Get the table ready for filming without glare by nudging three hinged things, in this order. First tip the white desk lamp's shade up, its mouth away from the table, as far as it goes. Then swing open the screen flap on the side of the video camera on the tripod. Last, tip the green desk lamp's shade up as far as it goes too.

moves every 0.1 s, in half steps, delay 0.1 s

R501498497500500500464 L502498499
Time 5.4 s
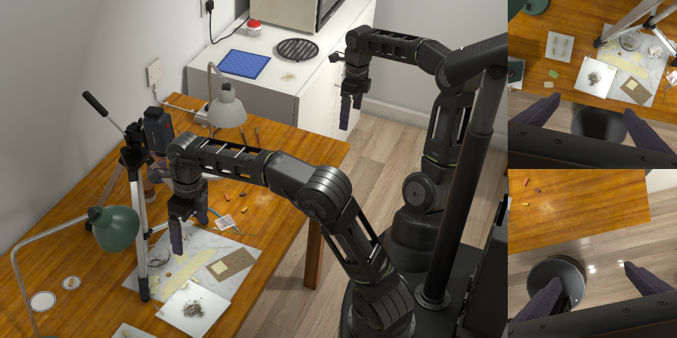C539 R574800676500600500543500590110e626719610 L462800549500600500543500590110e535724506

R482490490504498514500
R451478480510496534500
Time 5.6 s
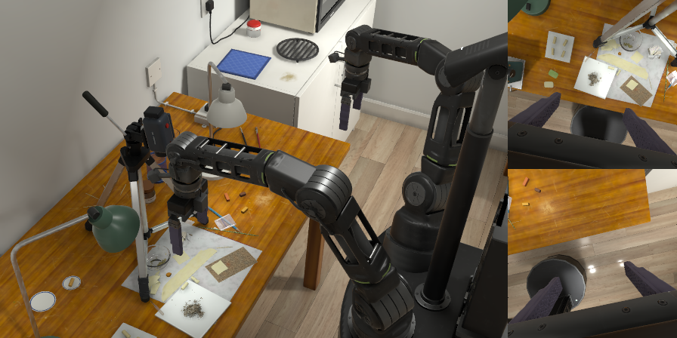C539 R572799676496600501543501590110e627719609 L462800549500600500543500590110e535724507

R432470473514494546500
R426468472514494551500
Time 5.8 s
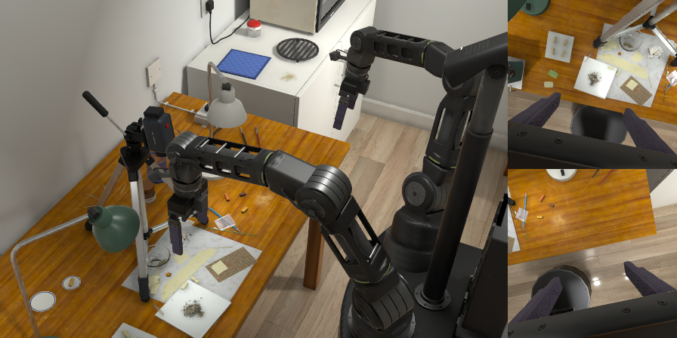C539 R564796673479598506540503591110e631718603 L462800549500600500543500590110e535724507

R426468472514494551500 L501500497
R425466470514494551500
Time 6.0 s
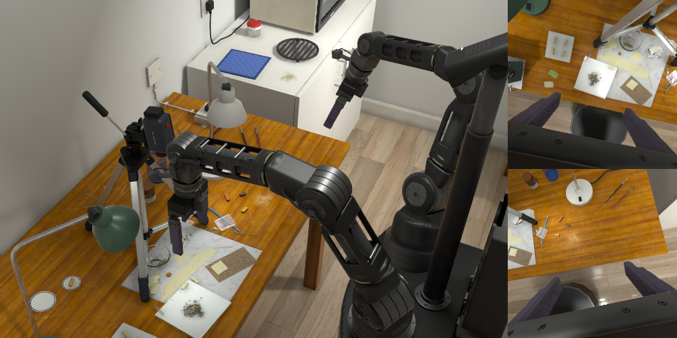C539 R556793670461591511537505593107e636718598 L462800549500600500543500590110e535724507

R428464471514494551500
R428462471514494551500
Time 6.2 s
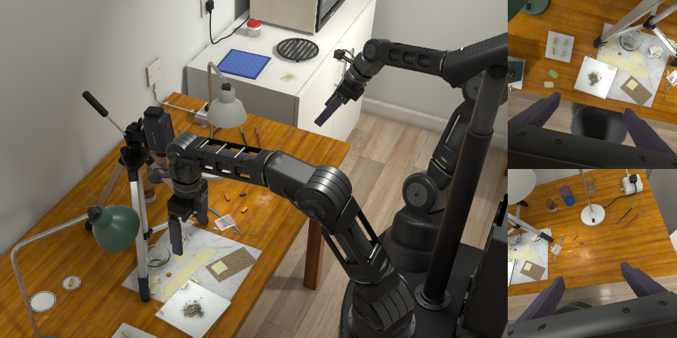C539 R546788666441579515533507594085e641719594 L462800549500600500543500590110e535724507

R428460471514494551500
R430458470514494551500
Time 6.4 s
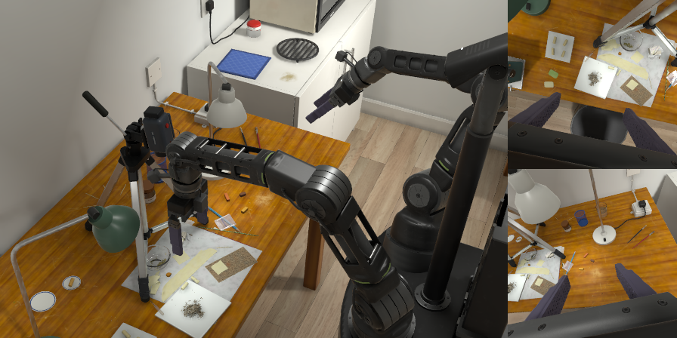C539 R539785664430569517531508595074e646721593 L462800549500600500543500590110e535724507

R435460471514494551500
R438460471515494548500
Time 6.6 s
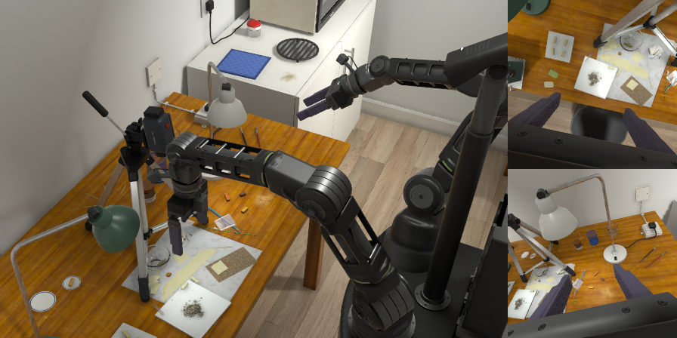C539 R532781660418554518527508596074e652724596 L462800549500600500543500590110e535724507

R445464474513496544500
R455470479511496538500
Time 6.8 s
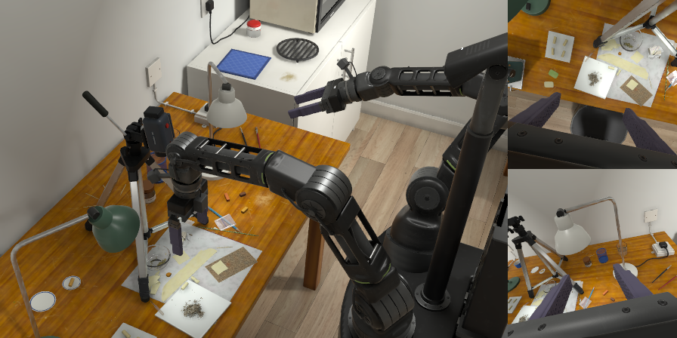C539 R525777658410538519524508597074e659730604 L462800549500600500543500590110e535724507

R462476479509496532500
R461476478510496529500
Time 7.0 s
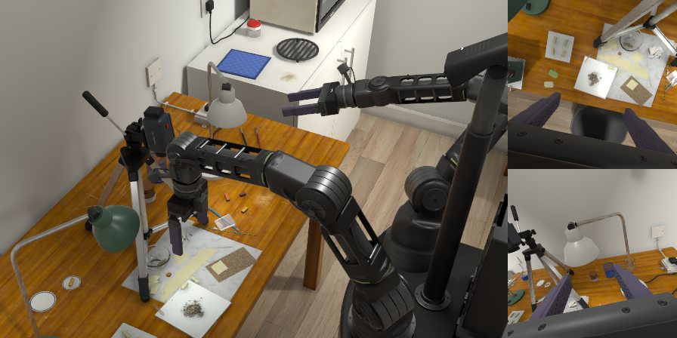C539 R520773656405523519521507598074e664740616 L462800549500600500543500590110e535724507

R455472475510496534500
R450470471511494538500
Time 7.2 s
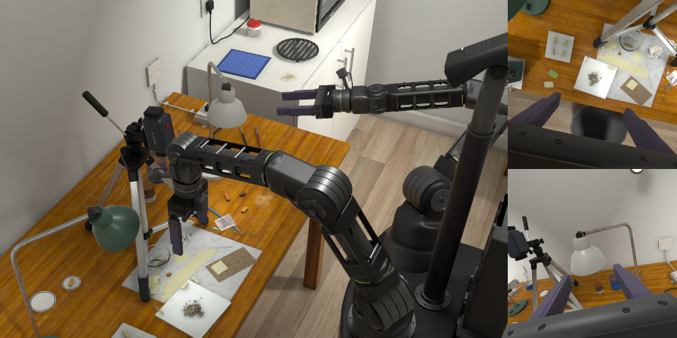C539 R516771654403513519519506598074e666755630 L462800549500600500543500590110e535724507

R463478476507496529500
R485490488
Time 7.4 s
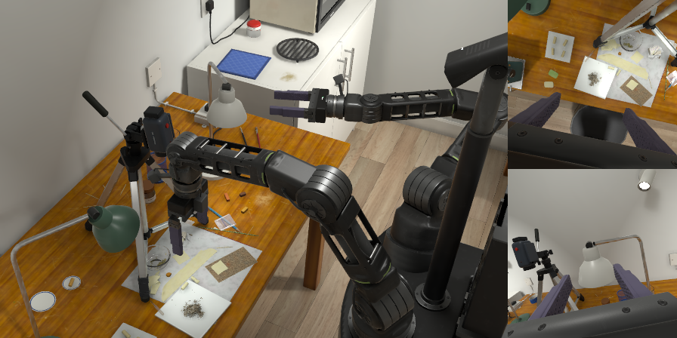C539 R511769651401501517517505598074e663770642 L462800549500600500543500590110e535724506

R500496493502500503500
hold
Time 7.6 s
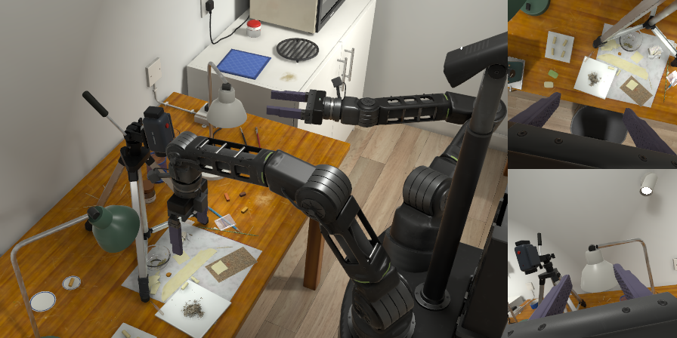C539 R511768651401500517517505598074e663771643 L462800549500600500543500590110e535724506

hold
hold
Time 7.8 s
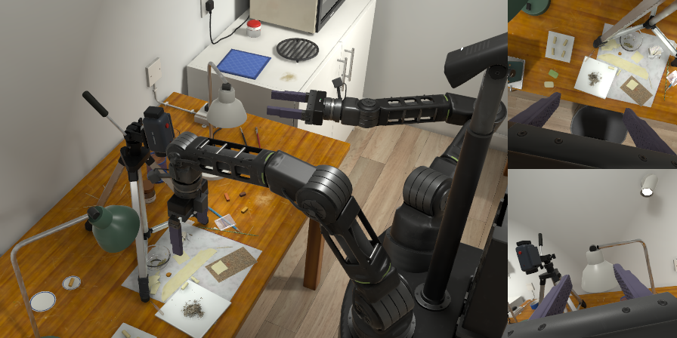C539 R511768651401500517517505598074e663772643 L462800549500600500543500590110e535724506

R501498497
hold
R502496496
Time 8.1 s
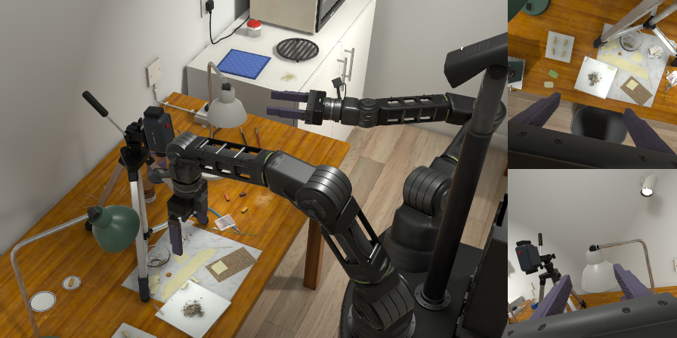C539 R511768651401500517517505598074e663772643 L462800549500600500543500590110e535724507

R502496496
hold
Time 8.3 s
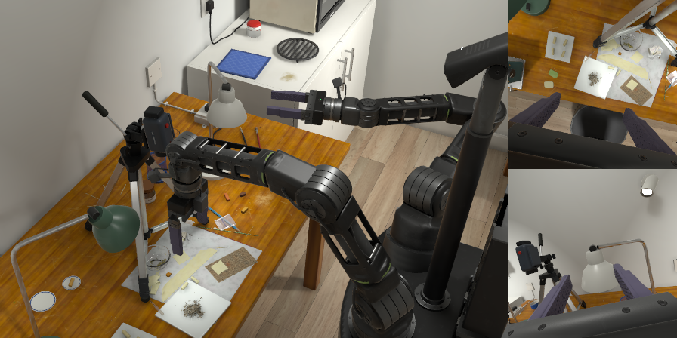C539 R511768651401500517517505598074e663771643 L462800549500600500543500590110e535724507

hold
R466496506
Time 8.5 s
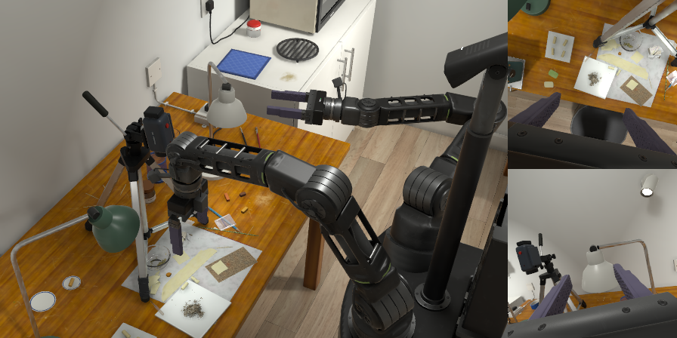C539 R511768651401500517517505598074e663771643 L462800549500600500543500590110e535724507

R431494515
R419496520
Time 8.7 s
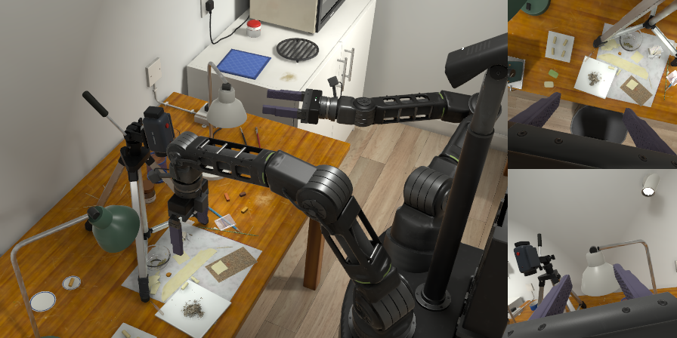C539 R503768652401500517517505599074e655770648 L462800549500600500543500590110e535724506

R423496517
R429496516
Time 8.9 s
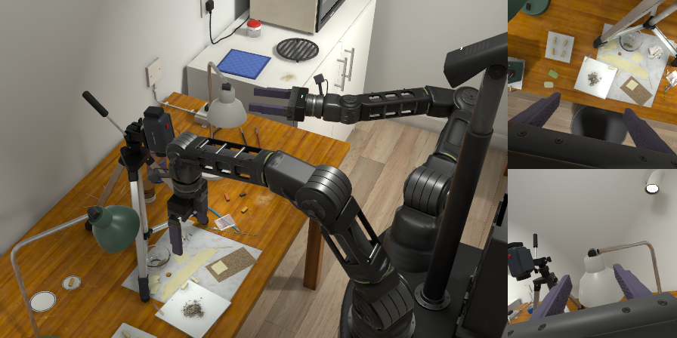C539 R494767655401500517517505599074e646769653 L462800549500600500543500590110e535724507

R435496514
R443496511
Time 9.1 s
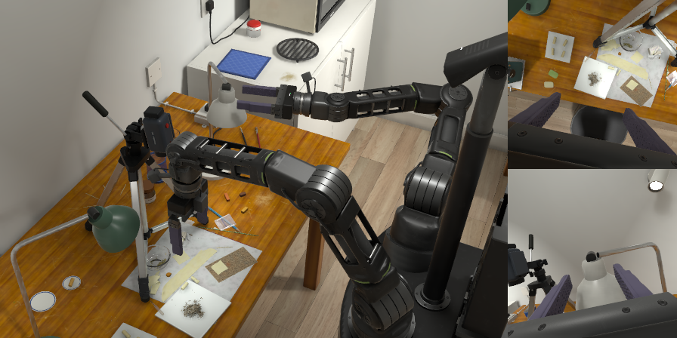C539 R487767656401499516516504599074e638769655 L462800549500600500543500590110e535724506

R452498507502500499472
R464498504
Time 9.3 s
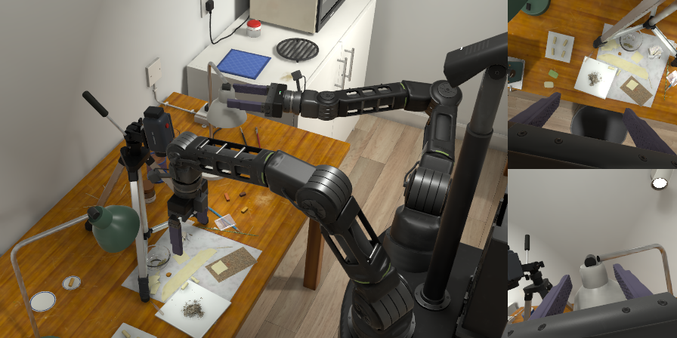C539 R480767658401500516516504599074e632768657 L462800549500600500543500590110e535724506

R475498502
R487498502
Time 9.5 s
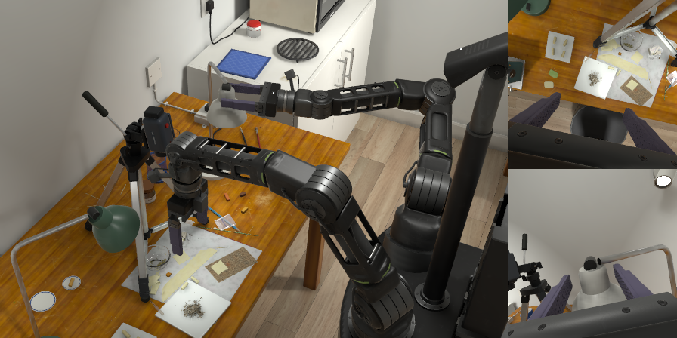C539 R477767658401500516516504599071e629768657 L462800549500600500543500590110e535724506

hold
hold
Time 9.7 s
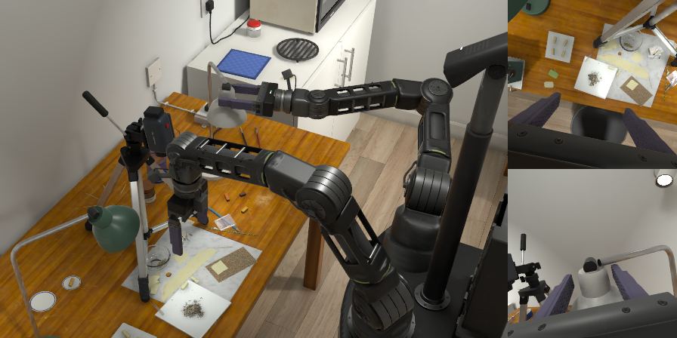C539 R477767658401500516516504599058e628768657 L462800549500600500543500590110e535724506

hold
hold
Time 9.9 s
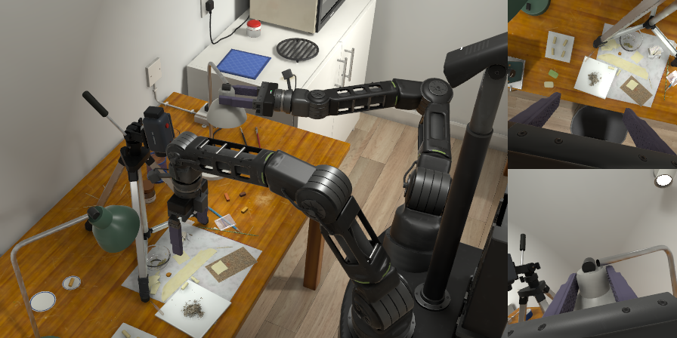C539 R477767659401500517517504599048e628768657 L462800549500600500543500590110e535724506

hold
R502496492479500504500e497520507
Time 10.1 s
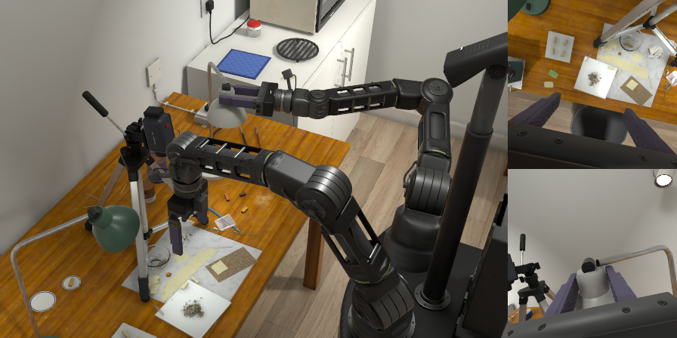C539 R477767659401500517517506598048e628768657 L462800549500600500543500590110e535724506

R501496487457500507500
R499496484451500509500
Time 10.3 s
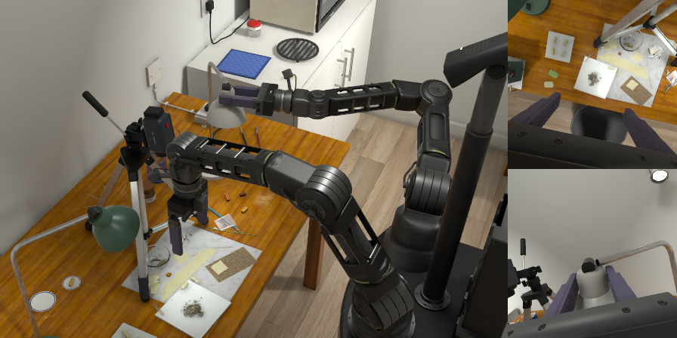C539 R477767658401500517516520597048e628771658 L462800549500600500543500590110e535724506

R499494484451500509497
R500494486451500509500e491540511
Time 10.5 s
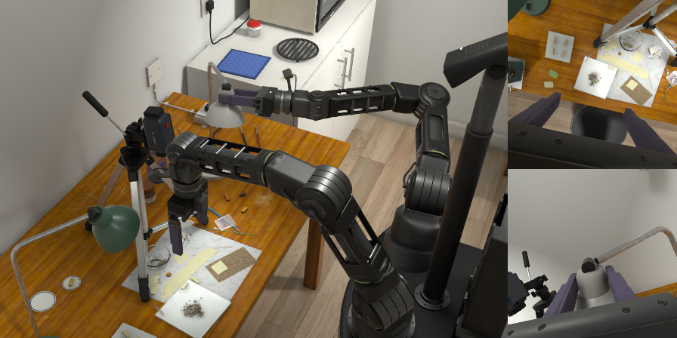C539 R477767656401500517516538591048e627774659 L462800549500600500543500590110e535724506

R501492487449500510500e489550512
R501492487449500510500
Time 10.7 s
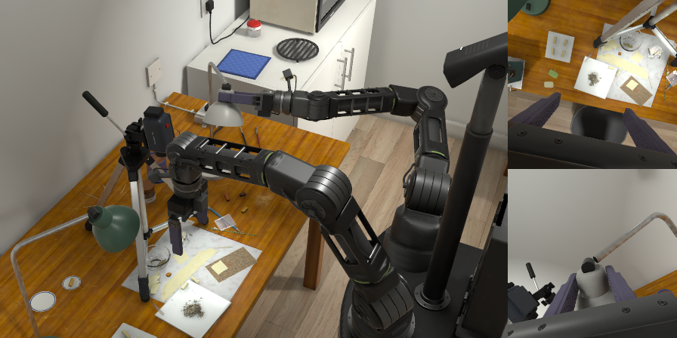C539 R477766655402501517514559579048e626779661 L462800549500600500543500590110e535724506

R500490486451498509500
R501490487452498510500
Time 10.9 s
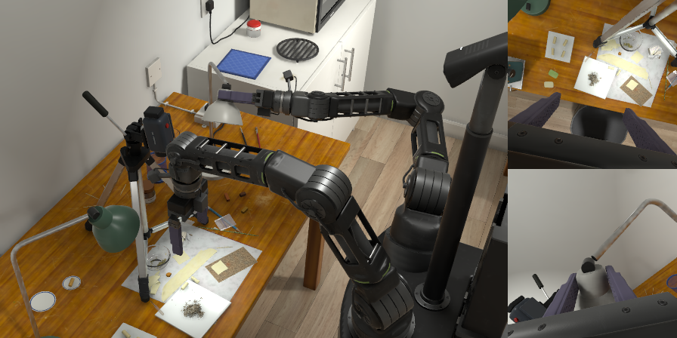C539 R476766654401501517512570570048e624782661 L462800549500600500543500590110e535724506

R501488490450500511500e486530504
R501488490449500510500e489514502
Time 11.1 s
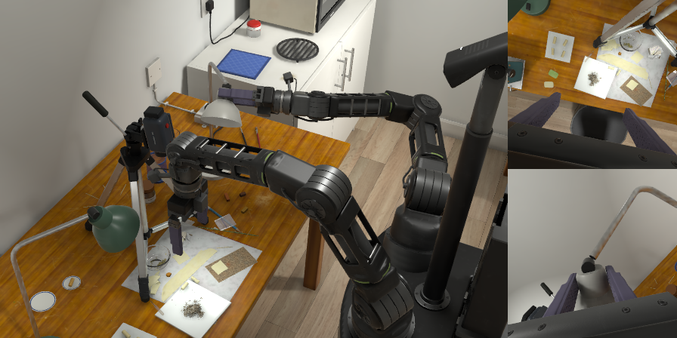C539 R476765654401500517510583556048e623785662 L462800549500600500543500590110e535724506

R501488490452500510500e491506501
R502490492459500508500e496502501
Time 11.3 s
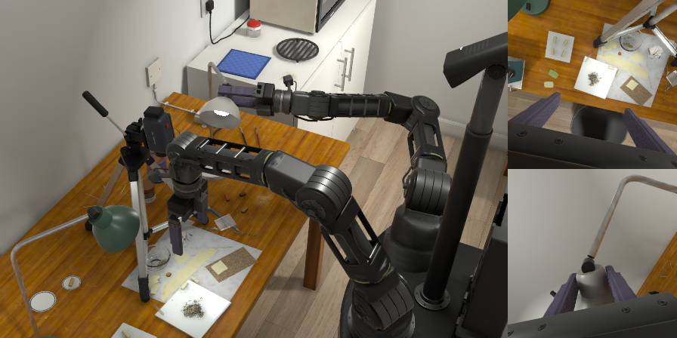C539 R476764653401500517507592539048e623785662 L462800549500600500543500590110e535724506

R500490493470500505500e496500501
R501492494479500504500e496500501
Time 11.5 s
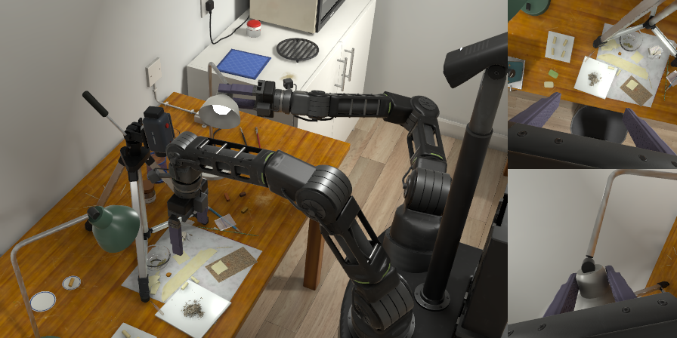C539 R476763653402500517505596527049e622786662 L462800549500600500543500590110e535725506

R501494494485498503500e500496500
R503494493489498502500
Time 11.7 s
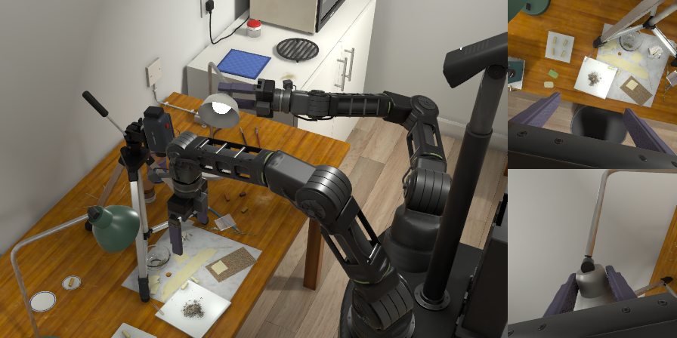C539 R476763653401500517505597524049e622785662 L462800549500600500543500590110e535724506

hold
hold
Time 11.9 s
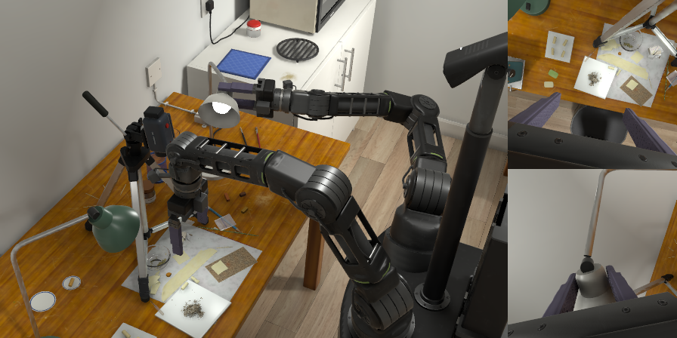C539 R476763653401501517505597523049e622784662 L462800549500600500543500590110e535724506

hold
R502498496500500500500
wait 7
R501498497500500500516
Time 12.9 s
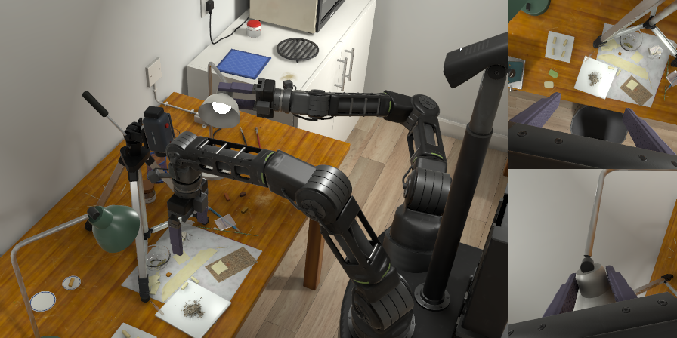C539 R476763653401501517505597523049e622784662 L462800549500600500543500590110e535724506

hold
hold
hold
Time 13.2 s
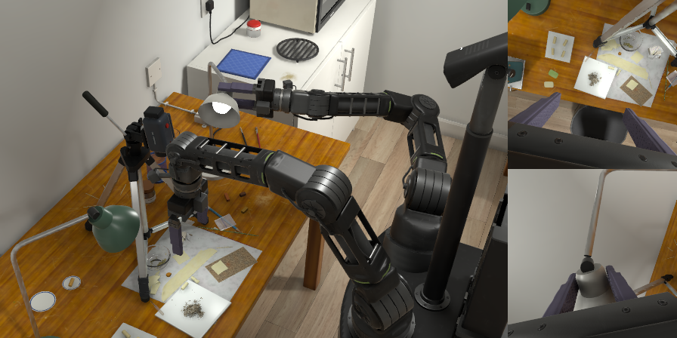C539 R476763653401501517505597524057e622784662 L462800549500600500543500590110e535724506

hold
hold
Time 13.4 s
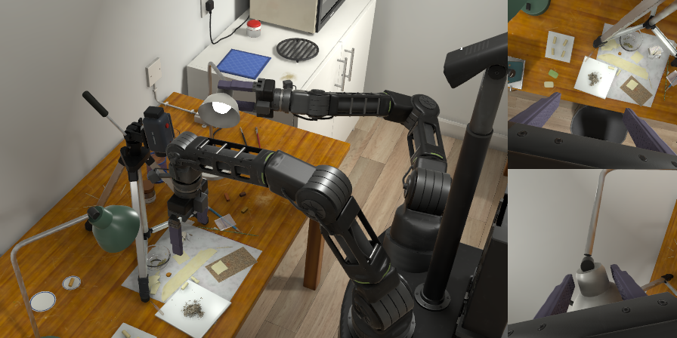C539 R476763653401501517505597523065e622784662 L462800549500600500543500590110e535724506

R512498497498500501500
R550494489495500503500
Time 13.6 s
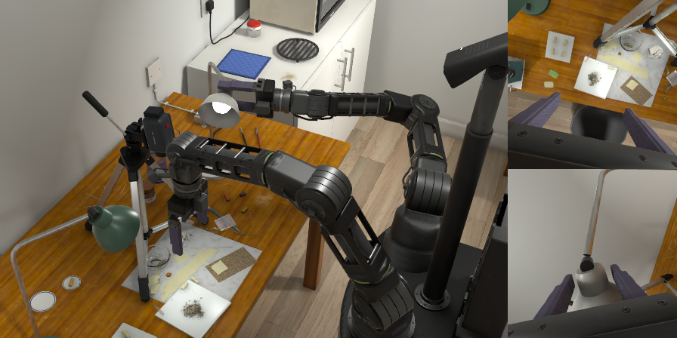C539 R477763653401501517504597523065e623785662 L462800549500600500543500590110e535724506

R584484478500498500460e581488485
R577456464519494485460e584402464
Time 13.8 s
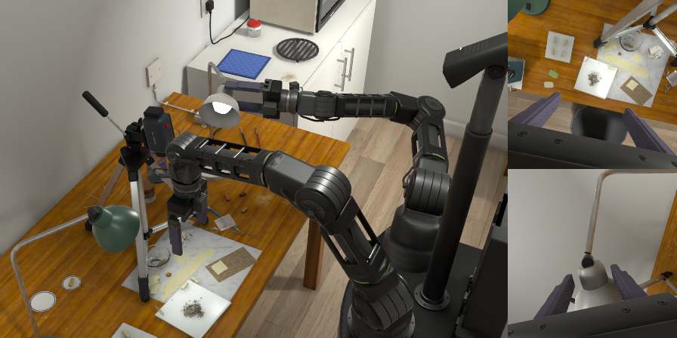C539 R486762651401500516504597522065e632784660 L462800549500600500543500590110e535724506

R548434449536492474460e567324434
R516428434541490468500e535304408
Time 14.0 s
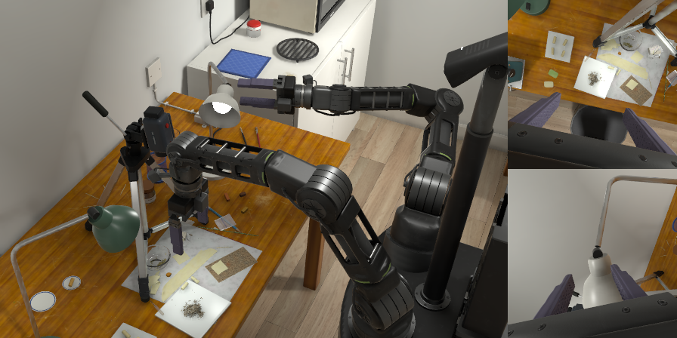C539 R492753644402511514515591539062e640765653 L462800549500600500543500590110e535724506

R493434428541490468500e498336403
R472450432541490471460e465384425
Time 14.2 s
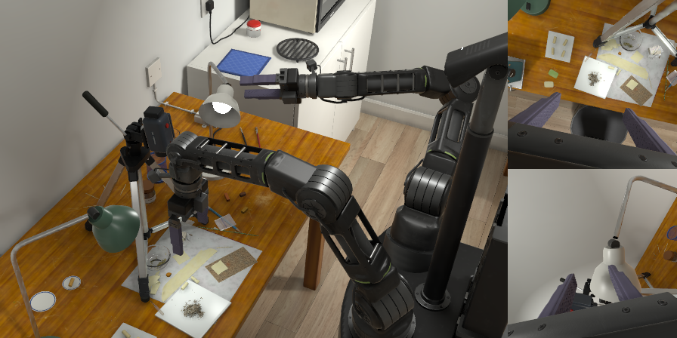C539 R490746636403520513524581553044e640746642 L462800549500600500543500590110e535725507

R460468443540490469460e442420452
R450476446541490468461e426434457
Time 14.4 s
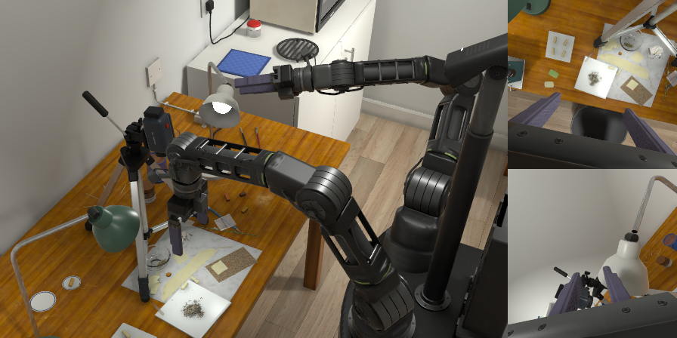C539 R486744632405528513529572563030e634737637 L462800549500600500543500590110e535724507

R450480449539490472500
R467486464524492482500
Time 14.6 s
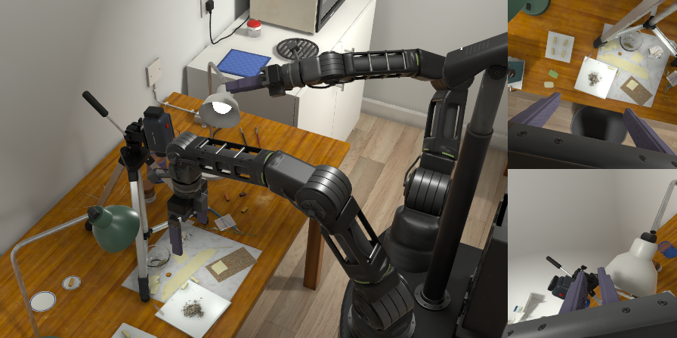C539 R480742626408536514534558574012e625730631 L462800549500600500543500590110e535724506

R485492481513496491500
R492496491508498495500
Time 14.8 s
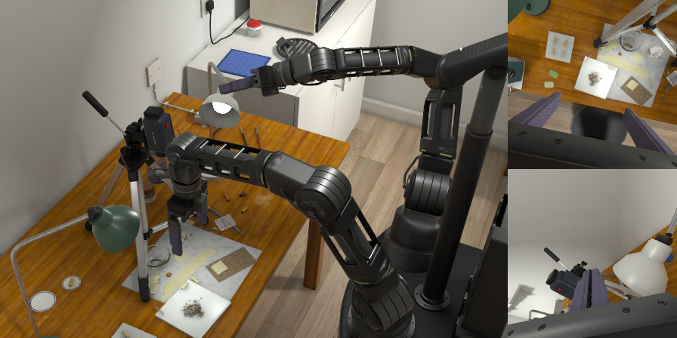C539 R478741624409539514535552578000e623728628 L462800549500600500543500590110e535724506

R489496491507498496500
R488496489507498496500e486480468
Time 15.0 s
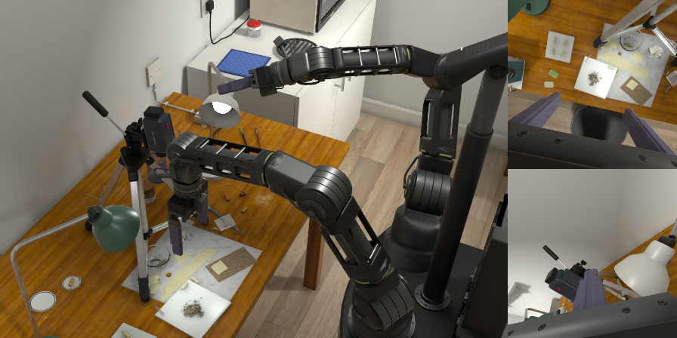C539 R476741623410541515535549580000e621726626 L462800549500600500543500590110e535724506

R491496489507498496500e487478466
R490496488507498496500e485482469
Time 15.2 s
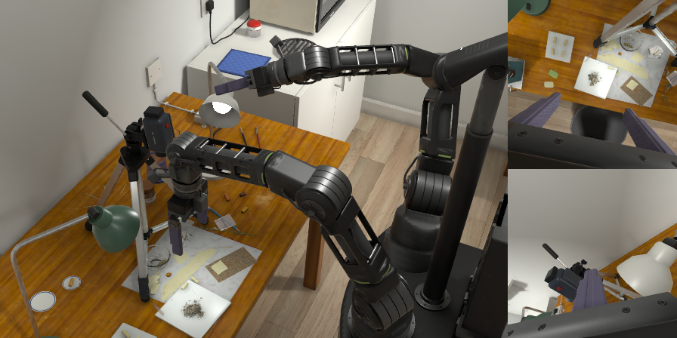C539 R475741622411542515536547581000e619724622 L462800549500600500543500590110e535724506

R489498491507500496500
R496486493507500496500e491484465
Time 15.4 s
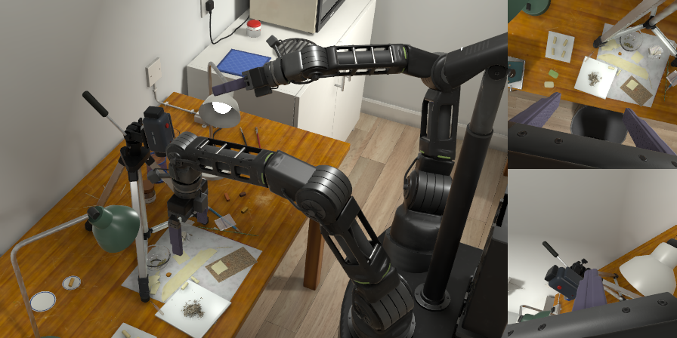C539 R473741621412544516537543582000e618722619 L462800549500600500543500590110e535724506

R505470497506500498500e504476445
R500478493508500497500e499470422
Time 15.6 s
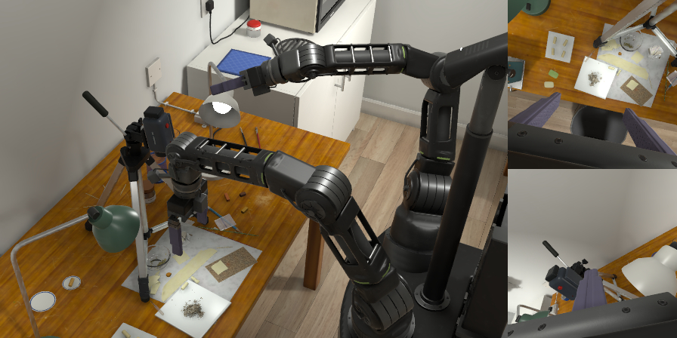C539 R474737621412544517537541583000e618719613 L462800549500600500543500590110e535724506

R478502481512498492500
R443508461525494479500e419478388
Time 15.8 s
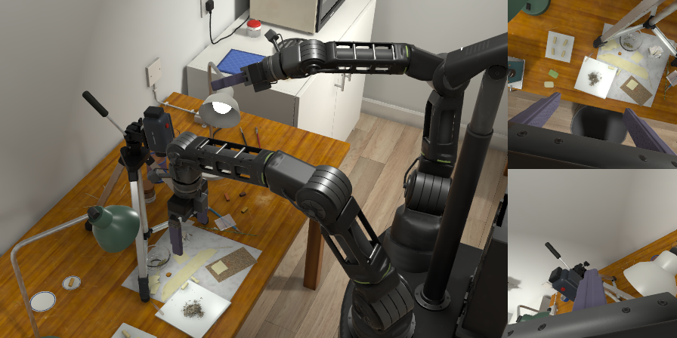C539 R472737619413545518537537585000e615716603 L462800549500600500543500590110e535724506

R421492442536490471500e385496401
R418486437541490468500e372516429
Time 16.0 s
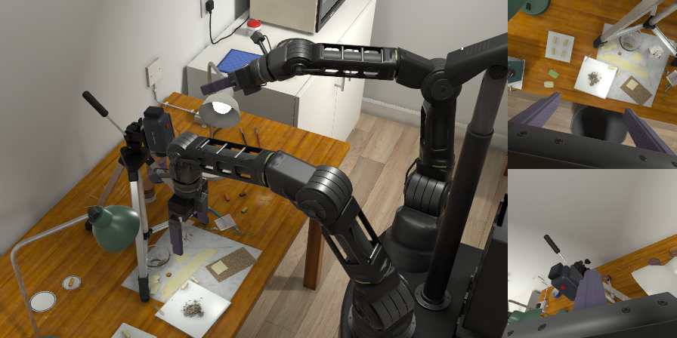C539 R460736611419554523537516592000e602716592 L462800548500600500543500590110e535724506

R429484446537492473500e378530453
R462490472521494484500
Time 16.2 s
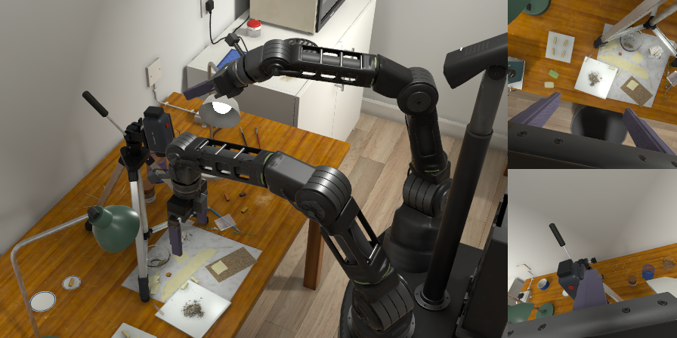C539 R454736606423558527536503593000e588719586 L462800548500600500543500590110e535724506

hold
R506494501
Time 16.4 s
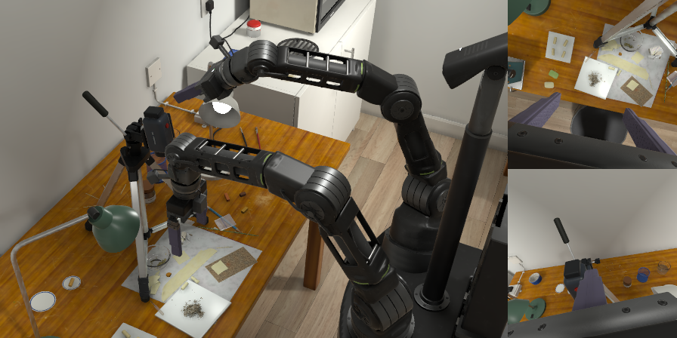C539 R452736606425559528534499594000e585720586 L462800548500600500543500590110e535724506

hold
hold
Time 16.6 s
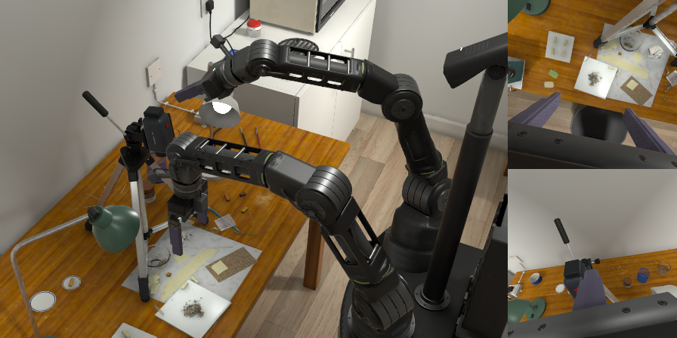C539 R453735606424559528534500594000e586720586 L462800549500600500543500590110e535724506

hold
R504498502
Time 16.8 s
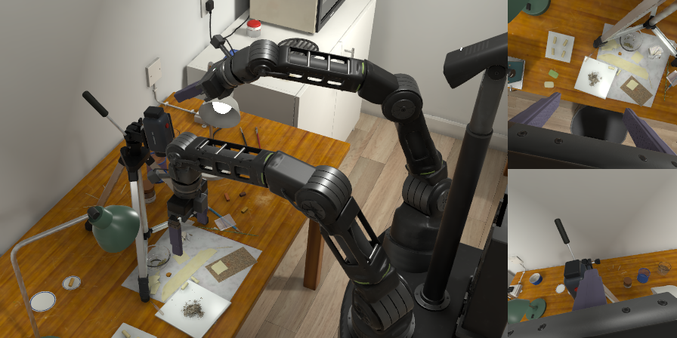C539 R453735606424559528534500594000e586720586 L462800549500600500543500590110e535724506

R505498504
hold
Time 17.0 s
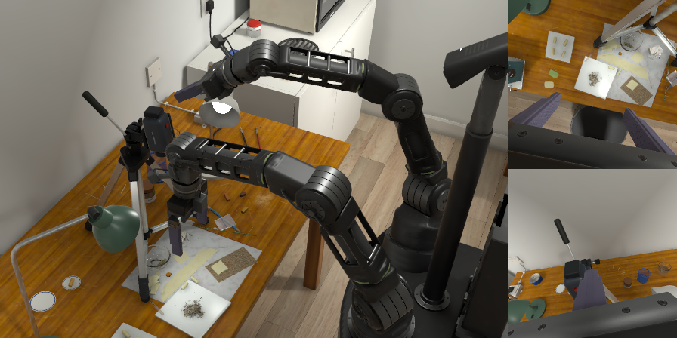C539 R453735606424559528534500594000e586720586 L462800549500600500543500590110e535724506

R503498501
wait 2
R489508505
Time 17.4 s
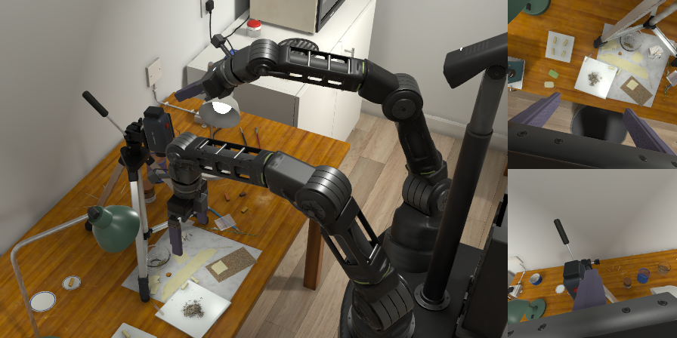C539 R453735606424559528534500594000e586720586 L462800549500600500543500590110e535724506

R468522509499500498500e459520508
R454530511e448526515
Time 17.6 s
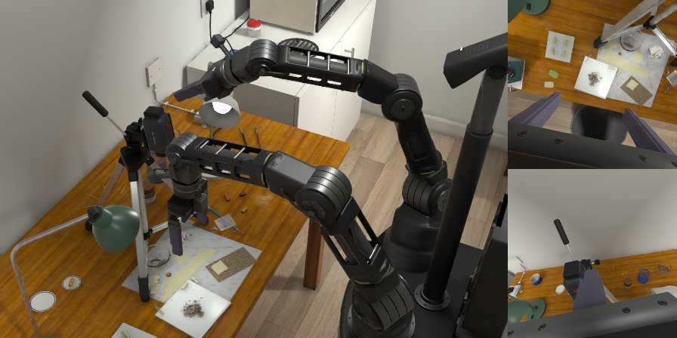C539 R451737607424559528534500594000e582722587 L462800549500600500543500590110e535724506

R454532511e452526517
R468528506500500500500e468518514
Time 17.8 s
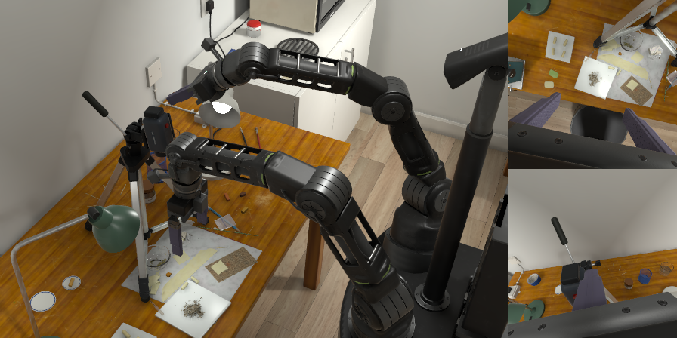C539 R443742608425560528535500594000e576725589 L462800549500600500543500590110e535725506

R486520504e485510510
R498514501e498502508
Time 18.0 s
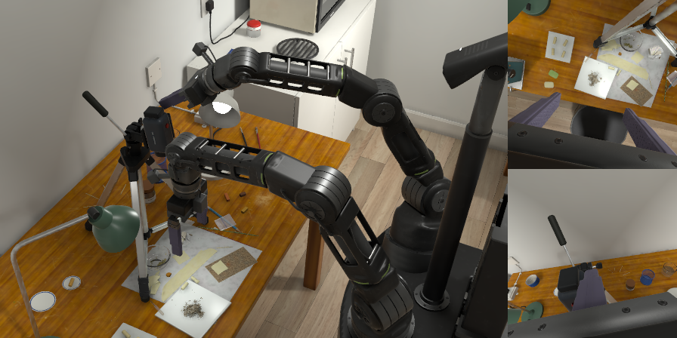C539 R441744609425560528535500594000e574726590 L462800549500600500543500590110e535724506

R503512498e503500508
R506508501e503498508
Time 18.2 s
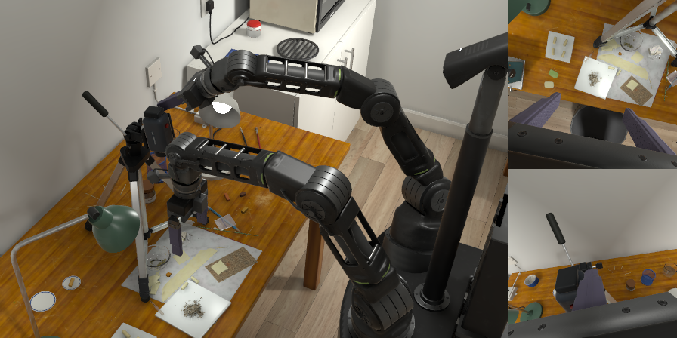C539 R441745609425560528534500594000e575726590 L462800549500600500543500590110e535724506

R504506502e500500507
R504506507e499502510
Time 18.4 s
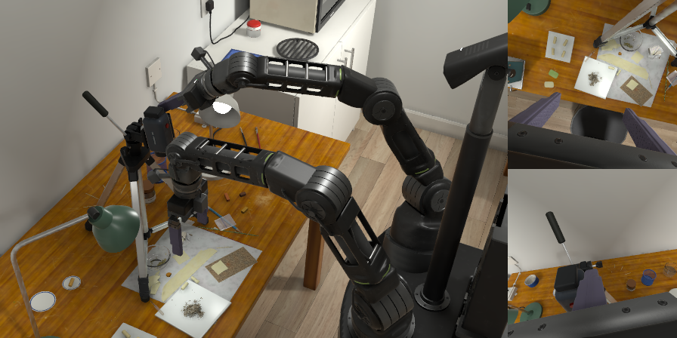C539 R441746609424559528535500594000e575725591 L462800548500600500543500590110e535724506

R507506514e502500513
R510506519e505498516
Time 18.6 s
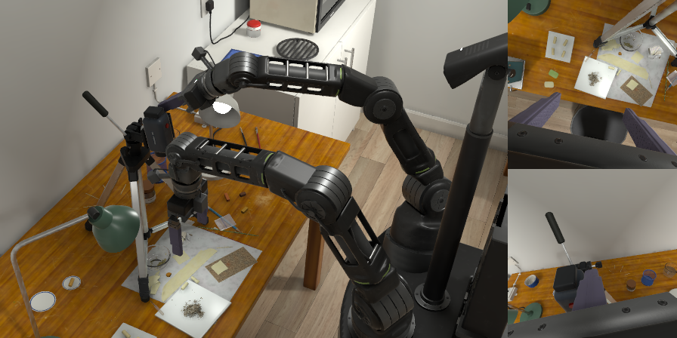C539 R442746610424559528534500594000e576725593 L462800548500600500543500590110e535724506

R510508519e505498516
R512510521e507500517
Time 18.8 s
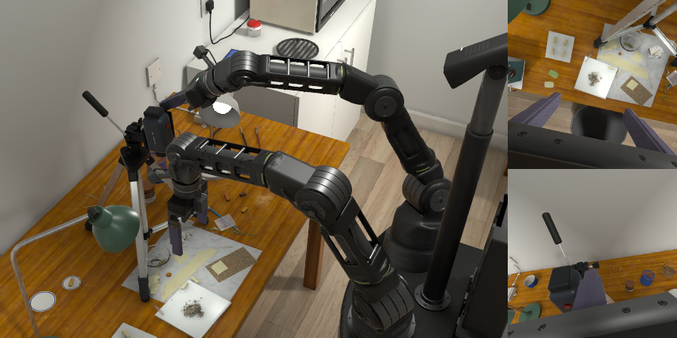C539 R443746612424559528534500594000e577725594 L462800549500600500543500590110e535724506

R512512521e507500517
R509512518e507500514
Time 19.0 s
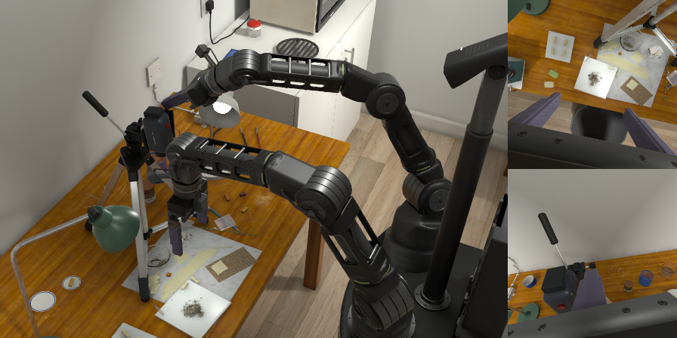C539 R444747615424559528534500594000e578724596 L462800549500600500543500590110e535725506

R509512513e506500513
R507510510
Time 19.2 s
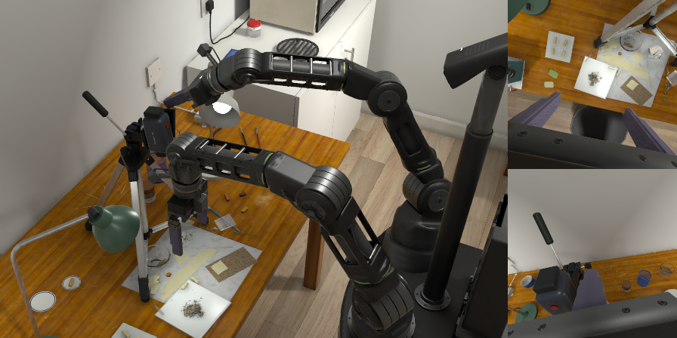C539 R445748617424559528534500594000e579724598 L462800549500600500543500590110e535725506

hold
hold
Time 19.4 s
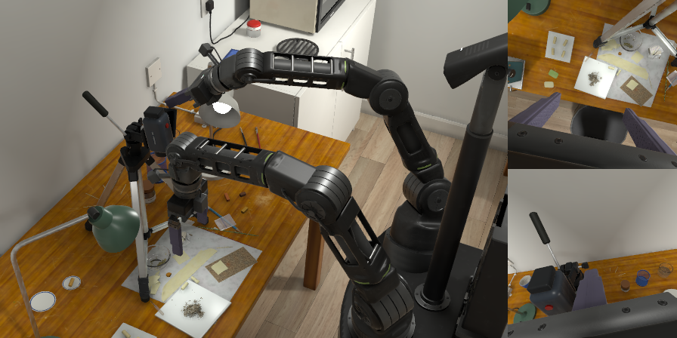C539 R445748618424559528534500594000e580724598 L462800549500600500543500590110e535725506

R501502497
R499492496
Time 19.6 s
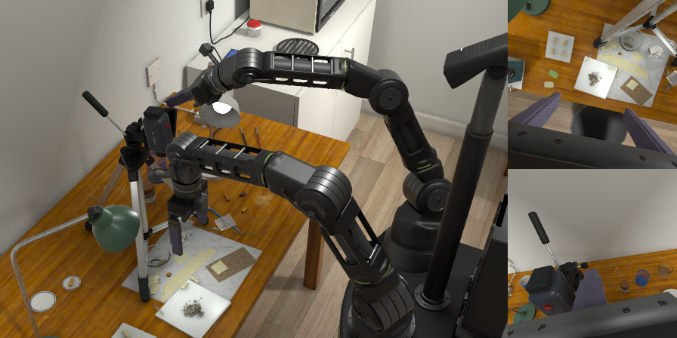C539 R445748618425560528535500594000e580724598 L462800549500600500543500590110e535725506

R495482492e483508504
R489482472e478512495
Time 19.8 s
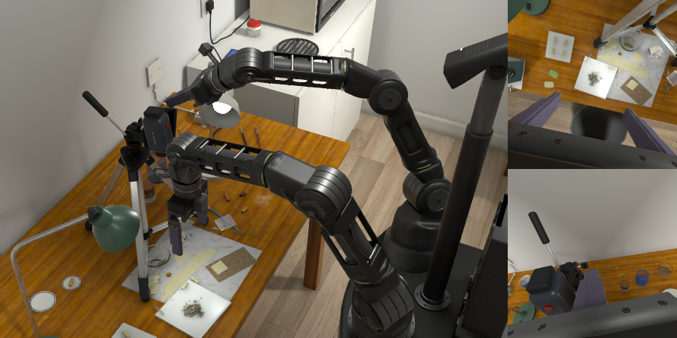C539 R444747617425560528534500594000e578725599 L462800549500600500543500590110e535724506

R486494454
R495518463
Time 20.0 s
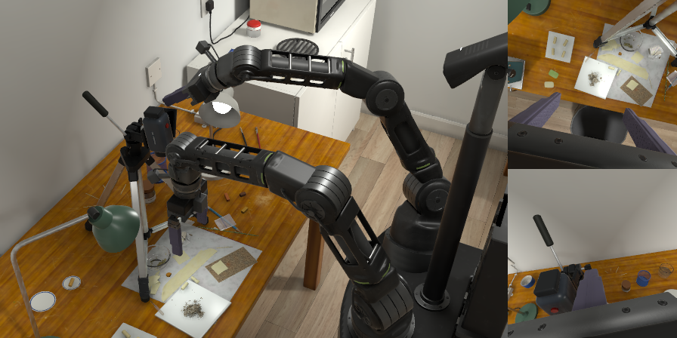C539 R443746613425560527534500594000e576726597 L462800549500600500543500590110e535724506

R505534489
R513534516
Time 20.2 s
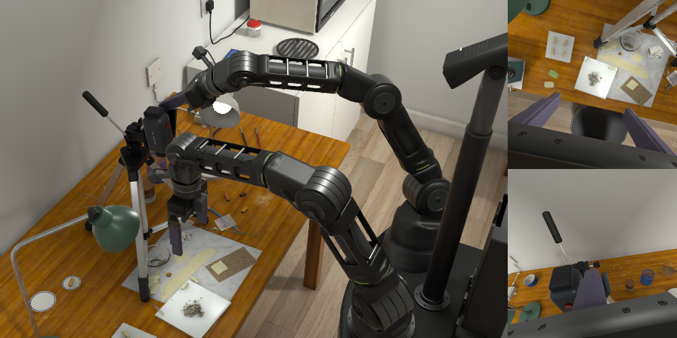C539 R442748610425560528534500594000e577725597 L462800548500600500543500590110e535724506

R519528528
R520530530
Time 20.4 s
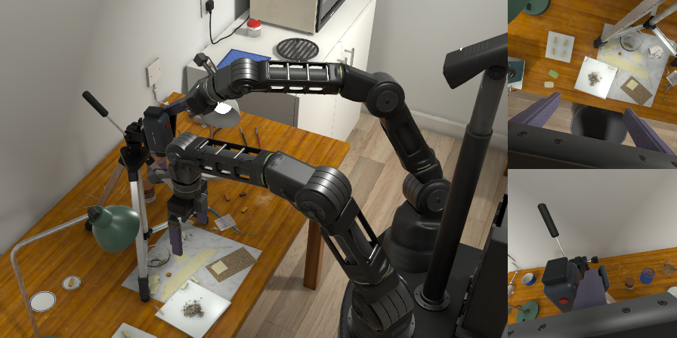C539 R443752612425560528535500594000e579724599 L462800549500600500543500590110e535724506

R518534524
R517536518
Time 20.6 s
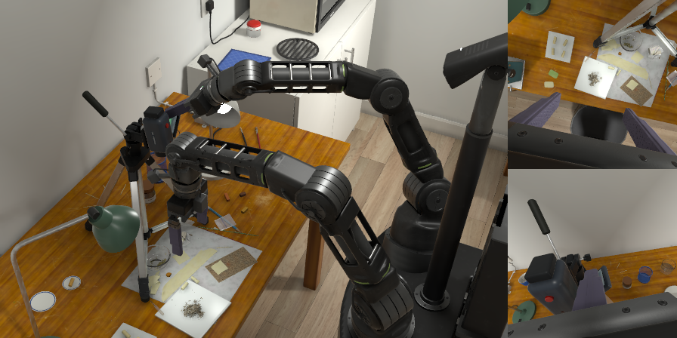C539 R446757616425560528534500594000e582723600 L462800549500600500543500590110e535724506

R513536513
R510530508
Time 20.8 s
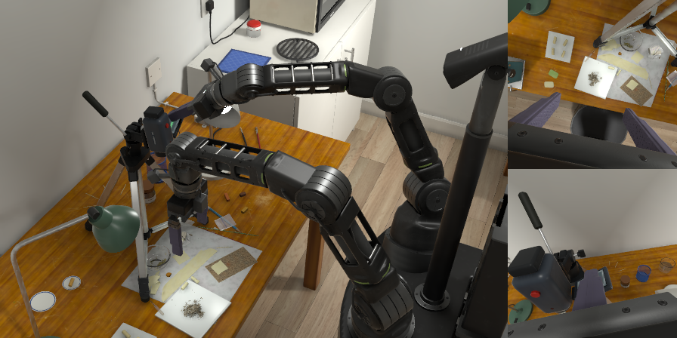C539 R447760617425560528534500594000e583723601 L462800549500600500543500590110e535724506

R508520502
hold
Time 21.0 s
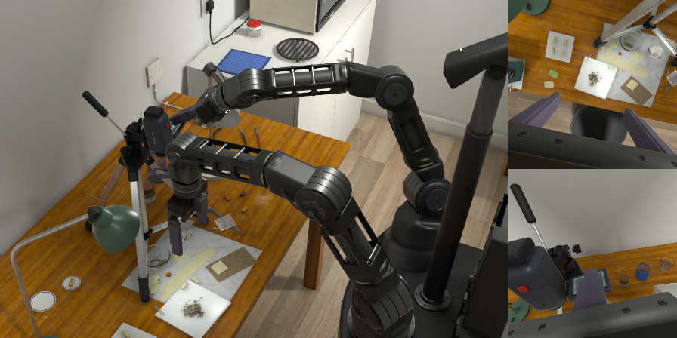C539 R448763618424559528534500594000e584723602 L462800549500600500543500590110e535724506

R503506498
R502506499
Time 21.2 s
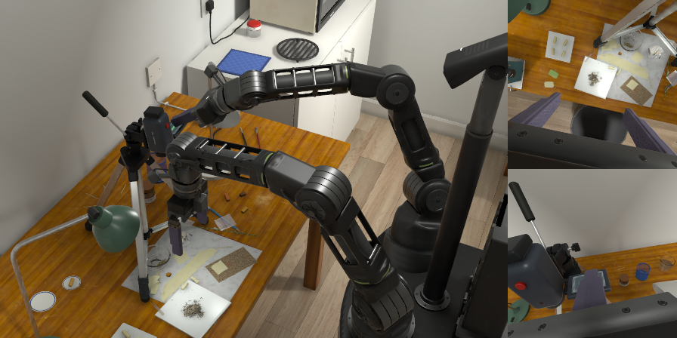C539 R448763618424559528534500594000e584723602 L462800549500600500543500590110e535724506

hold
R505500497 L501496497504500502464
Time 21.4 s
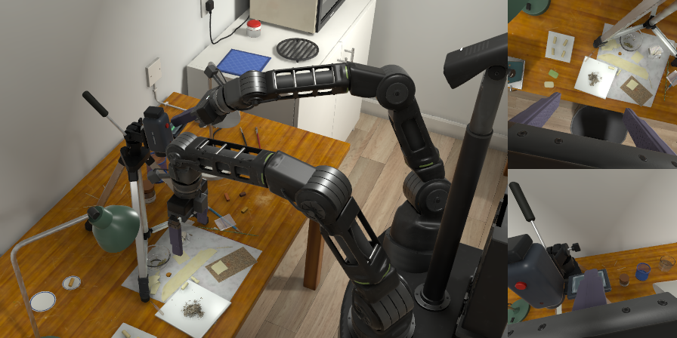C539 R448763618424559528534500594000e584723602 L462800549500600500543500590110e535724506

R524470489 L491486482518498512500
R546438479500500500540 L479476464533496524500
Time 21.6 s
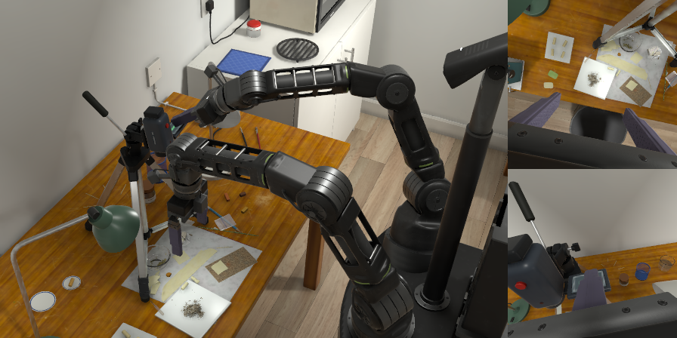C539 R449761617425560528534500594000e586722602 L460799547496600506543497590110e537723502

R568430472500500500540 L478468455541496530500
R579444472499500498540 L476466456543496529500
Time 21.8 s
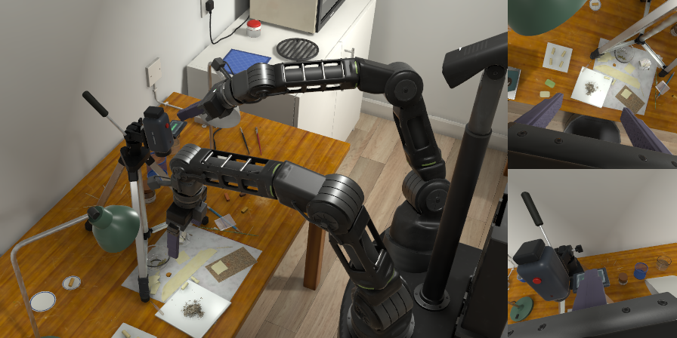C539 R459752613424559528534500594006e592720602 L457795541482595525543485589089e543720490

R583456474499500498540 L473466458541496530500
R584462476500502500540 L469466460541496530500
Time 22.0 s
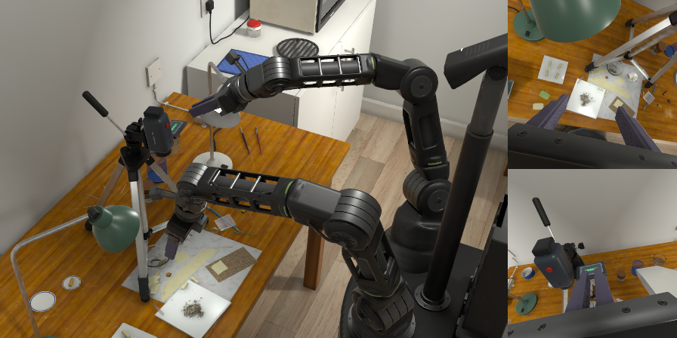C539 R466748611424560527534500594019e601718603 L454792537474590536543478587075e549720479

R588462473500502500540 L467466462543498529500
R583464477501500497540 L465464461541498530500
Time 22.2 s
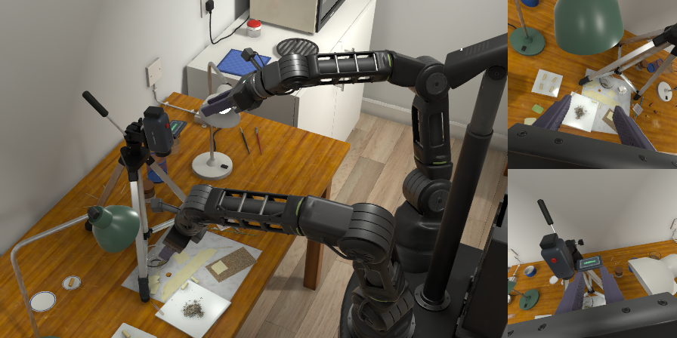C539 R477743607424559528535500594042e609717605 L449788532462576553546466582074e554720472

R552478488501500497540 L462462460541496530500
R518492495499500498540 L459462463542496527500
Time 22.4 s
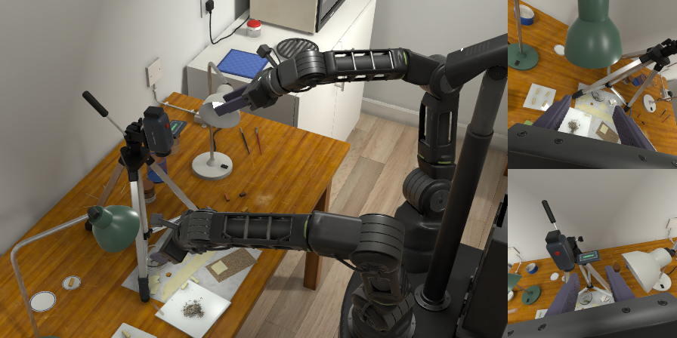C539 R482741606425559528535500594060e614717606 L445783528453562563549459577074e557721468

R502500499499500498540 L455464465542496527500
R501500502500500500540 L452462467541496530500
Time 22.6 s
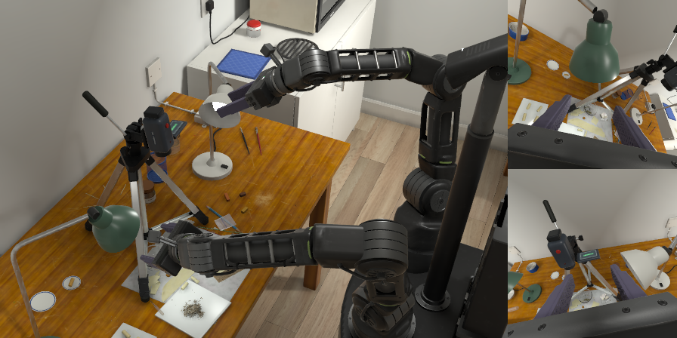C539 R482741606425560528535500594073e614717606 L441781525448550569551454572074e557721467

R501500502500500500537 L449460466541496530500
L449456466541496530500
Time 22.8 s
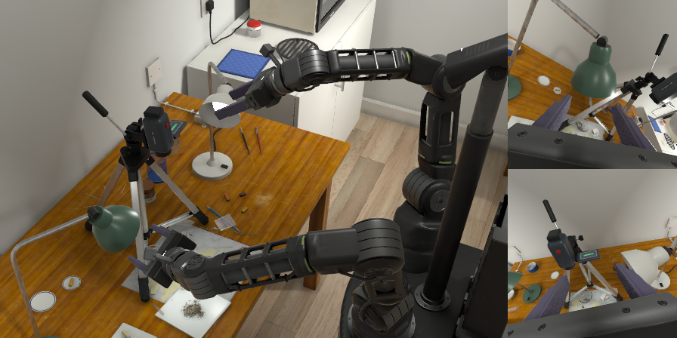C539 R482741606425560528535500594091e614717606 L435777521443533575556449565074e552721470

L446454466543494532500
L451456465540494531500
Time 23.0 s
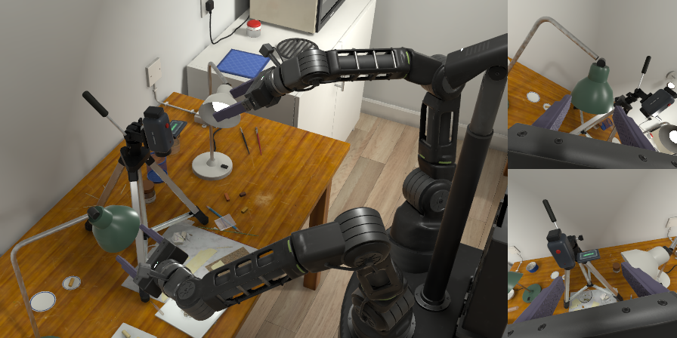C539 R481741606425560528535500594110e614717606 L428771516437510577561445557074e544722477

L471474478526498521500
hold
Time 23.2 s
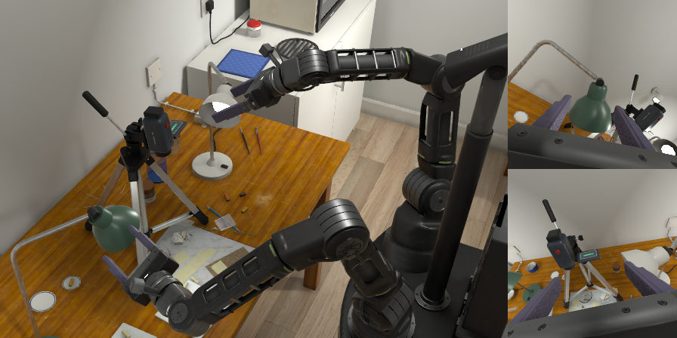C539 R481741606425560528535500594110e614717606 L425769513436502577564445554074e537724482

L505494504
hold
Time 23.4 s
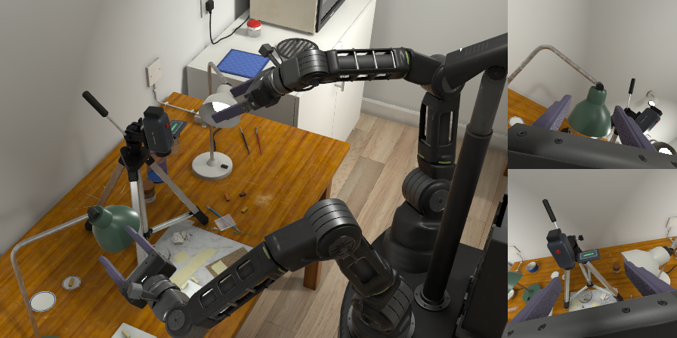C539 R481741606425560528535500594110e614717606 L425769513437500577565445553074e537724482

hold
hold
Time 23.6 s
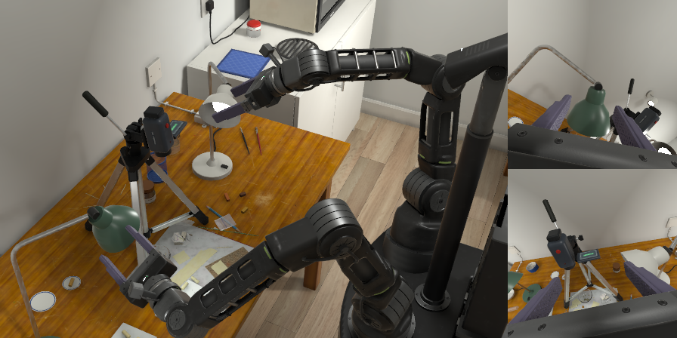C539 R481741606425560528535500594110e614717606 L425769514437500577565445553074e537724482

L504498502
L505498504
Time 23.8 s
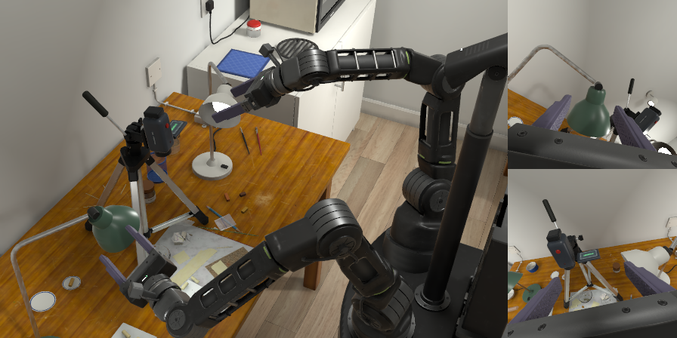C539 R481741606425560528535500594110e614717606 L425769514437500577565445553074e537724482

hold
hold
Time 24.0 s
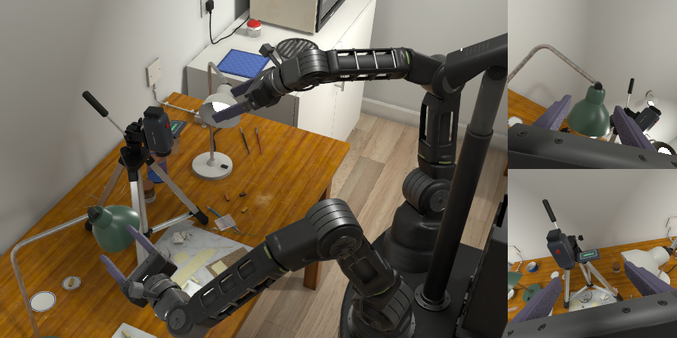C539 R481741606425560528535500594110e614717606 L425769514437500577565445553074e537724482

hold
L486496533498498501500
L466494565498496504500
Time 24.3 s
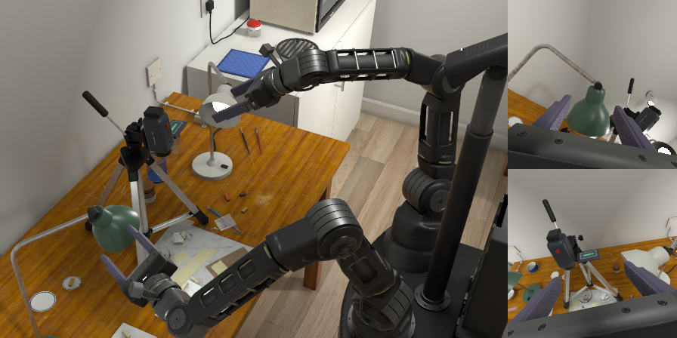C539 R481741606425560528535500594110e614717606 L425769515436500577564445553074e537724483

L460496574
L462498563498496501500
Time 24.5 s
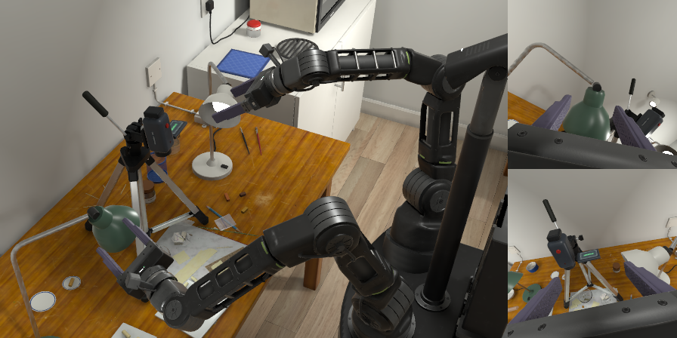C539 R481741606425560528535500594110e614717606 L420768523436500577565446554074e534725486

R504498499 L468496553
L471496543500500500472e477510534
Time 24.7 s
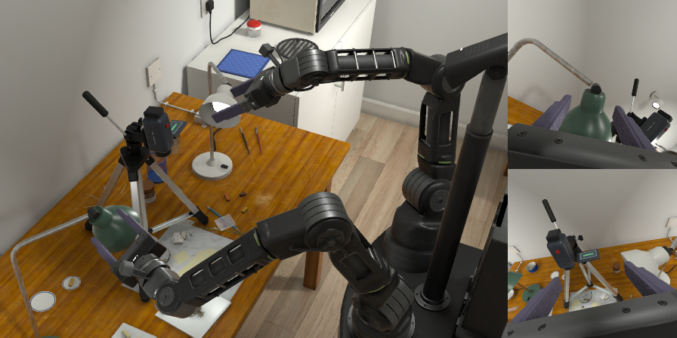C539 R481741606425560528535500594110e614717606 L416768530435500576564447555074e532726490

L476498533
L484498523
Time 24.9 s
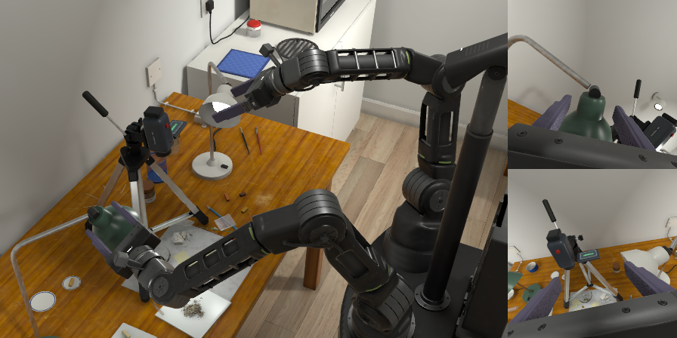C539 R481741606425560528535500594110e614717606 L413768534435500576564447555074e529727493

L493498512
hold
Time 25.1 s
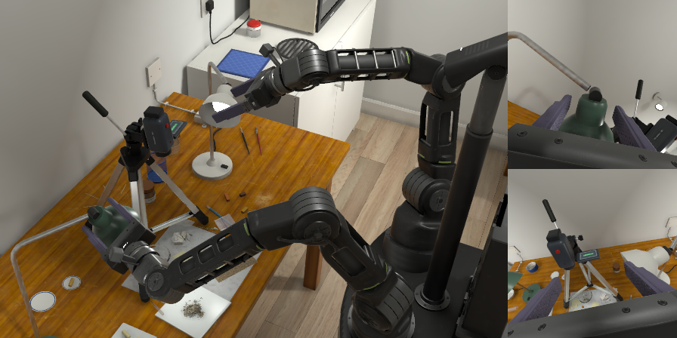C539 R481741606425560528535500594110e614717606 L411768536435500576564447555066e529727494

hold
hold
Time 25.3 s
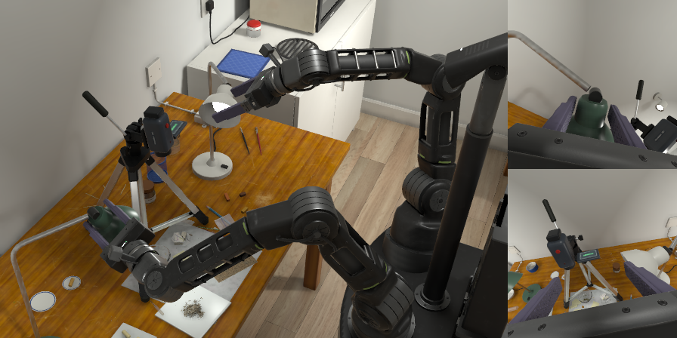C539 R481741606425560528535500594110e614717606 L411769536435500576564447555048e529727494

hold
hold
L507494503511500488500
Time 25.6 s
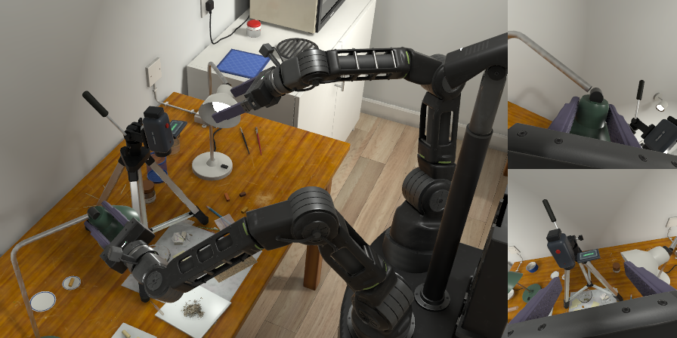C539 R481741606425560528535500594110e614717606 L411769536435500576564447555048e529727494

L508490504524500475500
L509490506530500469497
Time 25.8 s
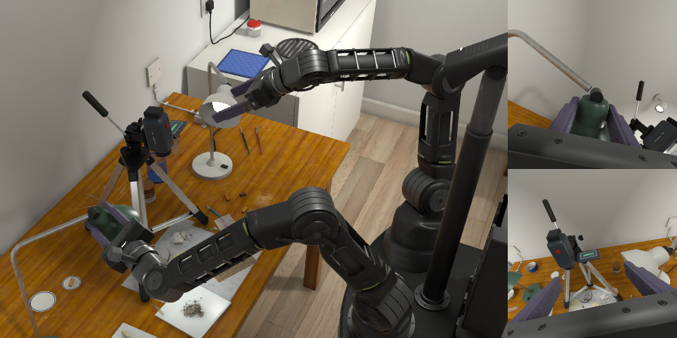C539 R481741606425560528535500594110e614717606 L411768536435500576560439552048e529727493

L509490506528500467500
L508490504528500467500
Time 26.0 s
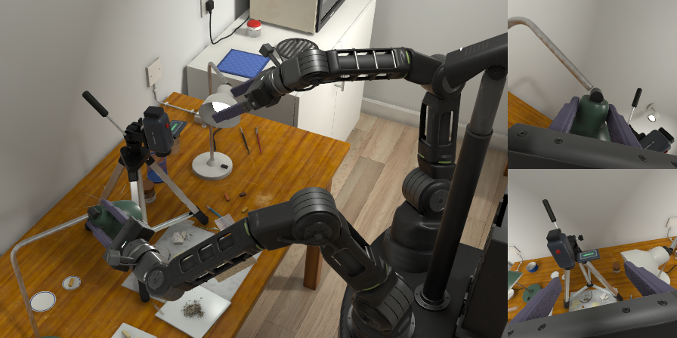C539 R481741606425560528535500594110e614717606 L411767537435500576552427545048e530726492

L508488504528500467500
L508488504527500468500
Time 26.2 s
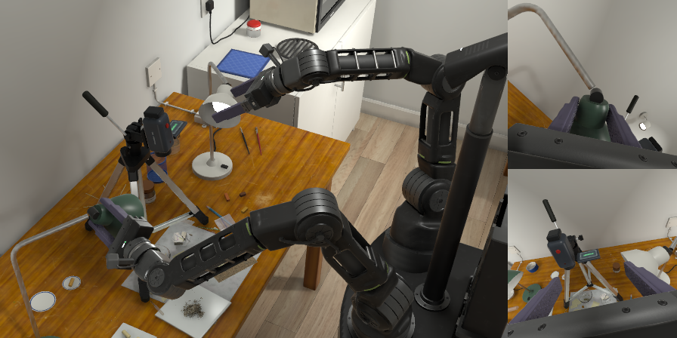C539 R481741606425560528535500594110e614717606 L412766537435500576540415534048e531726491

L507488503527500468500
L507488503530500469500
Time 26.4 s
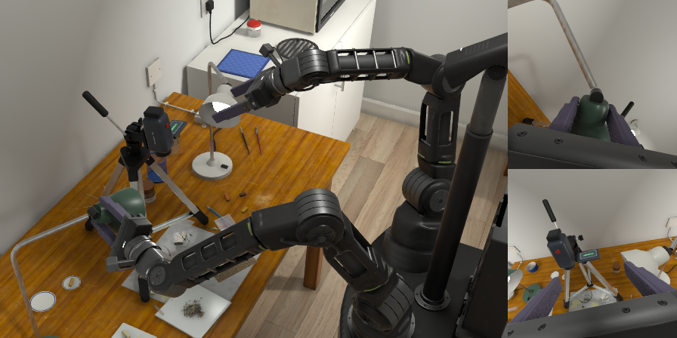C539 R481741606425560528535500594110e614717606 L412766538435500576532409528048e532726490

L507488503528500470500
L506490501523500473500
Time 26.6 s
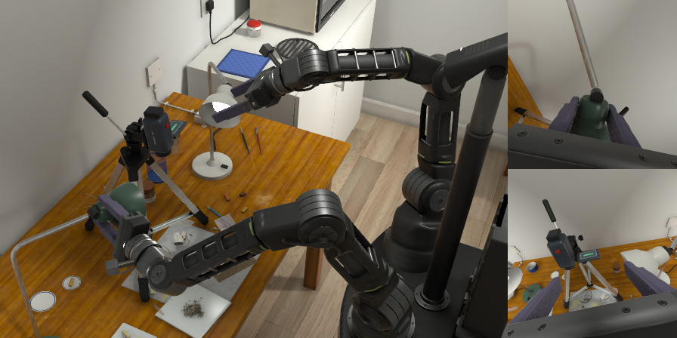C539 R481741606425560528535500594110e614717606 L412765538435500576520404518048e532725490

L506490501521502477500
L506492501515502483500
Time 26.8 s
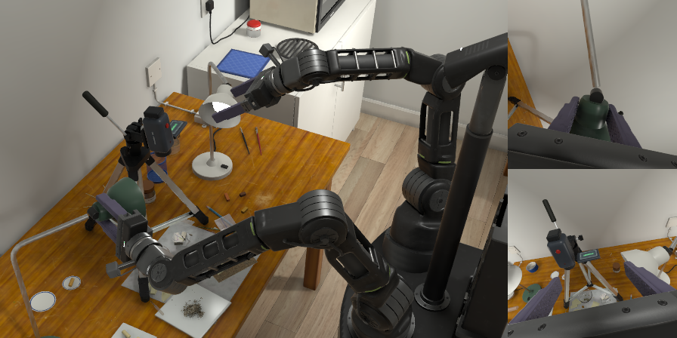C539 R481741606425560528535500594110e614717606 L413764538435500576511401510048e533725489

L504494499511500488500
hold
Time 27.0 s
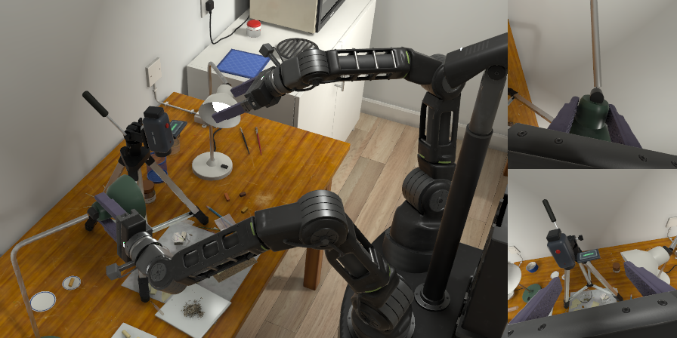C539 R481741606425560528535500594110e614717606 L413764538435500576506400506049e533725489

L504494502
hold
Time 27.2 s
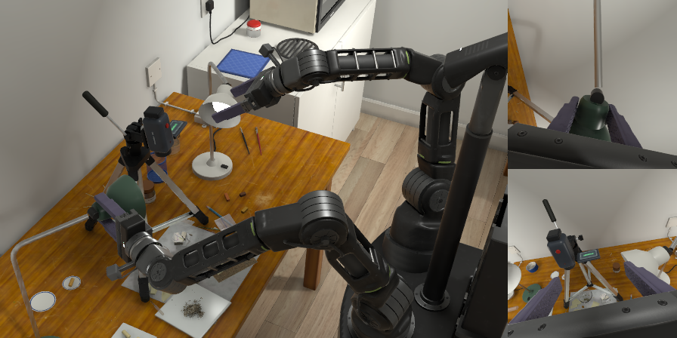C539 R481741606425560528535500594110e614717606 L412764538435500576505400505049e533725489

hold
L503498501500500500500
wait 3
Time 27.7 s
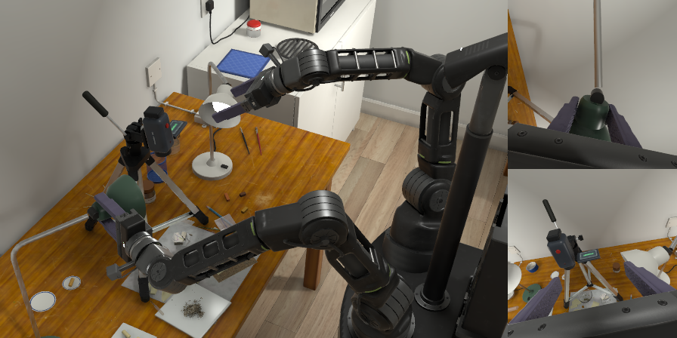C539 R481741606425560528535500594110e614717606 L412764538435500576505400505049e533725489

L503498501500500500500
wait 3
L503498501500500500516
hold
hold
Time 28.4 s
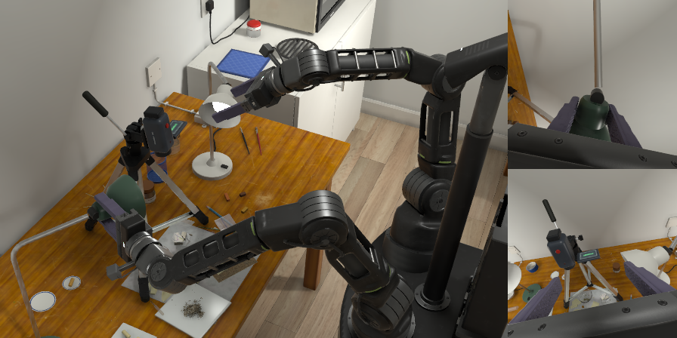C539 R481741606425560528535500594110e614717606 L412764538435500576505400505050e533725489

hold
hold
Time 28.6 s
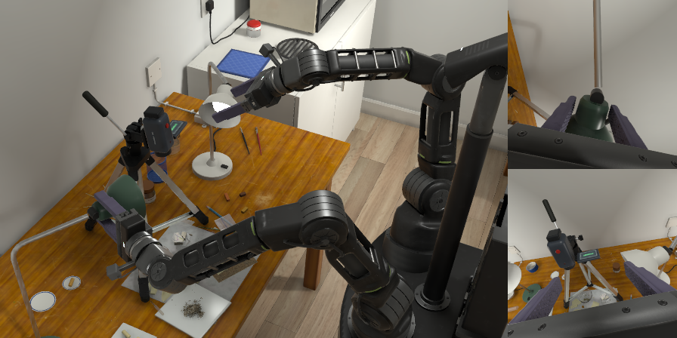C539 R481741606425560528535500594110e614717606 L412764538435500576505400505065e533725489

hold
L503498501500500500540
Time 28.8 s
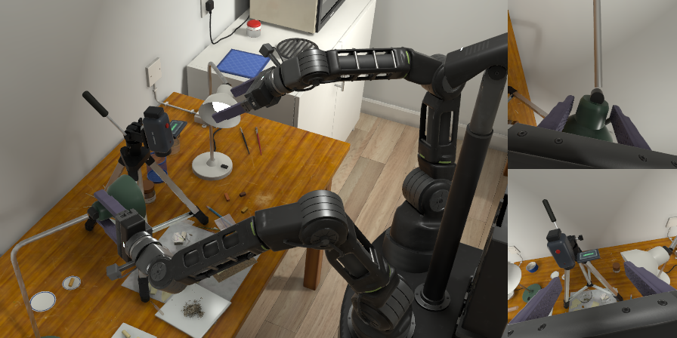C539 R481741606425560528535500594110e614717606 L412764538435500576505400505065e533725489

L520496482505500497540
L542494455505500497536
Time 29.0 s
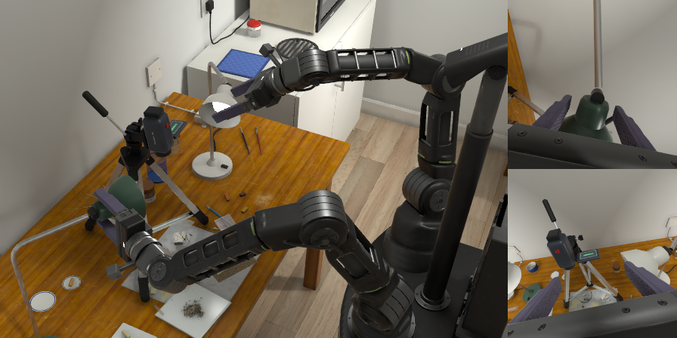C539 R481741606425560528535500594110e614717606 L414764537435500576504400503083e534725488

L557494438
L560496434
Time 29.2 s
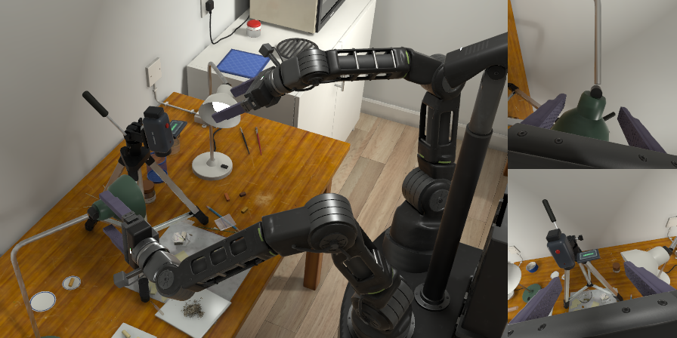C539 R482741606425560528535500594110e614717606 L422763528434499575504400502105e539723482

L558500435
L557500438
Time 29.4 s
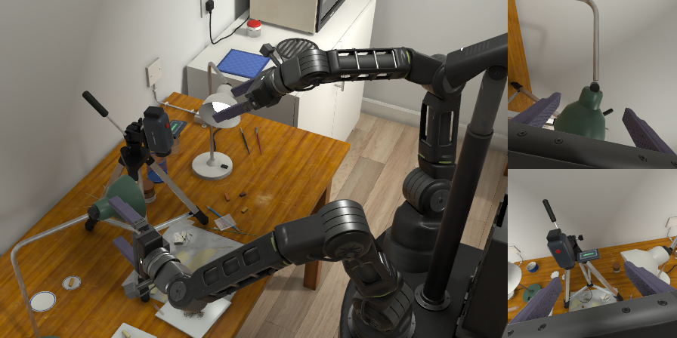C539 R482741606425560528535500594110e614717606 L426763522434499575504400502110e544722477

L544498454
L520498480
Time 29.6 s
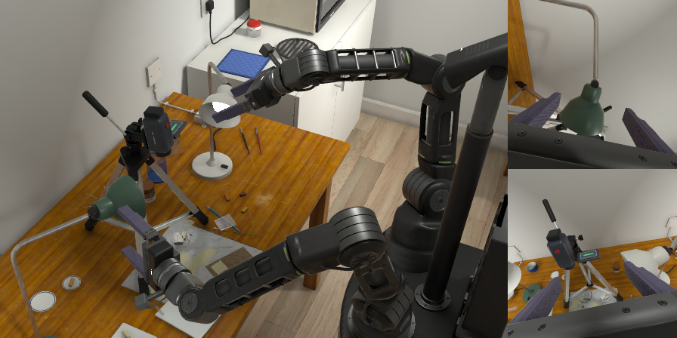C539 R481741606425560528535500594110e614717606 L431763517434499575504400502110e549721473

hold
hold
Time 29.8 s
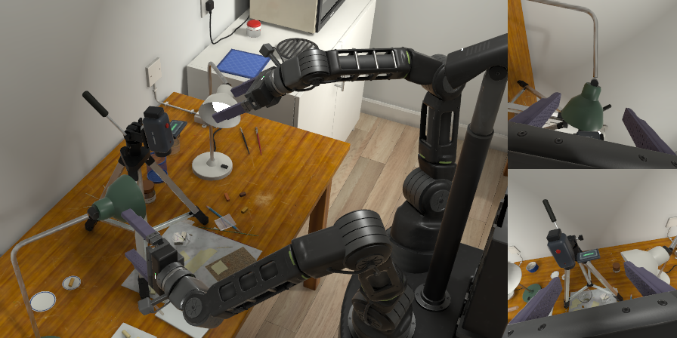C539 R481741606425560528535500594110e614717606 L431763516435500576503400503110e549721472

hold
hold
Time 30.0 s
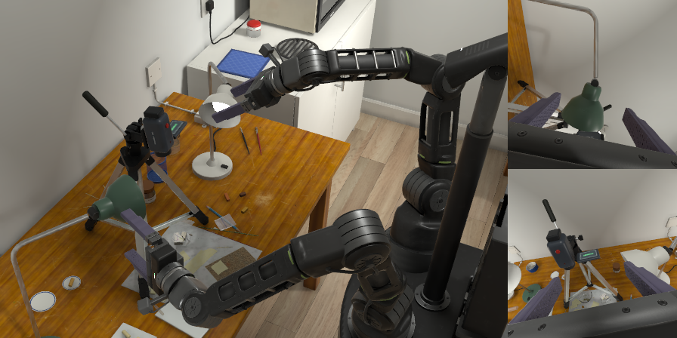C539 R481741606425560528535500594110e614717606 L431763516435500576503400503110e549721472

L504496499
L505496497
hold
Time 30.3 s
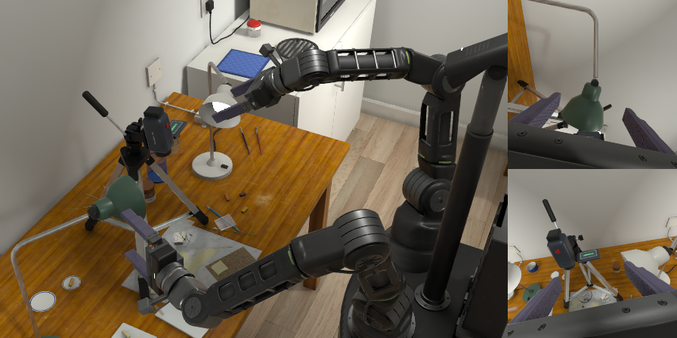C539 R481741606425560528535500594110e614717606 L432763516435500576503400503110e549721472

hold
hold
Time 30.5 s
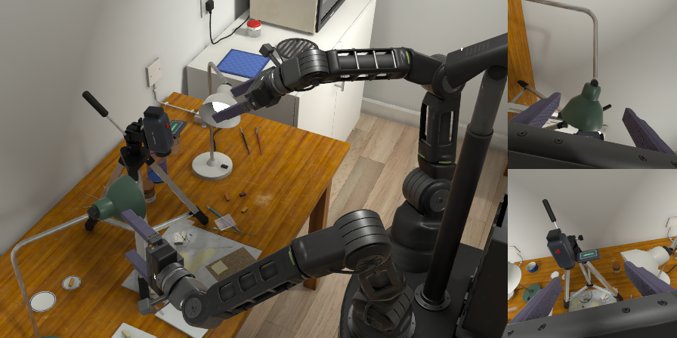C539 R481741606425560528535500594110e614717606 L432763516435500576503400503110e549721472

hold
hold
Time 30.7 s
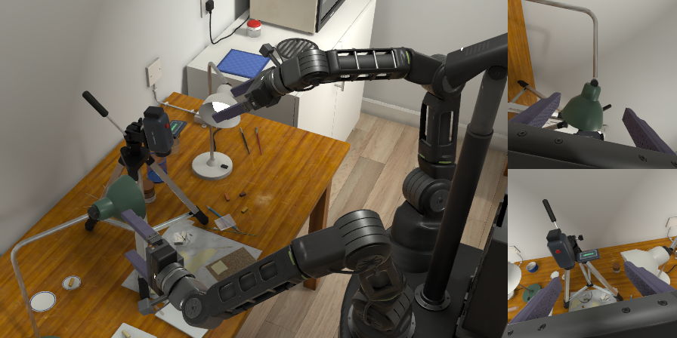C539 R481741606425560528535500594110e614717606 L432763516435500576503400503110e549721472

hold
hold
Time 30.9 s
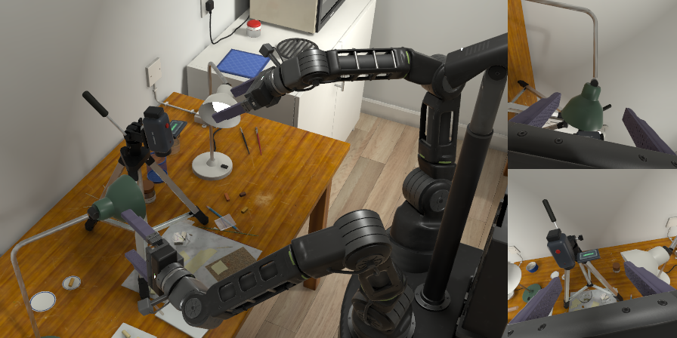C539 R481741606425560528535500594110e614717606 L432763516435500576503400503110e549721472

hold
hold
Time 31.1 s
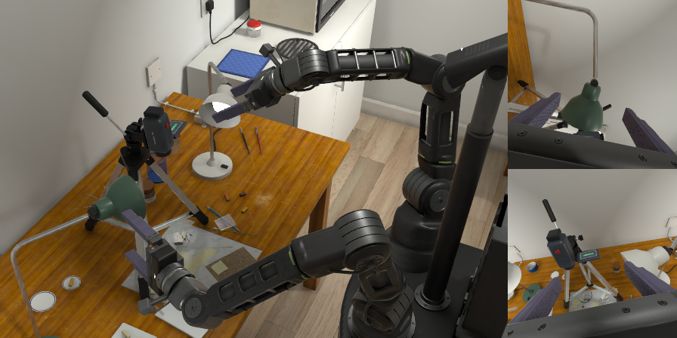C539 R481741606425560528535500594110e614717606 L432763516435500576503400503110e549721472

done
